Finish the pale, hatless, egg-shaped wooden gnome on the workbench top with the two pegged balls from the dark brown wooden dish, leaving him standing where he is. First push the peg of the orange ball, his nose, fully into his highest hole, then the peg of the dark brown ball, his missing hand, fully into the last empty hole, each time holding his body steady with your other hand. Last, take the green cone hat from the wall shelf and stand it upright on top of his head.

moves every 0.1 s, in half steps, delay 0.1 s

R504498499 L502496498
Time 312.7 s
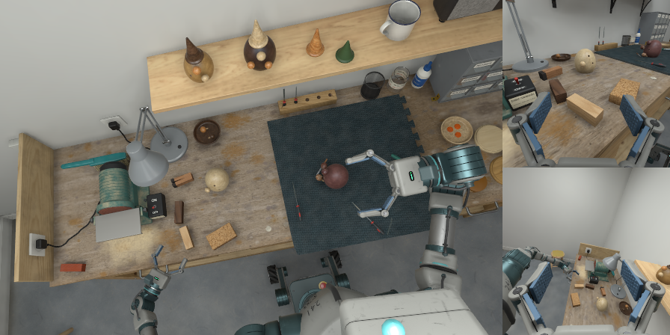C571 R530677296402507480479474594096e610747319 L391832275545508589589503455096e409787172

E490497
E465491
E432483
E403476
E388472
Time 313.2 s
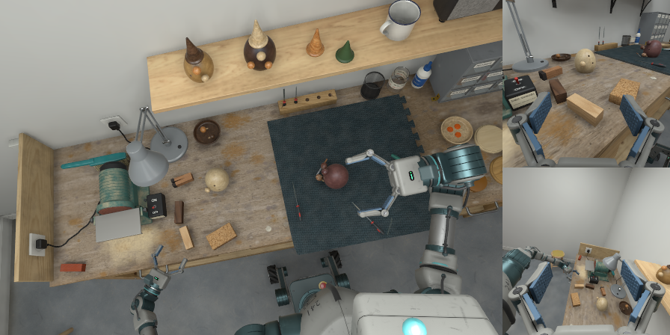C571 R530677296402507480479474594096e610747319 L391832275545508589589503455096e409787172

E392473
E414478
E448487
hold
hold
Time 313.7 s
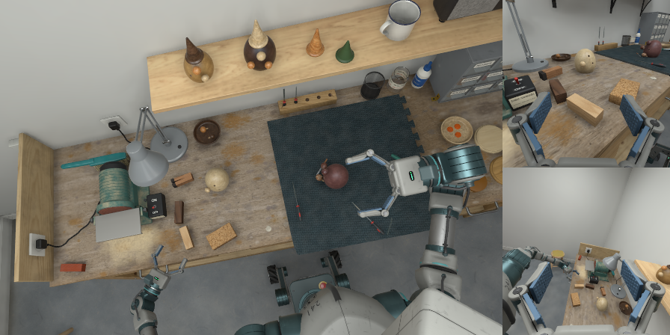C571 R530677296402507480479474594096e610747319 L391832275545508589589503455096e409787172

hold
hold
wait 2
R525522518499510494460 L521492515495510503460
R548550541494520487460 L542488535490520506460
R565568556493524481460 L558484544489524509460
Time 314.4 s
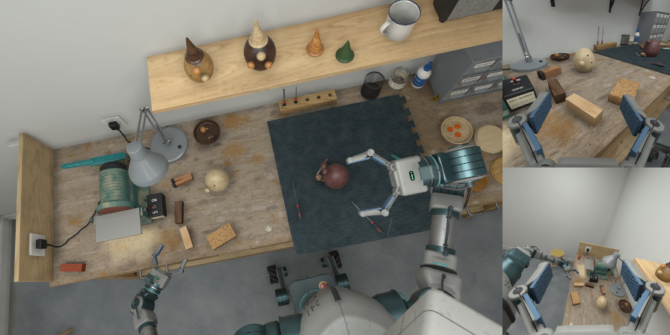C571 R531678297402508481480474594096e613749318 L392832276546508589589503454096e408786173

R572576559492526479460 L564482547489524509460
R573580558492526479470 L566482546488522507460
R572578557494526478500 L568484543488522507472
R568578554494524478500 L568484538489520509500
R568580554494524478500 L566484539489518509500
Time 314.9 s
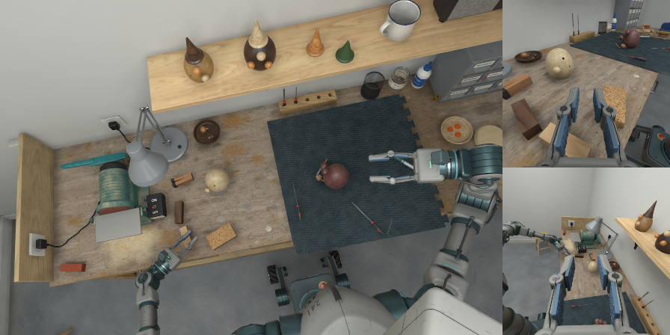C571 R550701315404526506501484599035e634759308 L410829290565522573575502433016e401780184

R568582554494524478500e552530452 L569486540489518509500
R570582553494524478500e546528453 L572484541491518508500
R572582552494522478500 L573484540491516508500
R573582551495522480500 L577484537491514508500
R574580551495522480500 L577484537493514507500
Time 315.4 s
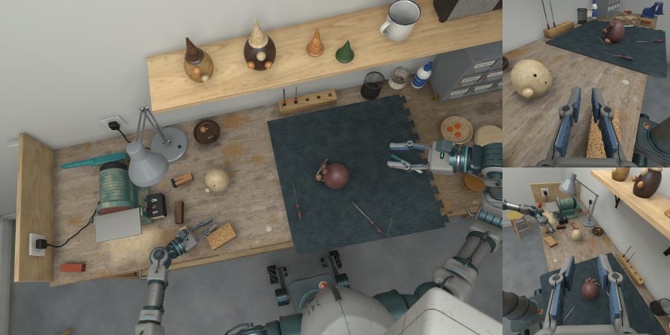C571 R569725330414545524520488597035e649768293 L429826302574534559562501421017e397779195

R572580549494522478500 L579484536493512507500
R572582549495520480500 L579484536493512507500
R572582549495520480500 L579486536494510506500
R572582549495520480500e519512465 L580486535494510506500
R573582547495520480500e513514471 L581484533494510506500
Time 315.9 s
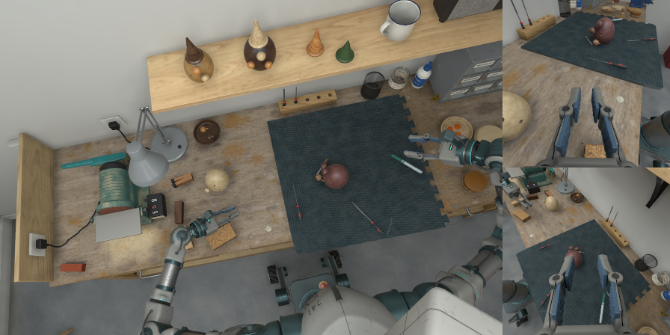C571 R589748345430561536537488592035e659772280 L451823312578542547552499415017e398784209

R572582545495520480500 L581484533494508506500
R572582545495520480500 L583486532494506506500
R572582545496518482500 L583486532497506507500
R572582545496518482500 L584486530499506505500
R574582544496518482500 L585486528496504505500
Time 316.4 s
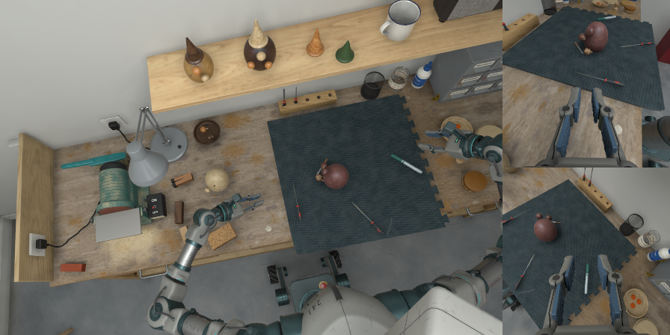C571 R610772358449574543550485585035e662775272 L474820322578549538545497411017e403789226

R573582542496516482500 L585486528496502505500
R572582541496516482500e493512504 L587486527499502505500
R573582540497516480500e489516509 L588486526499500505500
R573582539498514482500e487518513 L588488526500498504500
R573582539497514483500e483518518 L590488525500498504500
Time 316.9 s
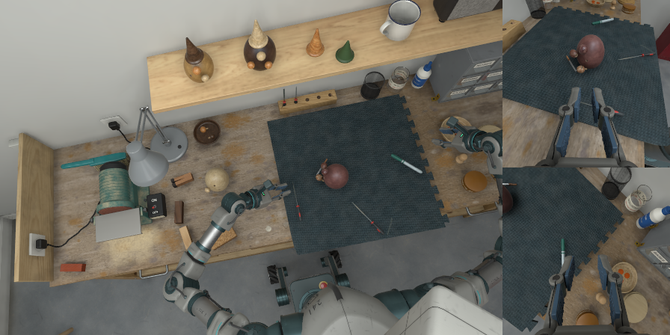C571 R631796370469584545559480578035e661777272 L498817331577554534543497410017e413793245

R572582538497514483500e479518522 L591488522500498504500
R568580534497512483500e476518526 L590486520502496503500
R556566527499510487500e478516525 L577488514502494503500
R541548517499508491500e479514522 L559492508502494503500
R520522506500504493500 L530494503
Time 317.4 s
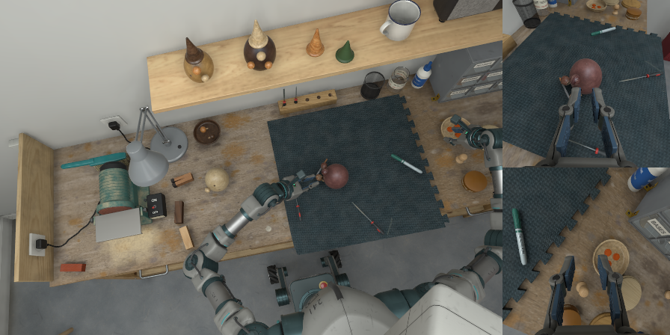C571 R650819380486589544563474573035e657781277 L523814338573557537546499411017e427795261

R501502502
hold
hold
hold
hold
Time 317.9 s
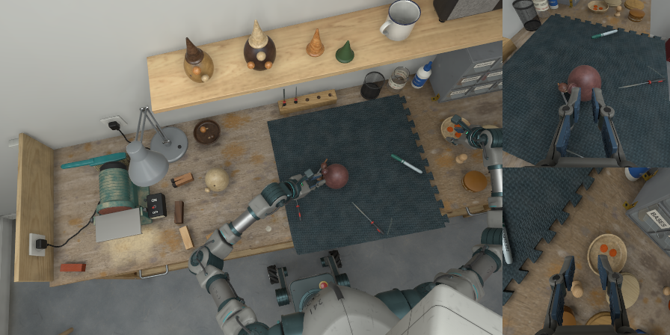C571 R653823382489589544564472572035e655782278 L527814338572558538547500412017e430795263

R498494497 L500496496
R497492495
L497496495
hold
hold
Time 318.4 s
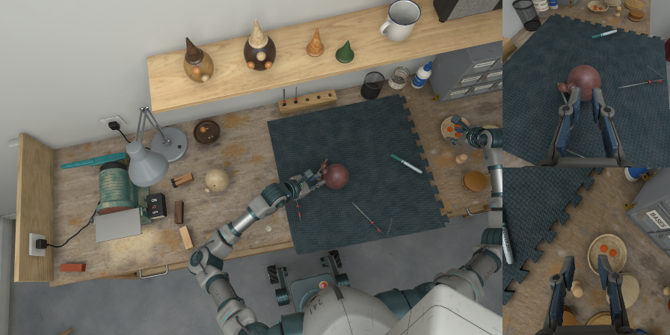C571 R653822382489589544564472572035e656782278 L527814338572558538547500412017e430795263

hold
B500502502
B501508511
B503517526
B505527540
B505535551
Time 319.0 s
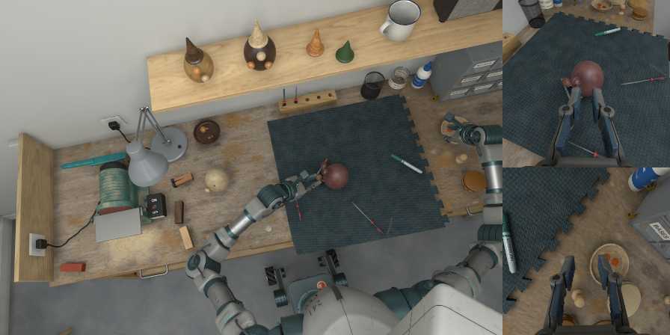C571 R644823386486589544561473574035e650782282 L521814337570558541550500414017e424795258

B506542561
B506546567
L495494493 B506547571
B506546570
B506542565
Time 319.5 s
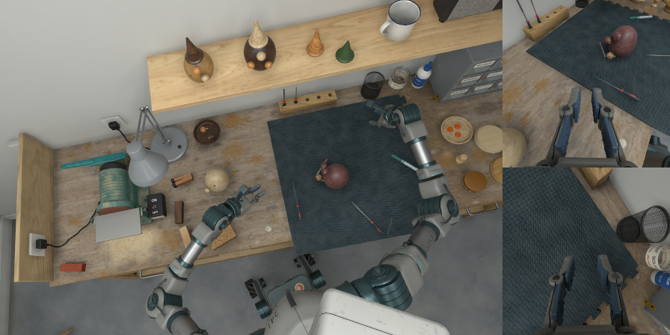C571 R584822402479589540544472585035e608782304 L473814328561558555567500426017e393795226

B506537557
B505530546
B503522534
B501512520
B502505510
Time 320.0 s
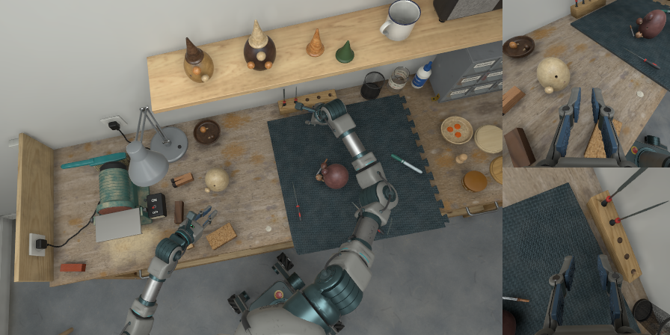C571 R519822405471589534524472593035e570782314 L427814308547557567582500443017e376795198

B507506515
B515513529
B522521545
R480492492500500498500 B526528556
B529532563
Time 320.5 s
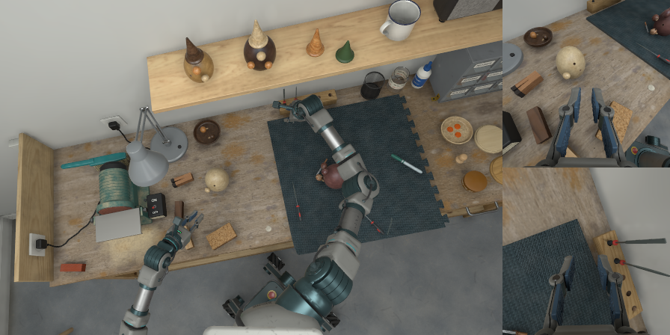C571 R494824410466589530515473595035e550782322 L413814305539558571587501451017e369795187

B530531565
B529528562
B524522552
B517515538
R516502508 B510507522
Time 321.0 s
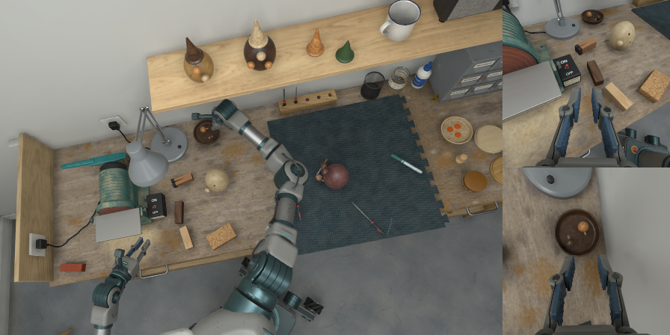C571 R421822401462589523492472596035e500782332 L365814280523557579596499473017e354795158

hold
hold
hold
hold
hold
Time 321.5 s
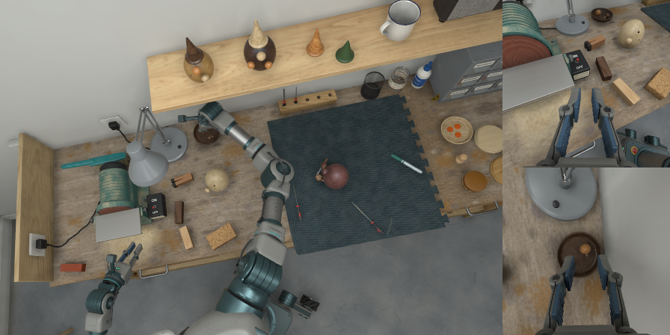C571 R412822401460589521489473596035e491782334 L362814278519558579597500476017e353795156

hold
hold
hold
hold
hold
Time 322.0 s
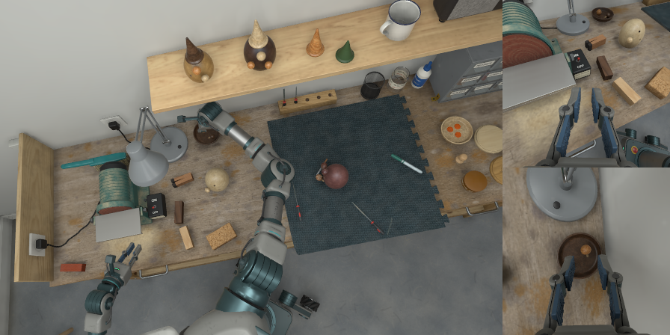C571 R411822400460589521489473595035e491782333 L361814277519557580597500477017e352795154

R493540508
R484582518501500502500
R478596523
R481588521501502502500
R488564513 L499496496
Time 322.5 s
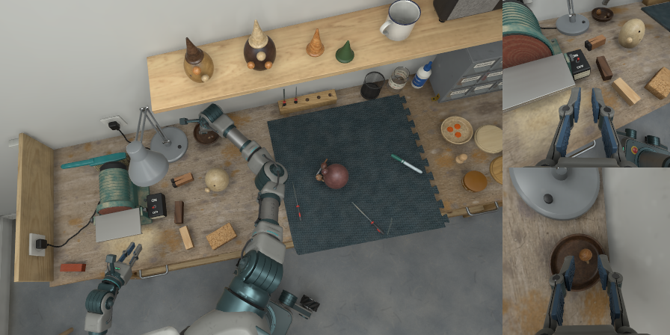C571 R409837404459589521489473596035e484787332 L361814277519558579597500476017e353795155

R494538505
R498520501502500501500
R498514499
R498506499
hold
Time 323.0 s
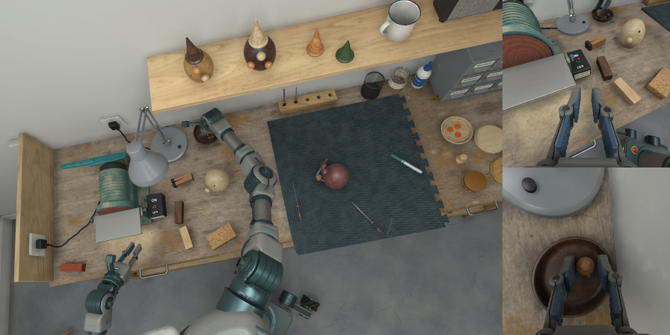C571 R406849407458588521489472596035e476789331 L361814277519558579597500476017e353795154

hold
hold
hold
hold
hold
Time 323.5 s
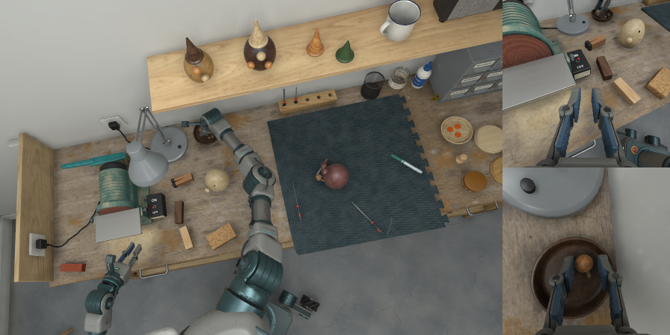C571 R406849407458588521489472595035e475789331 L361814277519558579597500476017e353795155

hold
hold
hold
hold
R500500492
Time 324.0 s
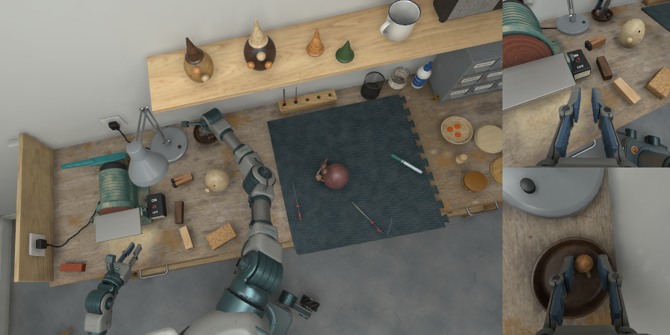C571 R406849407458588521489472595035e475789331 L361814277519558579597500476017e353795155

R501500490
hold
hold
hold
R497498495501494490500
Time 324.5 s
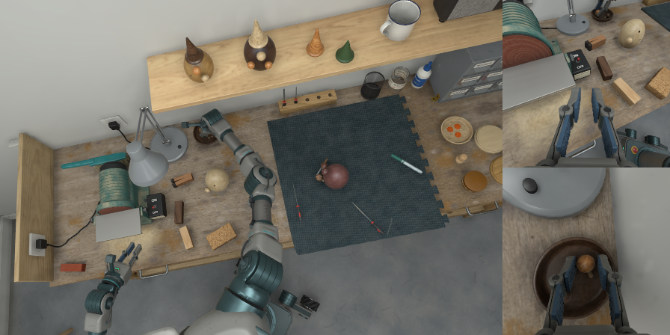C571 R406849406458588521489472595034e476790331 L361814277519558579597500476017e353795155

R494500494504488480500
R492500493505486478500
R494500494502488480500
R495500494502492486500
hold
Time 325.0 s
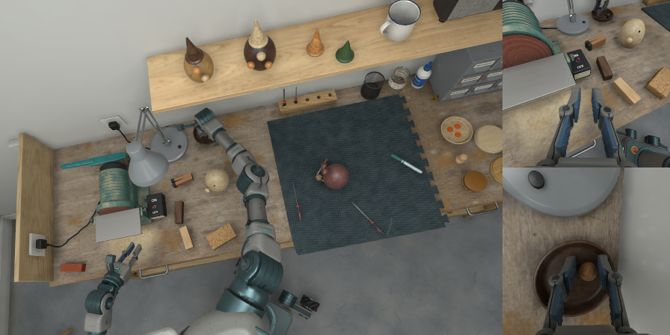C571 R404849406470593520476473593034e469786332 L361814277519558579597500476017e353795155

R504498495500500500500
hold
R503498497
hold
R501498496
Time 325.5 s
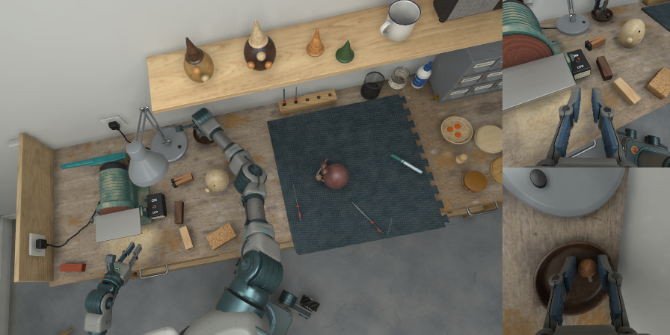C571 R404849406472594520474473593034e468786332 L361814277519558579597500476017e353795155

hold
R501498496500500500483
hold
hold
hold
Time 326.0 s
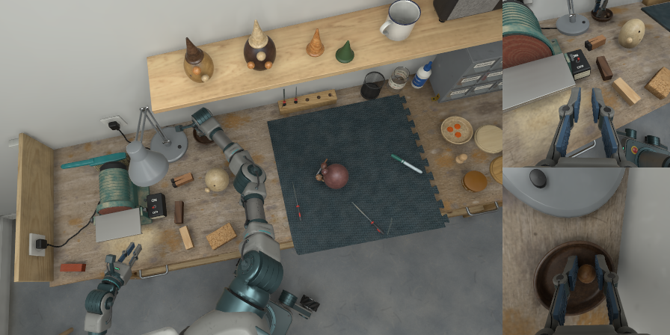C571 R404849406472594520474473593025e467786332 L361814277519558579597500476017e353795155

hold
hold
R501498496500500500490
R502480488501498502500
R502444473500496506500
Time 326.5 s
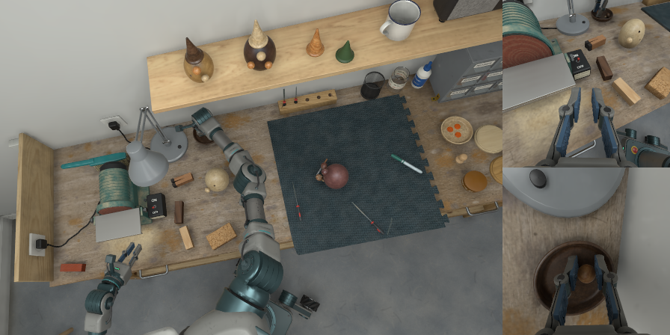C571 R404849406472594520474473593025e467786332 L361814277519558579597500476017e353795155

R492420458496488513500e549502503
R469426438492474527500
R453446433491468535500
R453466442492470533500
R462480459492478525500
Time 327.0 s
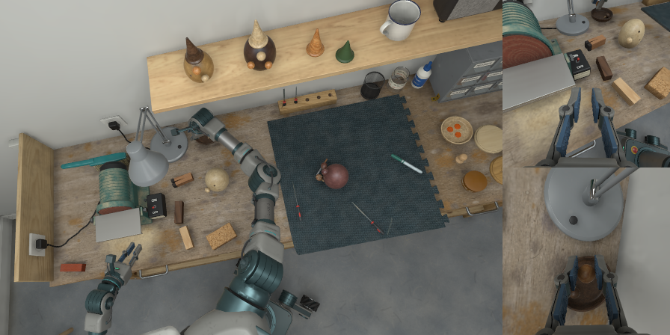C571 R398834394453588510464471589025e481788332 L361814277519558579597500476017e352795154

R482490478496488513500
R496492493499496504500
R501494496
hold
hold
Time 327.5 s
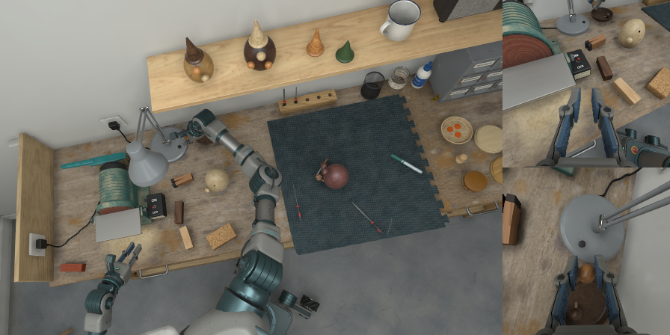C571 R393832389443582502459470586025e481790331 L361814277519558579597500476017e352795155

hold
R502496494
hold
hold
R517506520504512489500
R534520546506524475500
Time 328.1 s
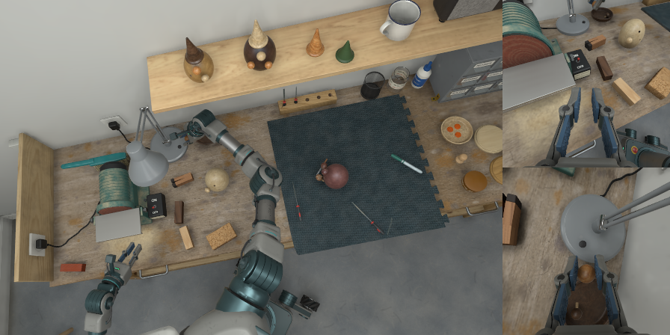C571 R393833389444583503459470586025e481790331 L361814277519558579597500476017e352795155

R544532562507528469500
R546540562508530467500
R536542547508524473500
R522538525507516483500
R512528510
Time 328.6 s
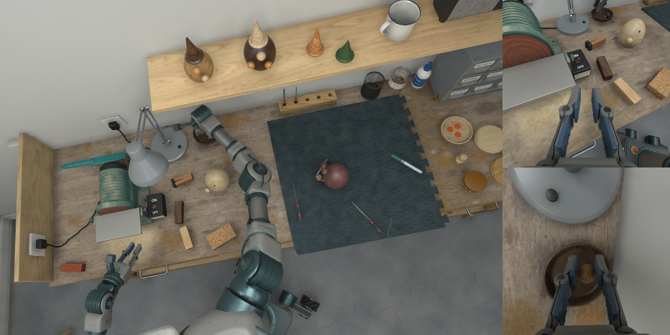C571 R403844404470594518473474593025e472785333 L361814277519558579597500476017e353795155

R506516502
R503510497501502498500
R502508494
hold
R501498496
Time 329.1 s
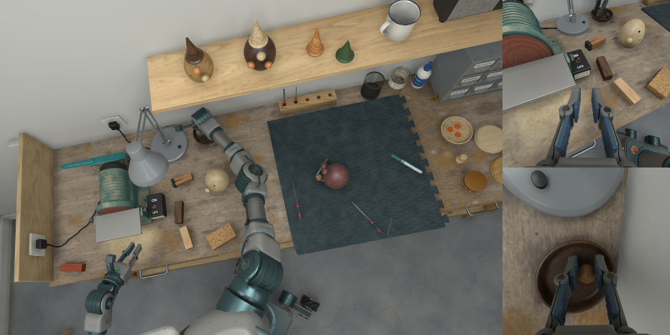C571 R404849406473594520475473593025e468786332 L361814277519558579597500476017e352795154

hold
hold
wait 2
R504494495
hold
hold
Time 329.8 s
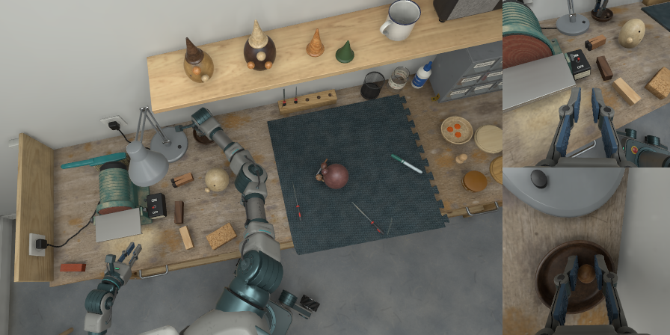C571 R404849406473594520475473593025e468786332 L361814277519558579597500476017e352795154

hold
R501496496502500501511
hold
hold
R502494494
hold
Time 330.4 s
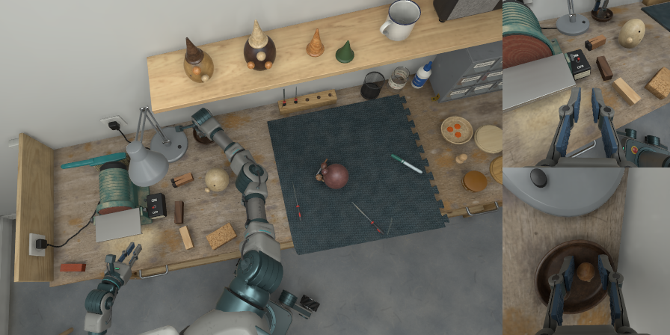C571 R404849406473594520475473593036e469786332 L361814277519558579597500476017e353795154

hold
hold
hold
hold
hold
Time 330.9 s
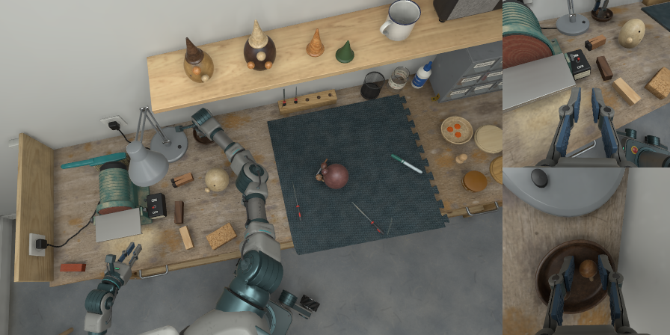C571 R404849406473594520475473593036e469786332 L361814277519558579597500476017e353795154

hold
hold
hold
R502494501
R503494503
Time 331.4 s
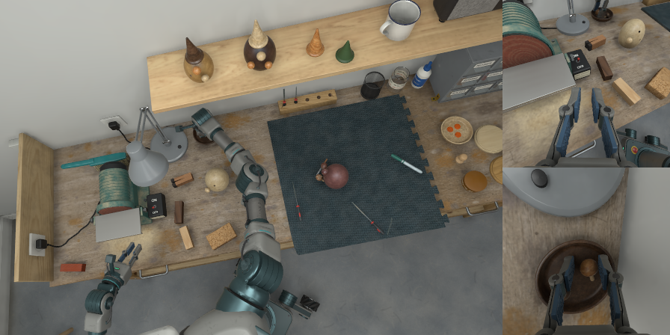C571 R404849406473594520475473593036e469786332 L361814277519558579597500476017e353795154

hold
R503496497
hold
hold
hold
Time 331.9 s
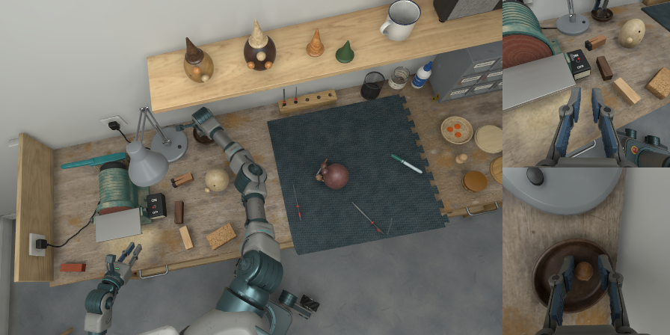C571 R405849407473594520475473593036e468786332 L361814277519558579597500476017e353795154

R504496495497500503500
R507496496492500514500
R511496497486500525500
R514494496484500531500
R512494495485498529500
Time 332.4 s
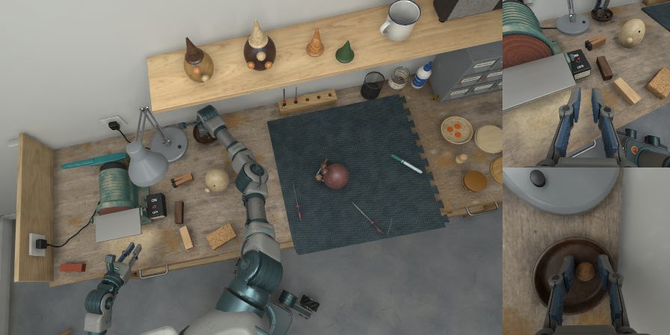C571 R406849407463592514477476594036e469786332 L361814277519558579597500476017e352795154

R507494496490498518500
R502494494498500508500
hold
hold
R502496494500500500482
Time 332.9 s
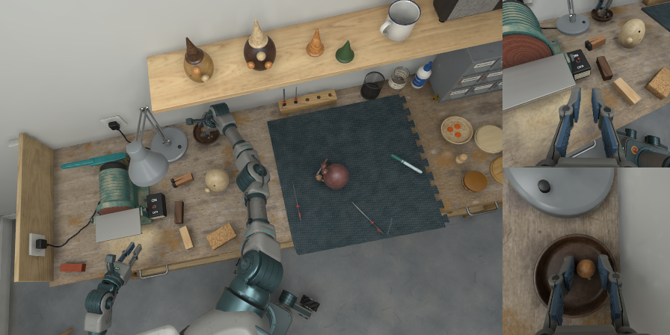C571 R407849407450586507480480596036e470786332 L361814277519558579597500476017e353795154

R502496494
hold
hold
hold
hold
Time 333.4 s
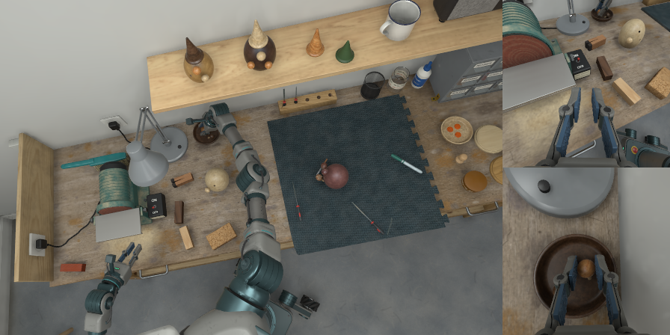C571 R407849407450586507480480596026e470786332 L361814277519558579597500476017e352795154

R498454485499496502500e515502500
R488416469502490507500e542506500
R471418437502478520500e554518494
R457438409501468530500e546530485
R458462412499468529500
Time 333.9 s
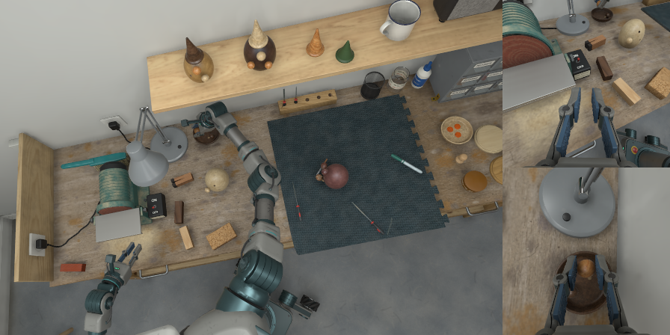C571 R402835398442581503471476593027e480788331 L361814277519558579597500476017e353795154

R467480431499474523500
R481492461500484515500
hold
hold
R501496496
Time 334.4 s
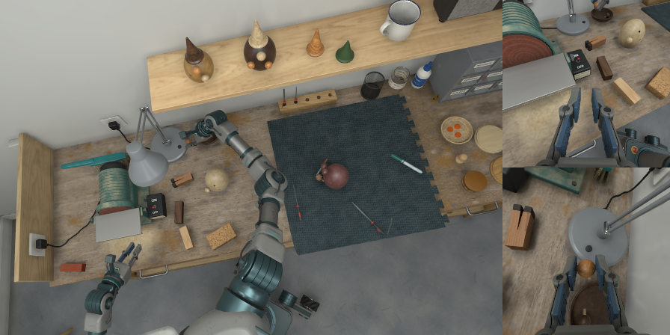C571 R396832386431572493461471587028e485794328 L361814277519558579597500476017e353795154

hold
hold
hold
R499496496
hold
R501496496
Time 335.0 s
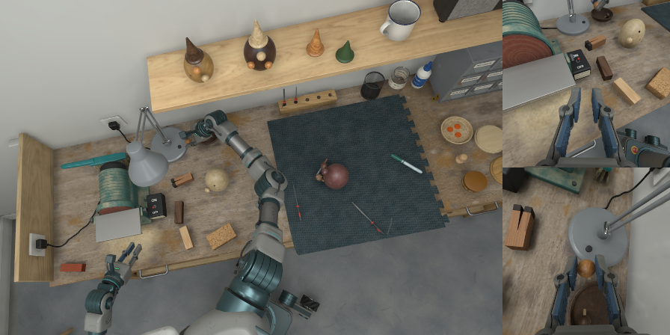C571 R396832386431572493461471587026e485794328 L361814277519558579597500476017e353795155

hold
hold
B500501496
B500503485
B500504470
B501505455
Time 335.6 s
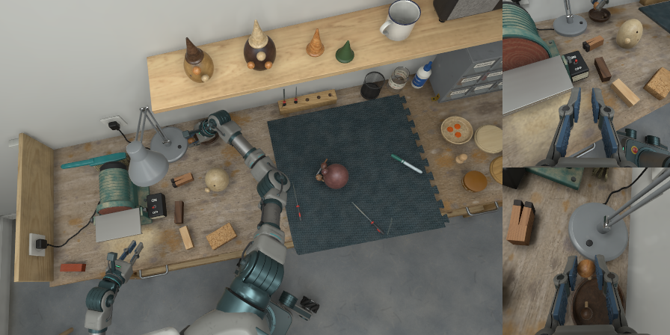C571 R401832387431572495464471589026e487794327 L363814280522558579596500473017e351795156

B501506444
B501507437
B501508432
B501508433
B500507439
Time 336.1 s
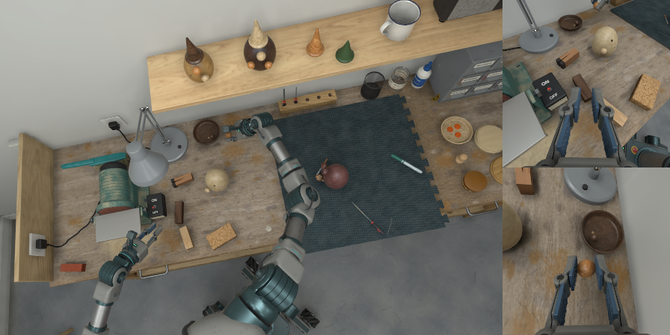C571 R443832392431572511485471595026e511794315 L381814296539558572588500452017e342795177

B500506449
B500505461
B500503476
hold
hold
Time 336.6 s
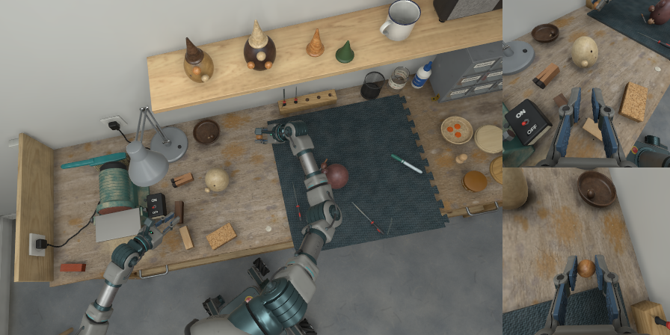C571 R470832389434572521499471596026e528794301 L394814304550558565579500439017e337795195

R475490463507488505500 L522498530498498500500 B500500500
R449484426516478514500 L546498563498498502500
R434484407519474520500 L555496576498496504500
R427484396517472524500e512548446 L556496578496496502500
R422486390515472526500e501554443 L551498576496496502500
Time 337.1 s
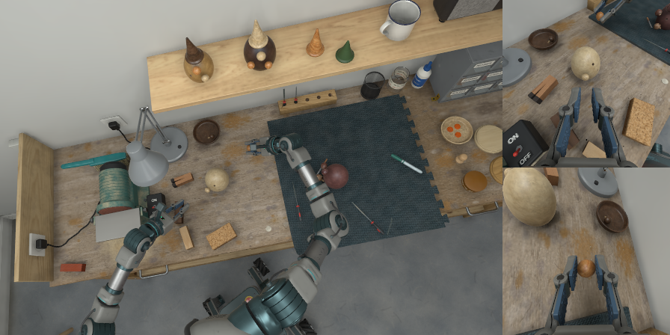C571 R459830374424562518489460591026e534799293 L404814318548560564580500441017e345795208

R420488389515474526500e495552444 L549500571498496502500
R420486387515474526500e487550445 L546500567498496502500
R422488386513474529500 L544500563498496502500
R422490390511476529500 L544502561498494504500
R426494400509480527500 L539506556
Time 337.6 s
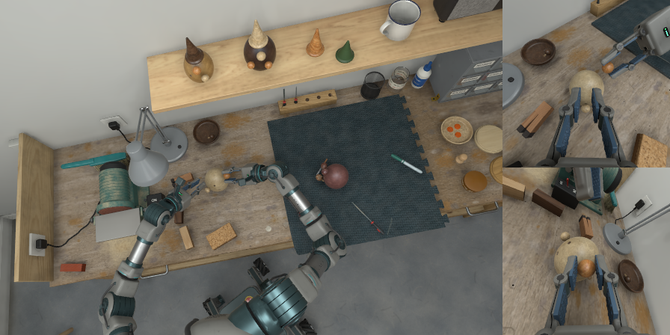C571 R438827344408540505481444581026e533812277 L417816338545563563582499443017e361790227

R443500428507484521500 L532510545
R461506456504488516500 L522516532500498502500
R479504478503494510500 L510510515
hold
L500496496
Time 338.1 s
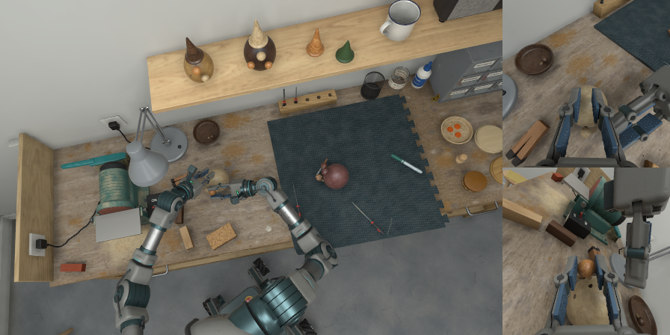C571 R426828331403525497482437576026e527820268 L424819348543564564583500444017e374786237

hold
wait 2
R502498498
R502498500
hold
hold
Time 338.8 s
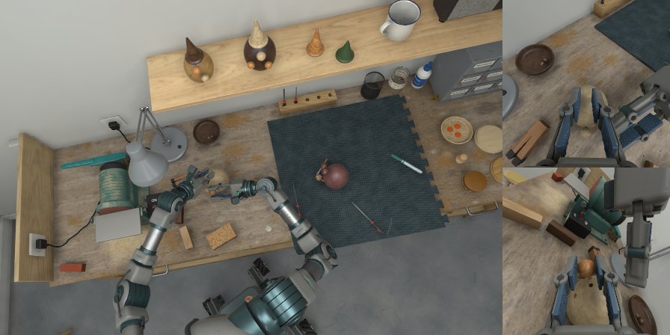C571 R427828331403525497481437576026e527820268 L424819348543564564583500444017e374786236

hold
R500502500 L504512503
R500506504 L509528509
R501506506 L511532509500498498500
R501504506 L509530507
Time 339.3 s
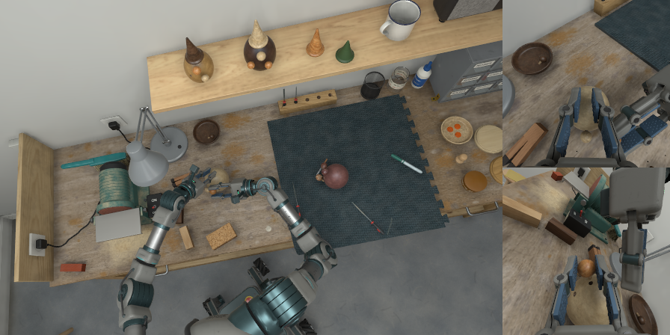C571 R427829332403525497481437576026e526821269 L425824349543564564583500444017e377786237

R500502502500500498500 L506522501
L502514498
L500514496
R498498498 L498520496
hold
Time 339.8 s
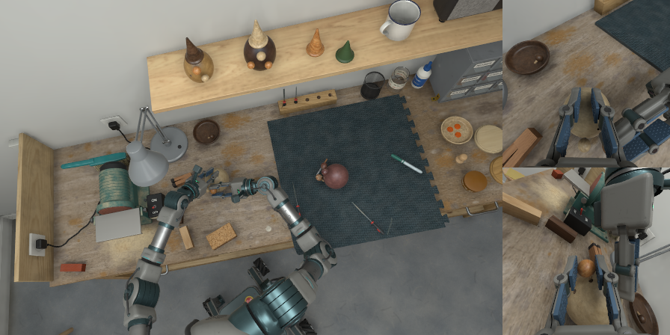C571 R427830332403526497481437576026e526820269 L427828351543563565583499445016e381787238

hold
hold
hold
hold
R498498502
hold
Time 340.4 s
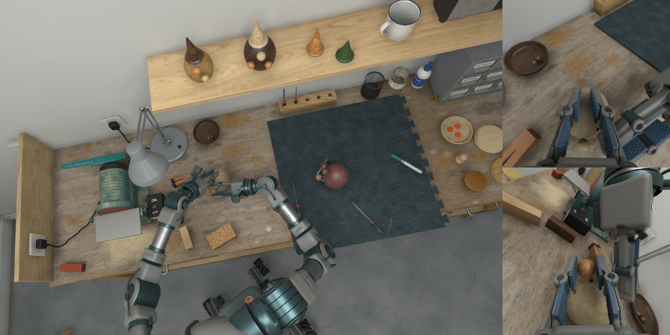C571 R427830333403526497481437576026e525820270 L427828351544562565583499445016e382787238

hold
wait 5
R498500502
R498504504
R498504504
R498502504
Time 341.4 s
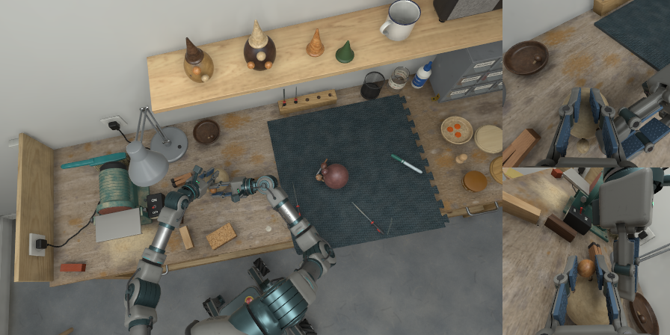C571 R427831333403526497481437576026e525820270 L427828351544562565583499445016e382787238

R498502504
R498502504
R499502506
R499502508
R499502506
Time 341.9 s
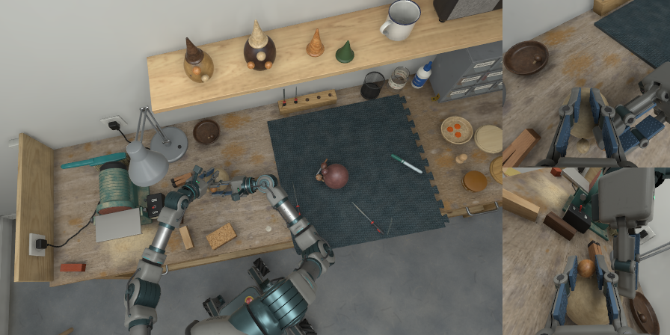C571 R427832335403526497481437576026e524820271 L427828351544562565583499445016e382787238

R499502506
R499502506
R499504506
R499504508
R498498500
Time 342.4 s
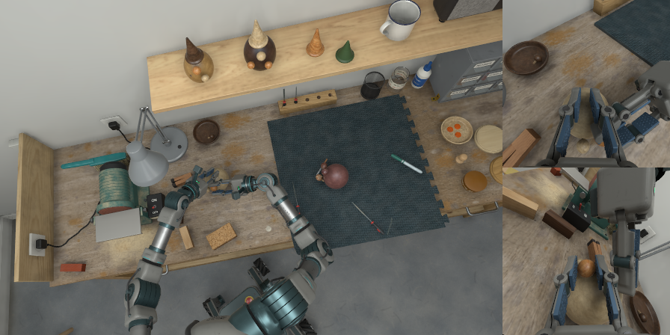C571 R427833336403525496481437576026e523820272 L427828351544562565583499445016e382787238

hold
hold
L494518497
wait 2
R500498500 L494518497497500504497
L494518497497500504508
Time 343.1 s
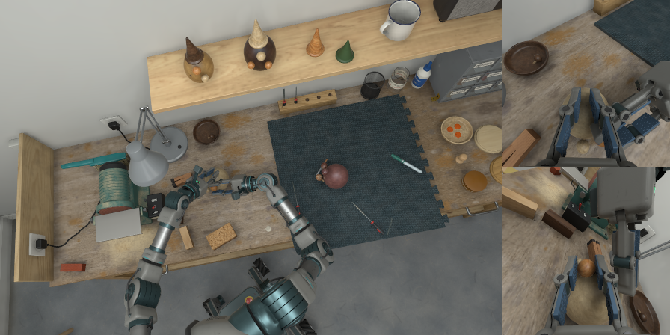C571 R427833336403526497481438576026e523820272 L427828351544562565583499445016e382787238

L492520497496500502510
hold
R500496498 L495518495496498502492
R500498500 L493516493497498504500
hold
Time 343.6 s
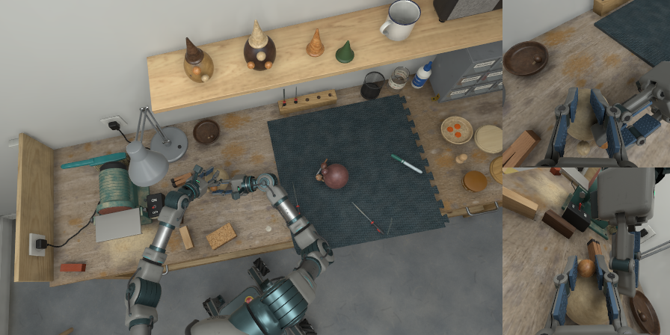C571 R427833336403526497481438576026e523820271 L427828351544562565583499445023e382787239

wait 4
R500498500500500500510
R500498500500500500509
hold
hold
hold
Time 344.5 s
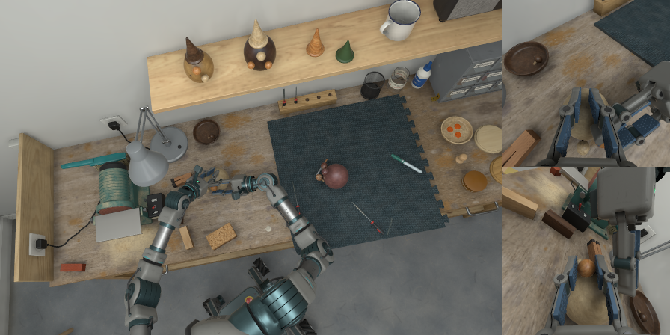C571 R427833336403525497481438576027e523820271 L427828351544562565583500445015e382787238

hold
hold
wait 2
R504484485498504498500 L487500491
R514470480494508497500 L484482488496500502500
R541472509485520492500 L492468485500502500500
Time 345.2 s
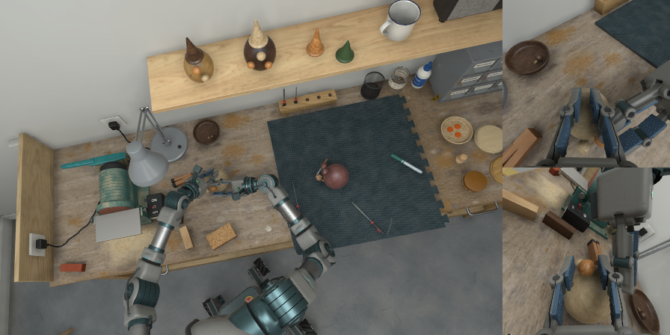C571 R428831335404526499482439577035e525820270 L426828351543563564583499445016e381787238

R570480544474532487500 L504462481504502500500
R585488568470540485500 L512472480504502498500
R591494584468542486500e537468520 L516480482504502498500
R593500590466540488500e525470525 L518486484506502497500
R593504590467540490500 L518490484505502495500
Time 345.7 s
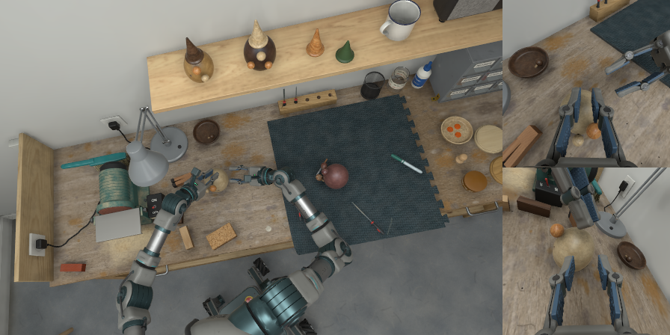C571 R449828351411541520504463593035e538813272 L428821347545561566583500444016e375788236

R593504586467540492500 L518492484505502495500
R595504583467540492500 L520492482506502497500
R597504583467540494500 L522492481506502497500
R596506581465540496500 L522494481505502495500
R598506577466538498500e491466545 L522498481505502495500
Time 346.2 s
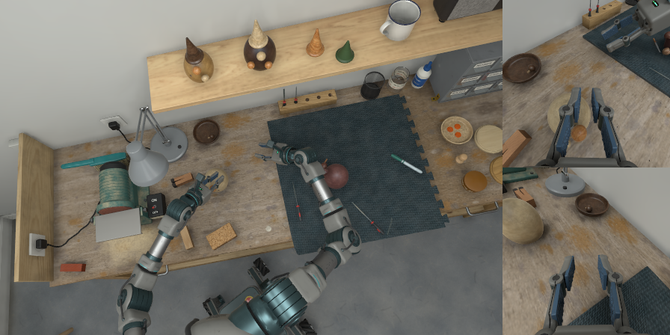C571 R475831376425556535538493592035e544803280 L434820343548555568582500442016e374792233

R597504571468536500500e485468546 L524498481505502495500
R585504554472530501500e485472542 L522496481505504495500
R565502535478524505500 L518498484
R536498516488514503500 L511496489504502500500
R510498501 L503496494502500500500
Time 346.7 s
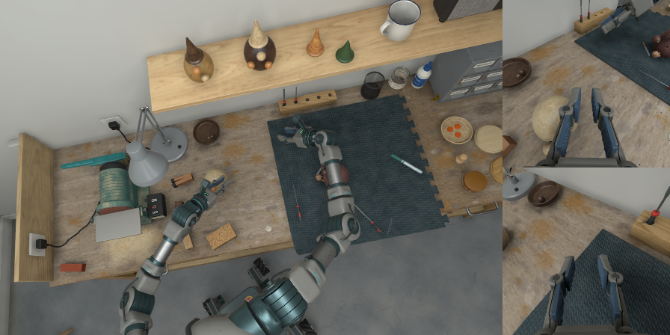C571 R498833392433564539561518577035e542795290 L439820339551551569580500440016e374796230

hold
hold
hold
R500496496
R499494494
hold
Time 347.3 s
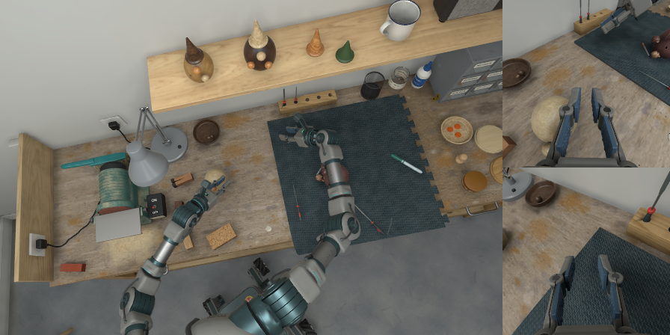C571 R498833392434564539562518577035e542794291 L439820339551551569580500441016e374796230

hold
hold
B500499504
B498496514
B496492528
R502496496 B494488542
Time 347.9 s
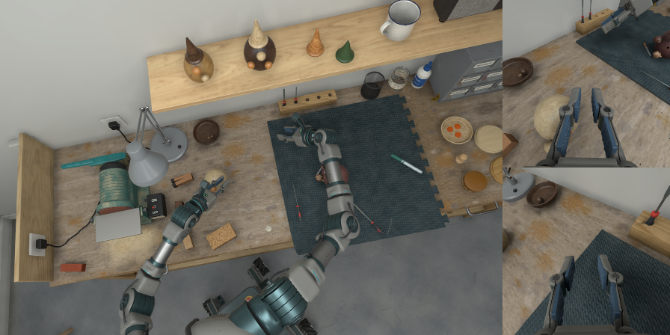C571 R495833393433564537560517578035e541794293 L437820339550551570582500442016e374796229

B493485554
R504498498 B492483562
B492481568
B492481570
B491482569
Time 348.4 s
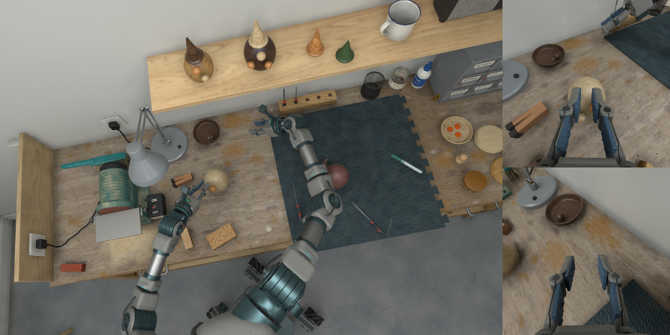C571 R462833400426564522542518589035e527794312 L417820336534551579592500461016e379796215

B492483564
B493485556
B494488545
B496492532
B498495517
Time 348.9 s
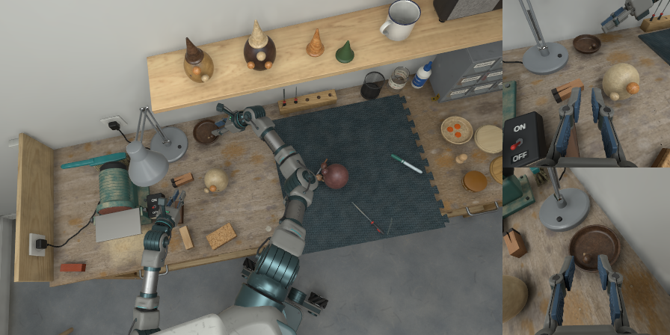C571 R425833400423564505521518596035e509794329 L396820327515551585598500483016e386796200

hold
hold
hold
hold
hold
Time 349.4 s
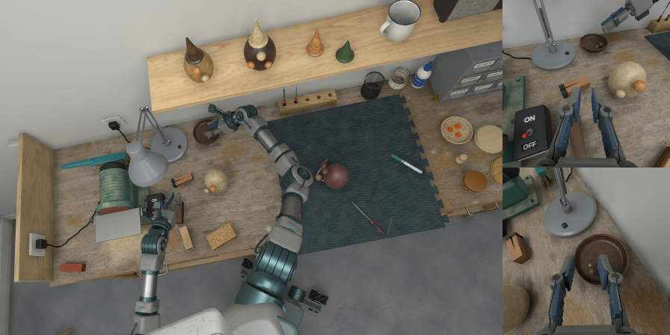C571 R420833399423564503518517597035e507794331 L393820325512551585599500486016e387796198

hold
R504522501500498500494
R506548507
R500552504
R496542500
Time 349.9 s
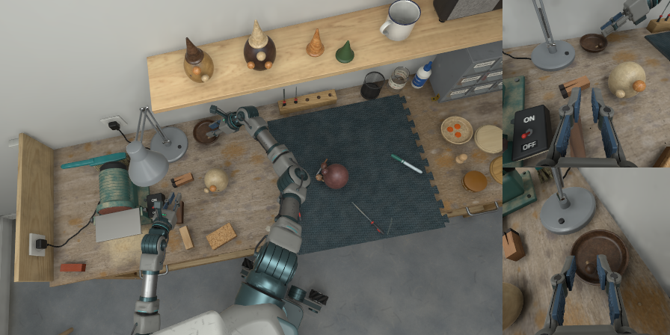C571 R420839400423564502517518597029e503795331 L393820325512551585599500485016e387796198

R496526499
R498514495
R500504494
hold
hold
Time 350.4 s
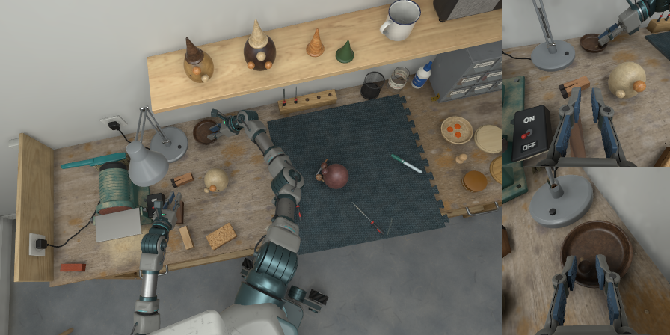C571 R419847401423564502517517597029e499797330 L393820326512551585599500485016e387796198

R501496496500498500500
hold
R498498495
R497502492
R497504492
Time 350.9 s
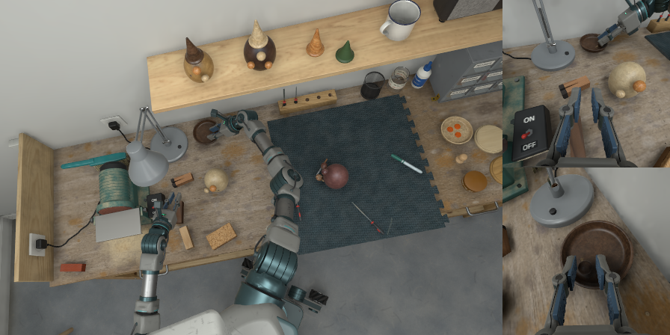C571 R419847401423564501516518597029e498797330 L393820326512551585599500485016e387796198

R498506495
R500502496
hold
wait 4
R500494494
hold
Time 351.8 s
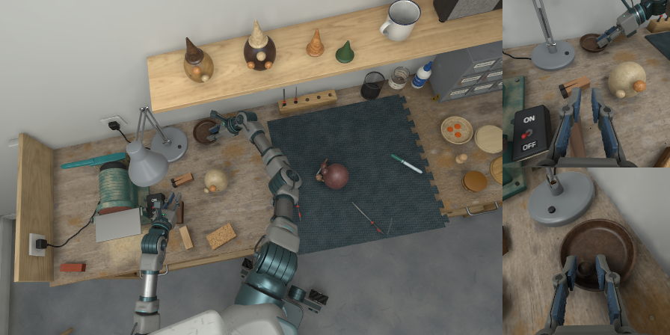C571 R418849400423564501516518597029e497798330 L393820325512551585599500485016e387796198

hold
R501494496500500500484
hold
hold
hold
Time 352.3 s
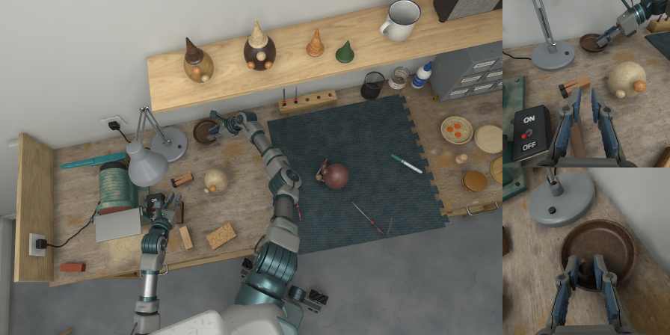C571 R418849400423564501516518597022e497798330 L393820325512551585599500485016e387796198

hold
hold
R501458487497504501500
R499426476494508504500
R498428456488514508500e550504487
R493444440480522514500e549518474
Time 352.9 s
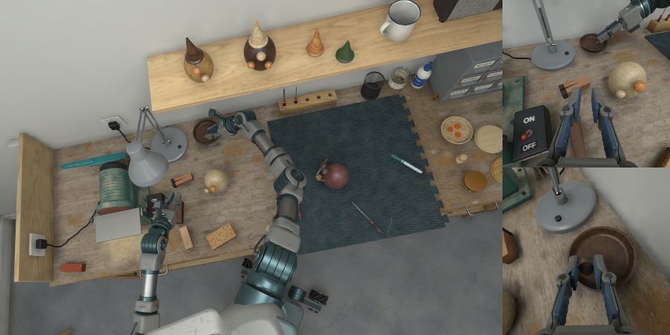C571 R417841398423564502519520596022e503797330 L393820326513551585599500485016e387796198

R491460430475526516500e548526465
R490474427475526516500
R489484434476524517500
R492488443480520514500
R497492464488512508500
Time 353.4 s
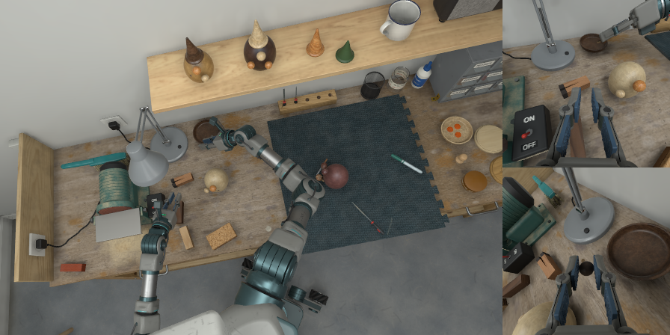C571 R415832381416554509537543583021e518803320 L393820325512551585599500485016e387796198

hold
hold
hold
hold
R501494496500500500500
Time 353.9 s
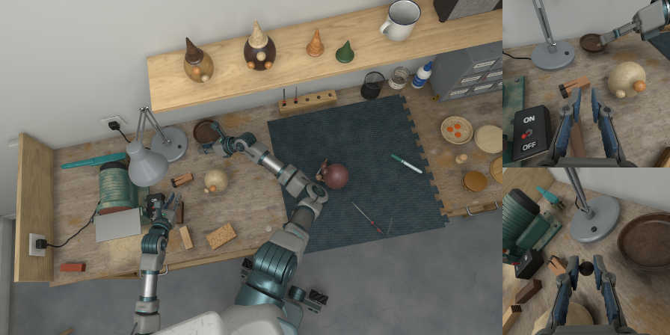C571 R414831377415551511539548578021e520804317 L393820326512551585599500485016e387796198

B501502498
B505506489
B509512477
R498496495 B514518466
B519524454
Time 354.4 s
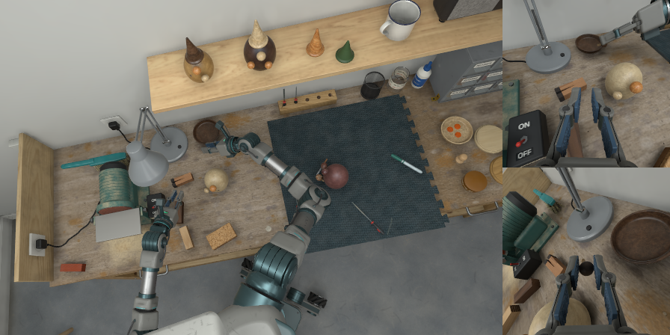C571 R419831378416551515543549576021e521804314 L395820328516551584598500481016e384796200

B523528445
B527532437
B529534431
B531536427
B532536425
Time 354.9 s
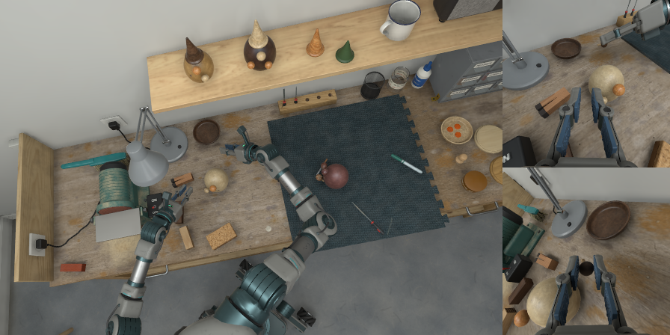C571 R440831376421552534559548564021e524804292 L404820332536551579591500459016e365796210

B532536424
B531535428
B530535431
B526531437
B523527445
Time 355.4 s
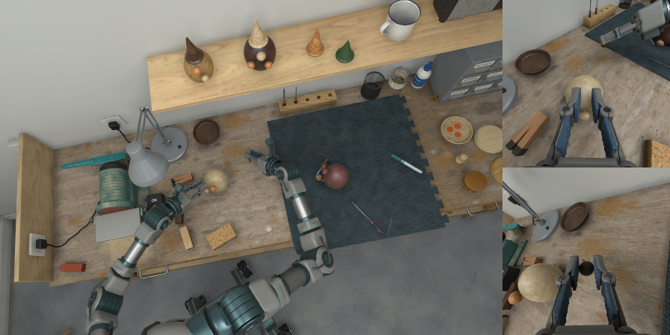C571 R464831369434552554575548545021e522804265 L418820337556551565576500435016e347796230

B519523455
B514518464
B509512477
B505506489
hold
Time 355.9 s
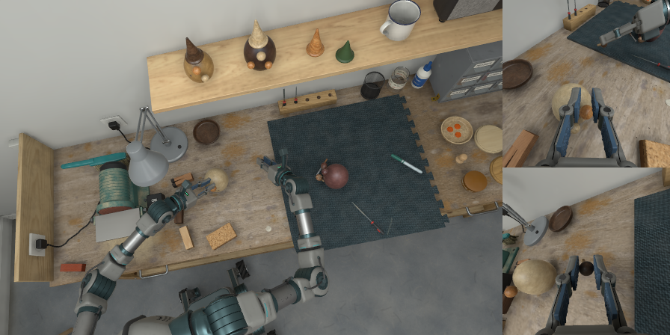C571 R475831363442552563580548534021e517804250 L425820337565551557566500425016e340796244

hold
hold
hold
hold
hold
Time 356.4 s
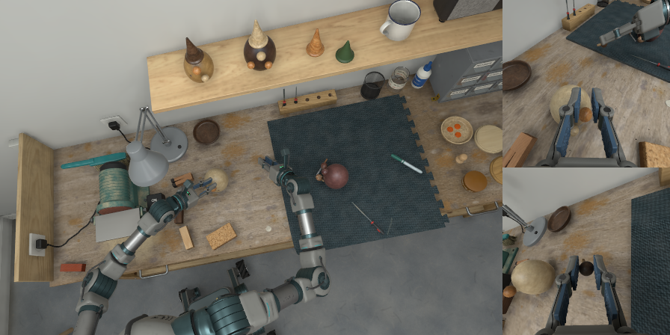C571 R476831363442551563580549534021e517804249 L426820337564551557566500425016e339796244

hold
hold
hold
R471490483499510515500 L494492502502498499500
R442486467498520530500 L492488507501496497500
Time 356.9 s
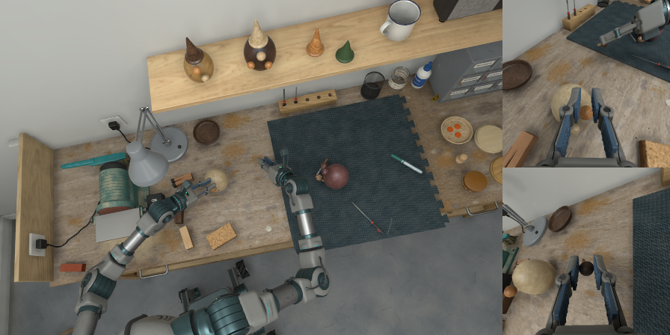C571 R474831363442551564580550533022e517804249 L425820337564551557566500425016e338796244

R431490454495526535500 L491486510503496497500
R430496444490526537500e456552441 L491484510503496497500
R429506435486528539500e438560430 L491486510503494497500
R429514429485532537500e415566419 L491488510
R427520423483534537500 L491490510502496499500
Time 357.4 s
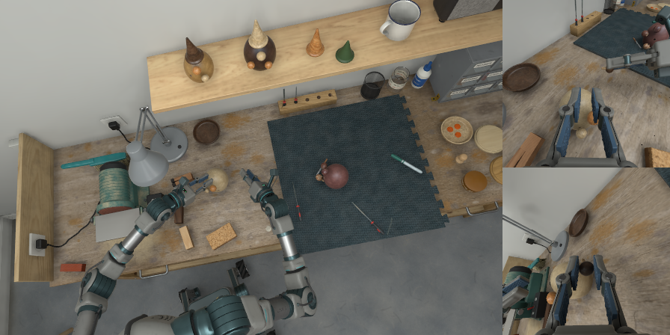C571 R458830350444538574566574511021e507817233 L423817341563548561569500428016e339796244

R428526419481536538500 L491490510503496497500
R430528420481536538500 L492494509503496497500
R434530423483534536500 L494498508502496499500
R445528445484528527500 L498506507502496499500
R460522469489520517500 L501512508
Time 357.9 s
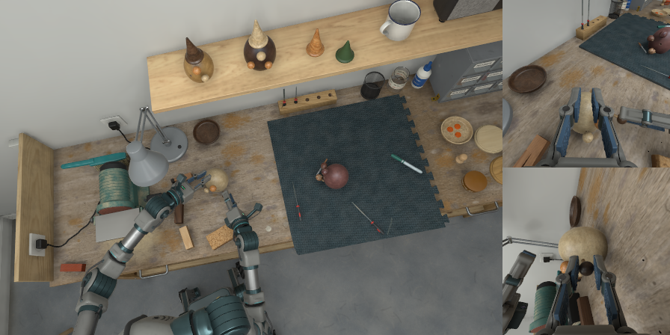C571 R439838329459534585534592480021e469830205 L421816344562546564572500430016e340795245

R479512488494510508500 L502510506
hold
hold
hold
hold
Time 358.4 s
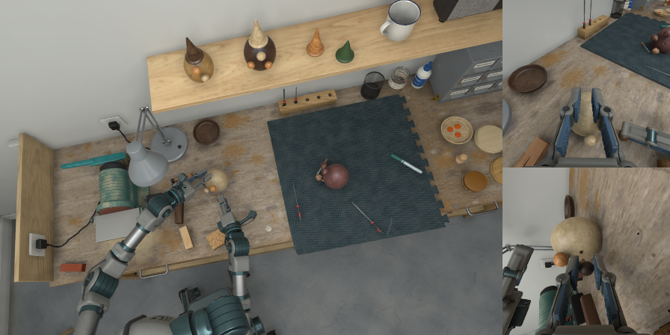C571 R434841326464535586524593472021e456829200 L422819346561545565572500431016e342795245

hold
L496494495
R499500498 L496494495
hold
hold
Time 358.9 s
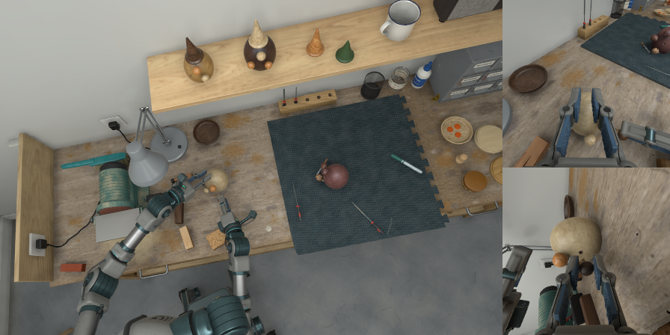C571 R434841326464536586524593472021e456829200 L421818346561545565572500431016e341795245

hold
R498496505 L505514502
R498498511 L510530509
R498500513 L511536513
R498498513 L510534511499498498500
R498498507500498500500 L506524504
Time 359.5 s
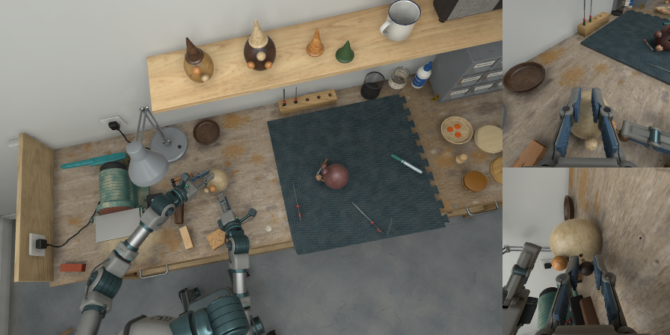C571 R434842328464535586524593472021e455830202 L423824348562545564572500431016e346795246

R498498501 L502516499
R497496499 L499516498
L499520496
L497522499
hold
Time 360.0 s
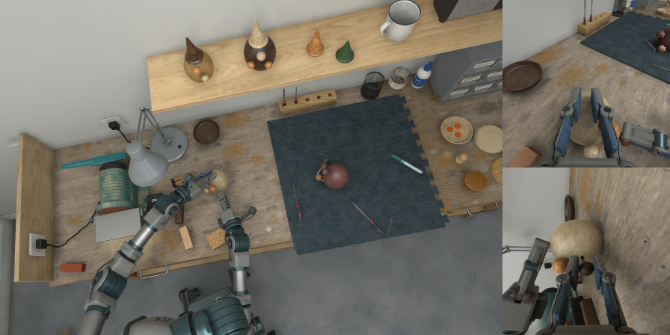C571 R433842329463535586524593472021e456831204 L425828349562543565573499431016e349795246

hold
hold
hold
R499500504
hold
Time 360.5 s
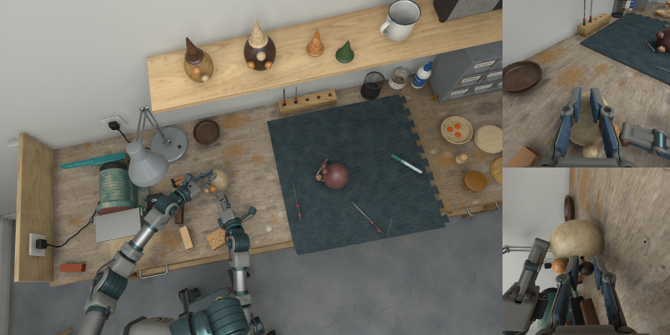C571 R433842329463535586524593472021e456831204 L425828349563543565573499431016e350795246

R501498504
hold
hold
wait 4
R498500501
hold
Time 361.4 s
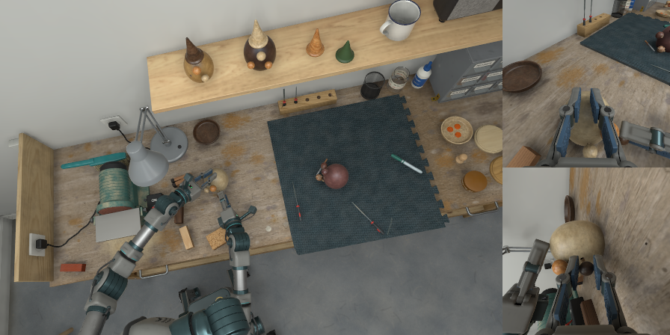C571 R433842330463535586524593472021e456831205 L425828349563543565573499431016e350795246

R497500503
R498500505
R498500507
R500498506
R498498507
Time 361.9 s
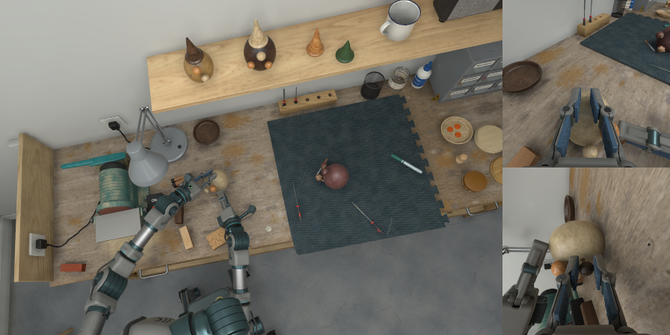C571 R433842331463535586524593472021e455831206 L425828349563543565573499431016e350795246

R497500510
R497500510
R498498507
R498498507
R499500509
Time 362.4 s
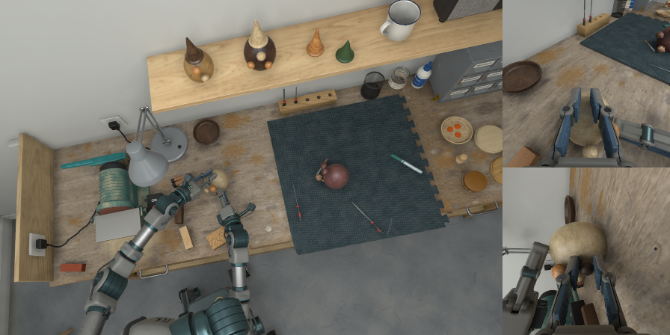C571 R432842333463535586524593472021e455831208 L425828349563543565573499431016e350795246

R499500509
R500500500
hold
hold
hold
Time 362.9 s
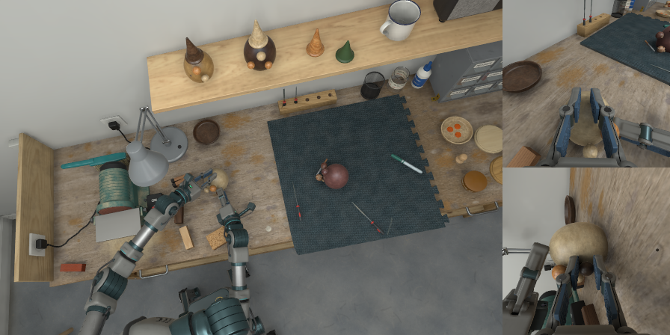C571 R432842333463535586524593472021e455832208 L425828349563543565573499431016e350795246

hold
hold
hold
hold
R499500498
hold
R500498500
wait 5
R500500500500500500510
R500500500500500500509
hold
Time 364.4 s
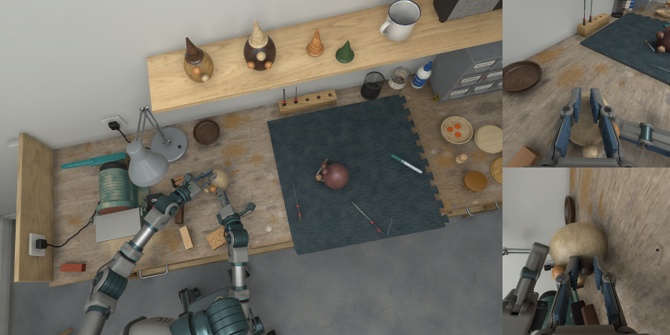C571 R432842333463536586524593472026e454832208 L425828349563543565573499431016e350795246

hold
hold
hold
R509494484 L492508494
R523484469503496501500 L485494488
R550460474510490499500 L481482481
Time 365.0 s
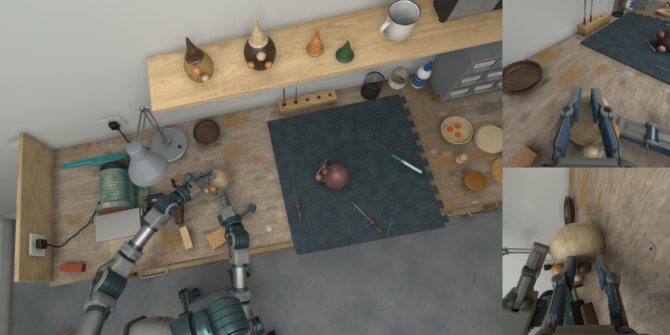C571 R434842331463536586524593472030e455831207 L424828349562543565573499431016e349795246

R574434487515486495500 L479472476
R582420504516484492500e632482520 L483470474501502502500
R582416518518486490500e629474536 L484480478
R582414529517488488500 L483486482502502499500
R579414532516490484500 L483488482
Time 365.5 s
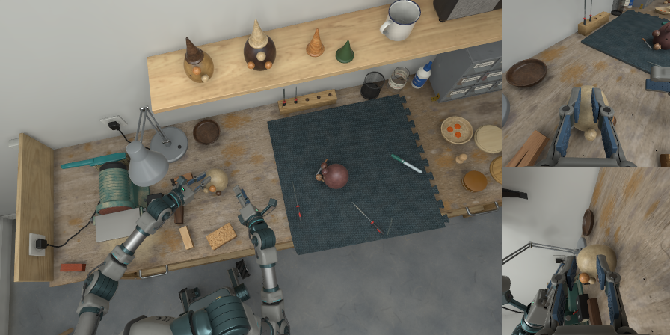C571 R455824332454527585533594488030e484827208 L419823344562545565572500431016e340798243

R576412535515494482500 L483490481
R576410535515496482500 L483492481
R574410538514498480500 L485492482
R571412539512502481500 L485494482
R569410542512504479500e556456557 L485494482502502499500
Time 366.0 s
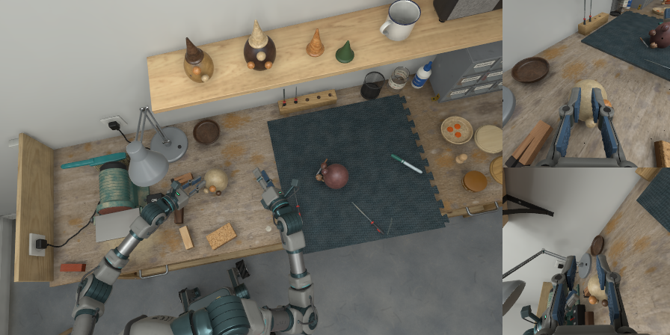C571 R476800343454524586550587502030e507817221 L415821340562544565572500431016e334800240

R569410542511506477500 L484494484
R567410542511508475500 L484494484
R567408542511508475500 L483496482
R566406545510510473500 L485496482
R564408546510514473500 L485496482502500499500
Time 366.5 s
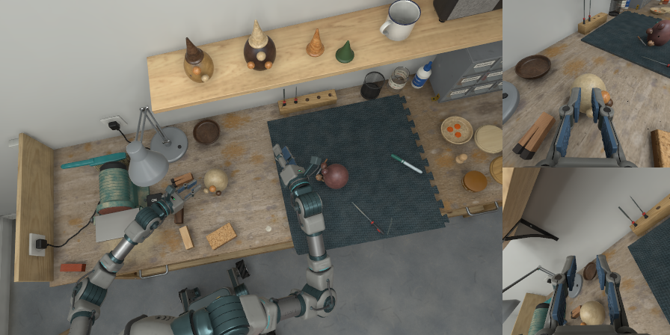C571 R494779355463525590566574507030e521804237 L411820336563544565572500430016e329802237

R563406548511516471500 L484494484
R561406549510518469500e533426552 L484494484501502497500
R561406547509520470500 L483498482
R559406548508522468500 L485498482
R557406550509524465500 L486496484
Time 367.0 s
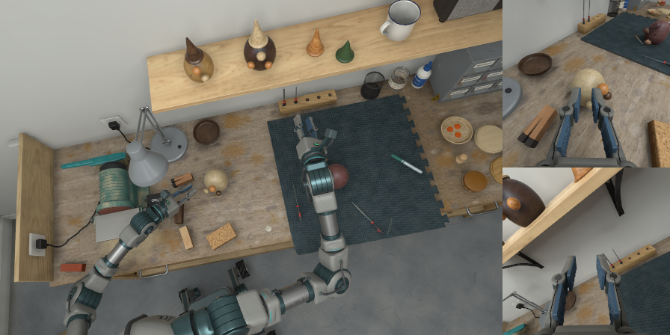C571 R514752371486524596587550500031e530785252 L407820332563543565571500430016e324803233

R556404553509526465500 L486496484
R556406553509530465500 L484498484502502499500
R554404553510532463500 L484498484
R549408555510532461500 L486498484
R547412556510534461500 L486496484
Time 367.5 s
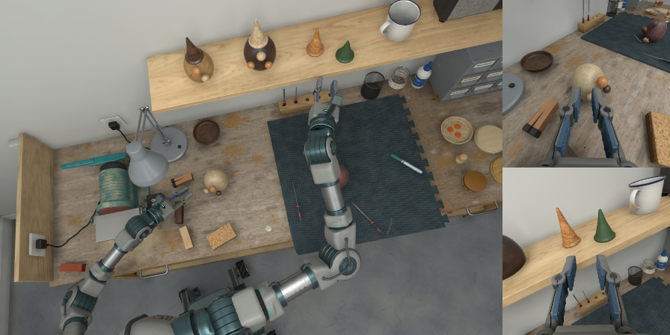C571 R529726387517516597596519480030e533759265 L403820328564542564571501429016e319804230

R538430550509528470500 L489496487
R525456542506520479500 L493498492
R512480523
R503494503503504497500
hold
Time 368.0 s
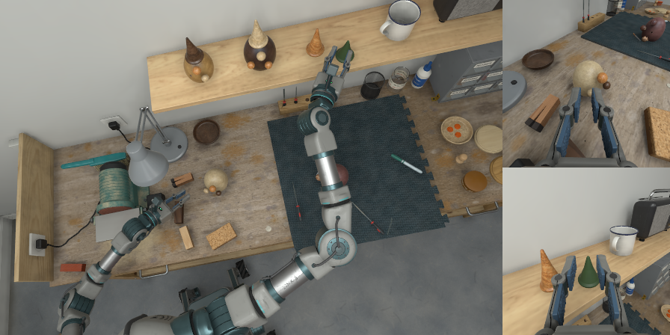C571 R537713399537506593593501463030e528732272 L401820327564542564571500429016e317805228

hold
hold
L499496496
R498498494
R499498490
R499496490
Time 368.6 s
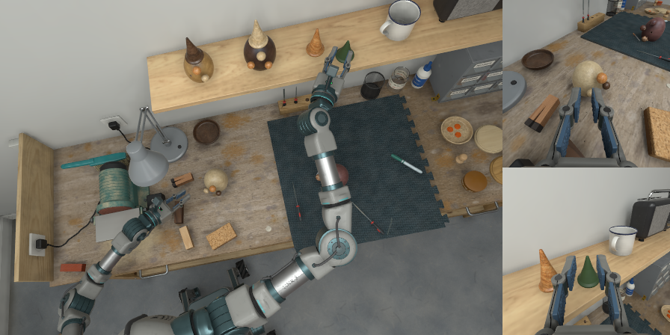C571 R537714399538505592593501462030e528733272 L401820326564542564571501429016e317805228

hold
hold
hold
R511514526499500498516
R523532555
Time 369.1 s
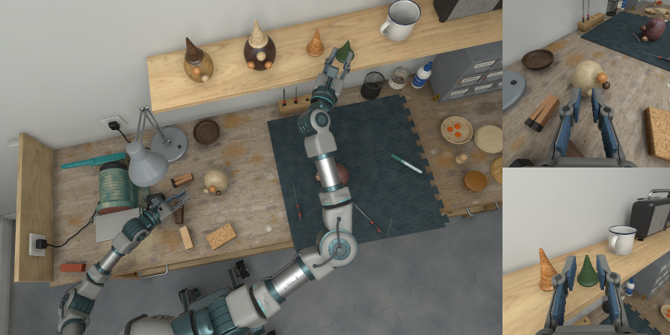C571 R537714399538505593593501462030e528733272 L401820326564542564571501429016e317805228

R523536562
R519530555500498500500
R512518536
R506506519
R501500504
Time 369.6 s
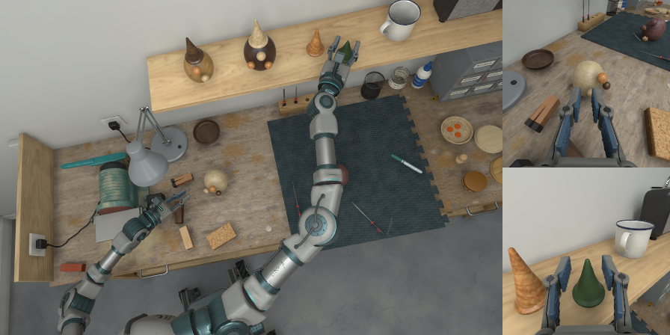C571 R544723414537506593593500463047e518725282 L401820327564542564571501429016e317805228

hold
hold
R500496494
hold
R498496494500500500466
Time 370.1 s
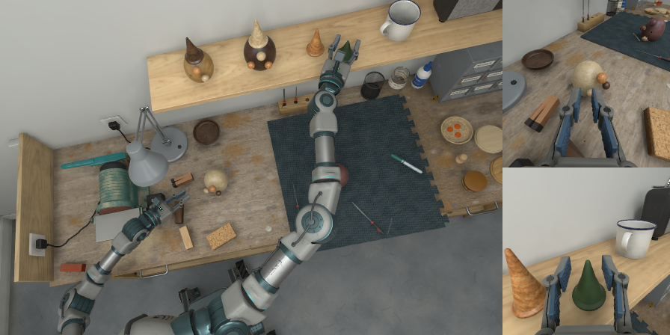C571 R544723415537506593593500463047e516724284 L401820326564542564571501429016e317805228

hold
hold
hold
hold
hold
hold
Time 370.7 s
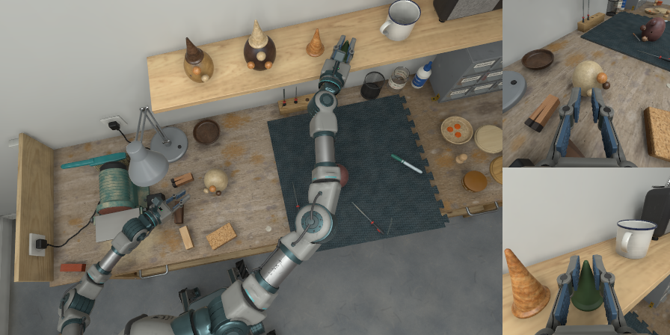C571 R544723415537506593593500463019e516724284 L401820326564542564571501429016e317805228

R498496494500500500490
hold
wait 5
R499494492
hold
R497494492
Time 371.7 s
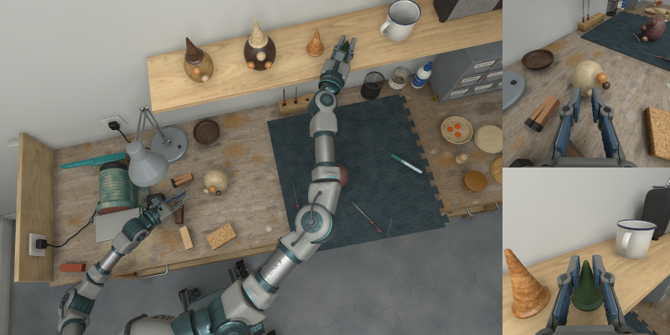C571 R544723415537506593593500463019e516724284 L401820326564542564571501429016e317805228

hold
hold
R497476492
R497460492
R497468492
hold
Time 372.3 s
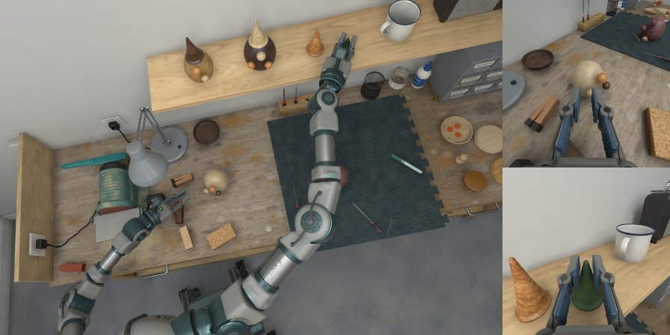C571 R544719415537506593593500463019e515722284 L401820326564542564571501429016e317805228

hold
hold
hold
R497496492
R494492483
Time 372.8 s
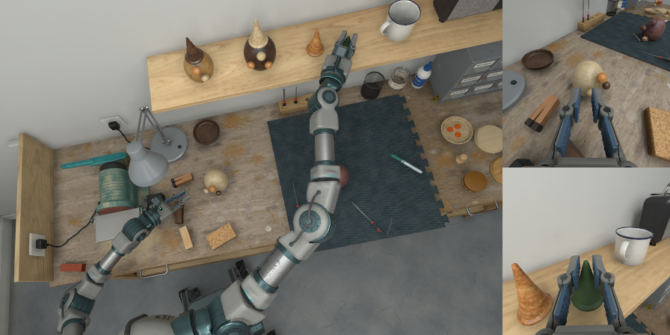C571 R544718415537506593593500463019e514722284 L401820326564542564571501429016e317805228

R490484470
R480478448500498500500e541522465
R467470423500496500500
R452476411500488500500
R436492412500478500500
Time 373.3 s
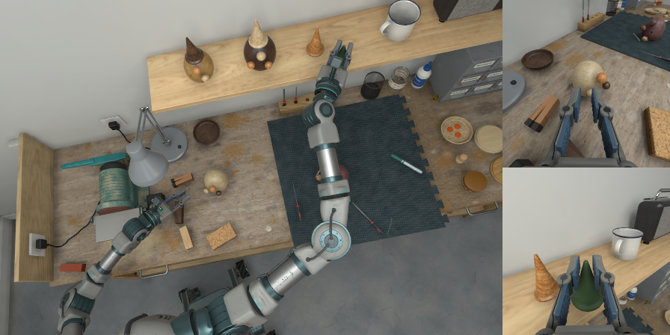C571 R538714403535506594594500465019e524727275 L401820326564542564571500429016e317805228

R420516422500468500500
R405538433499460498500e515628476
R398554444501456497500e504614475
R399564452502454499500e499594473
R398572457500452500500e498576471
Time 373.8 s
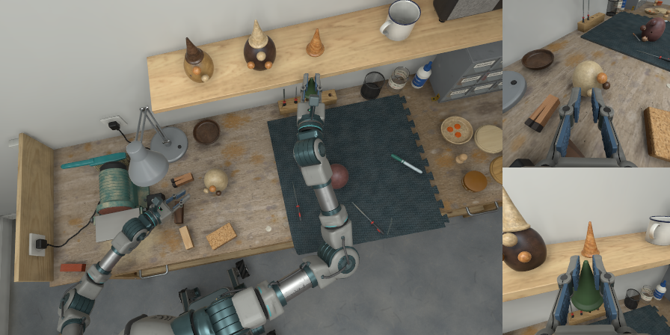C571 R517721385506506600600500494019e532759266 L401820326564542564571500429016e317805228

R399576458500454500500
R400580462500456500500
R402582466500458500500
R404584465500460500500e503524472
R404586465500462500500
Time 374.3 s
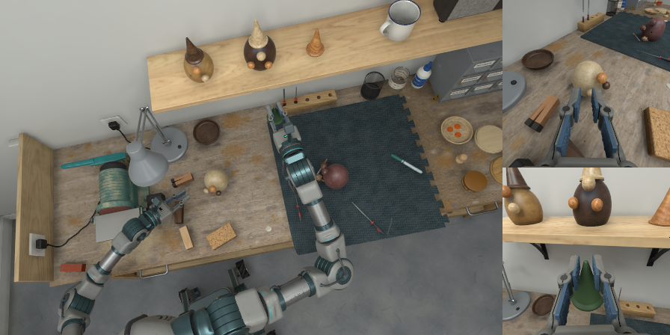C571 R487745374463505593593500537019e531777258 L401820326564542564571501429016e317805228

R404584465500464500500
R405586465499464498500
R407586464499468498500
R407586464500472500500
R409586462500472500500
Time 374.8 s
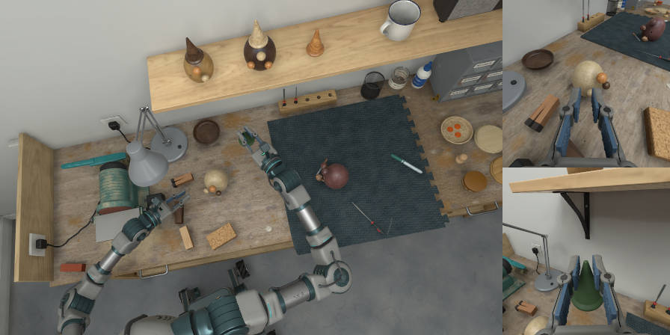C571 R462769365436505577577500564019e530783253 L401820326564542564571501429016e317805228

R410586461500474500500
R410588459500478500500
R412588460500480500500
R416588459500484500500
R421590460500488500500
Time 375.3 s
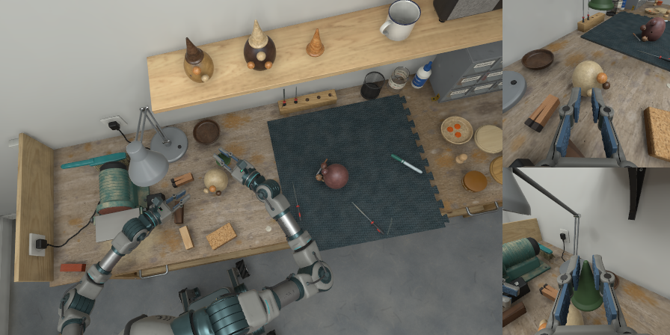C571 R437793355421504562562500579019e519801253 L401820326564542564571501429016e317805228

R435582465499492498500
R460568476
R482546485
R494518494
R499500498
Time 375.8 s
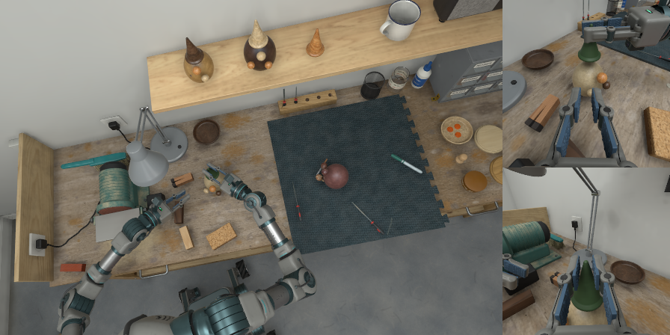C571 R425812349419505558558500581019e507814247 L401820326564542564571501429016e317805228

R501496497500500500500
hold
hold
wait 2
R500496500
hold
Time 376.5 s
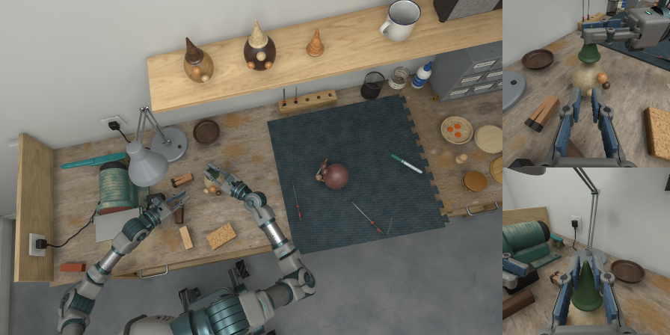C571 R425812349419505558558500581019e507814247 L401820326564542564571501429016e318805228

hold
hold
R496512493
R494528489501500502500
R497526491
R497514492
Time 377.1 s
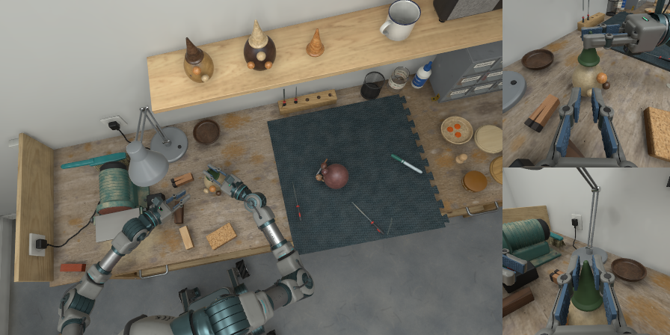C571 R425814349419504558558500581019e504817246 L401820326564542564571501429016e318805228

R498508494
R499506496
R499502498
hold
hold
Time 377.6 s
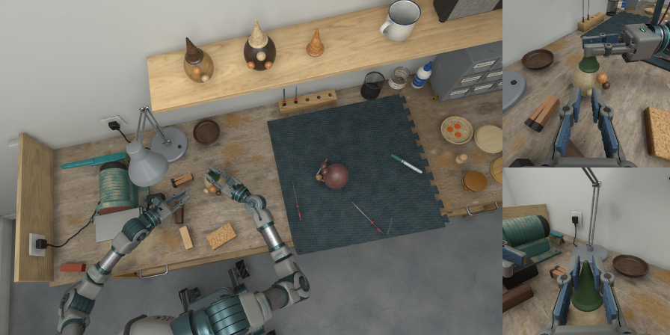C571 R424819348419504558558500581018e502818244 L401820326564542564571501429016e318805228

R499498496500500500521
hold
hold
hold
hold
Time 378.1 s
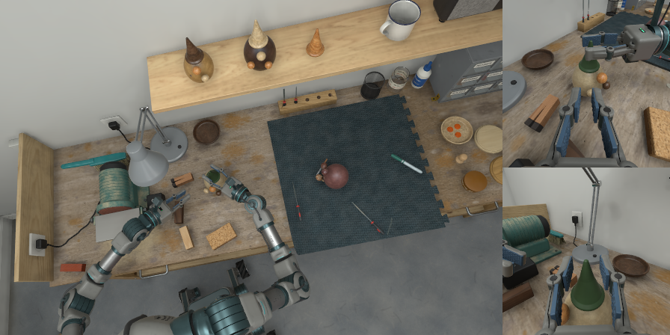C571 R424819348419504558558500581040e502819244 L401820326564542564571501429016e318805228

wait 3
R531486474
R563474451
R575454440
R572434444
R553436458
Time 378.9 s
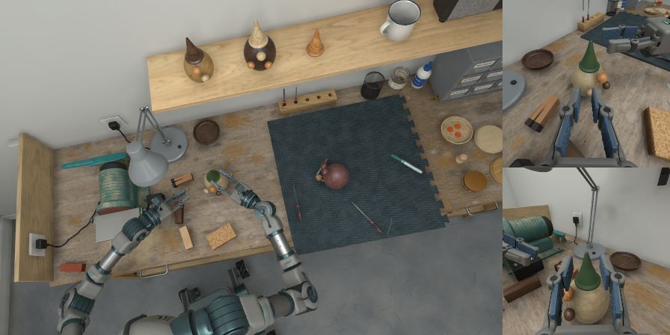C571 R436814340419504558559500581040e510815235 L401820326564542564571500429016e318805228

R533450472
R514470487
R504486494
hold
hold
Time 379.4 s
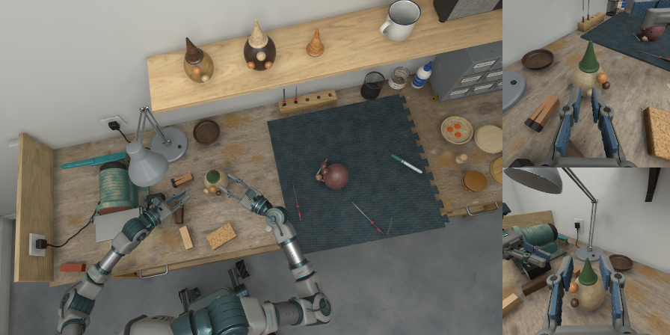C571 R445804334419504558558500581040e518808228 L401820326564542564571501429016e317805228

hold
hold
hold
hold
hold
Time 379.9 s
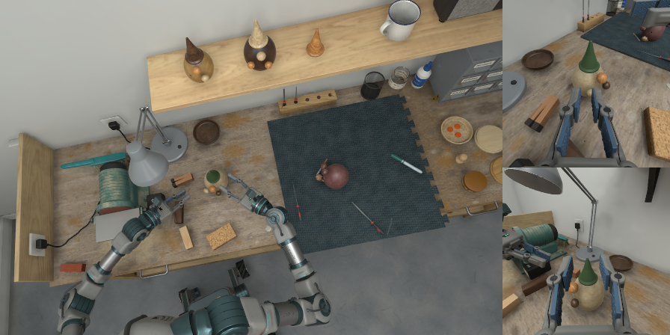C571 R445804334419504558558500581040e517809228 L401820326564542564571501429016e317805228

hold
hold
hold
hold
hold
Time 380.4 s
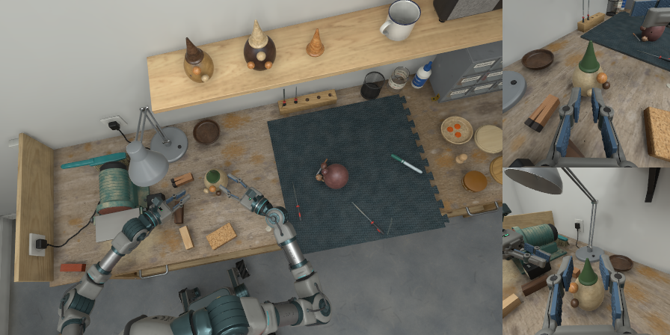C571 R445804334419504558558500581040e517809228 L401820326564542564571501429016e317805228

done
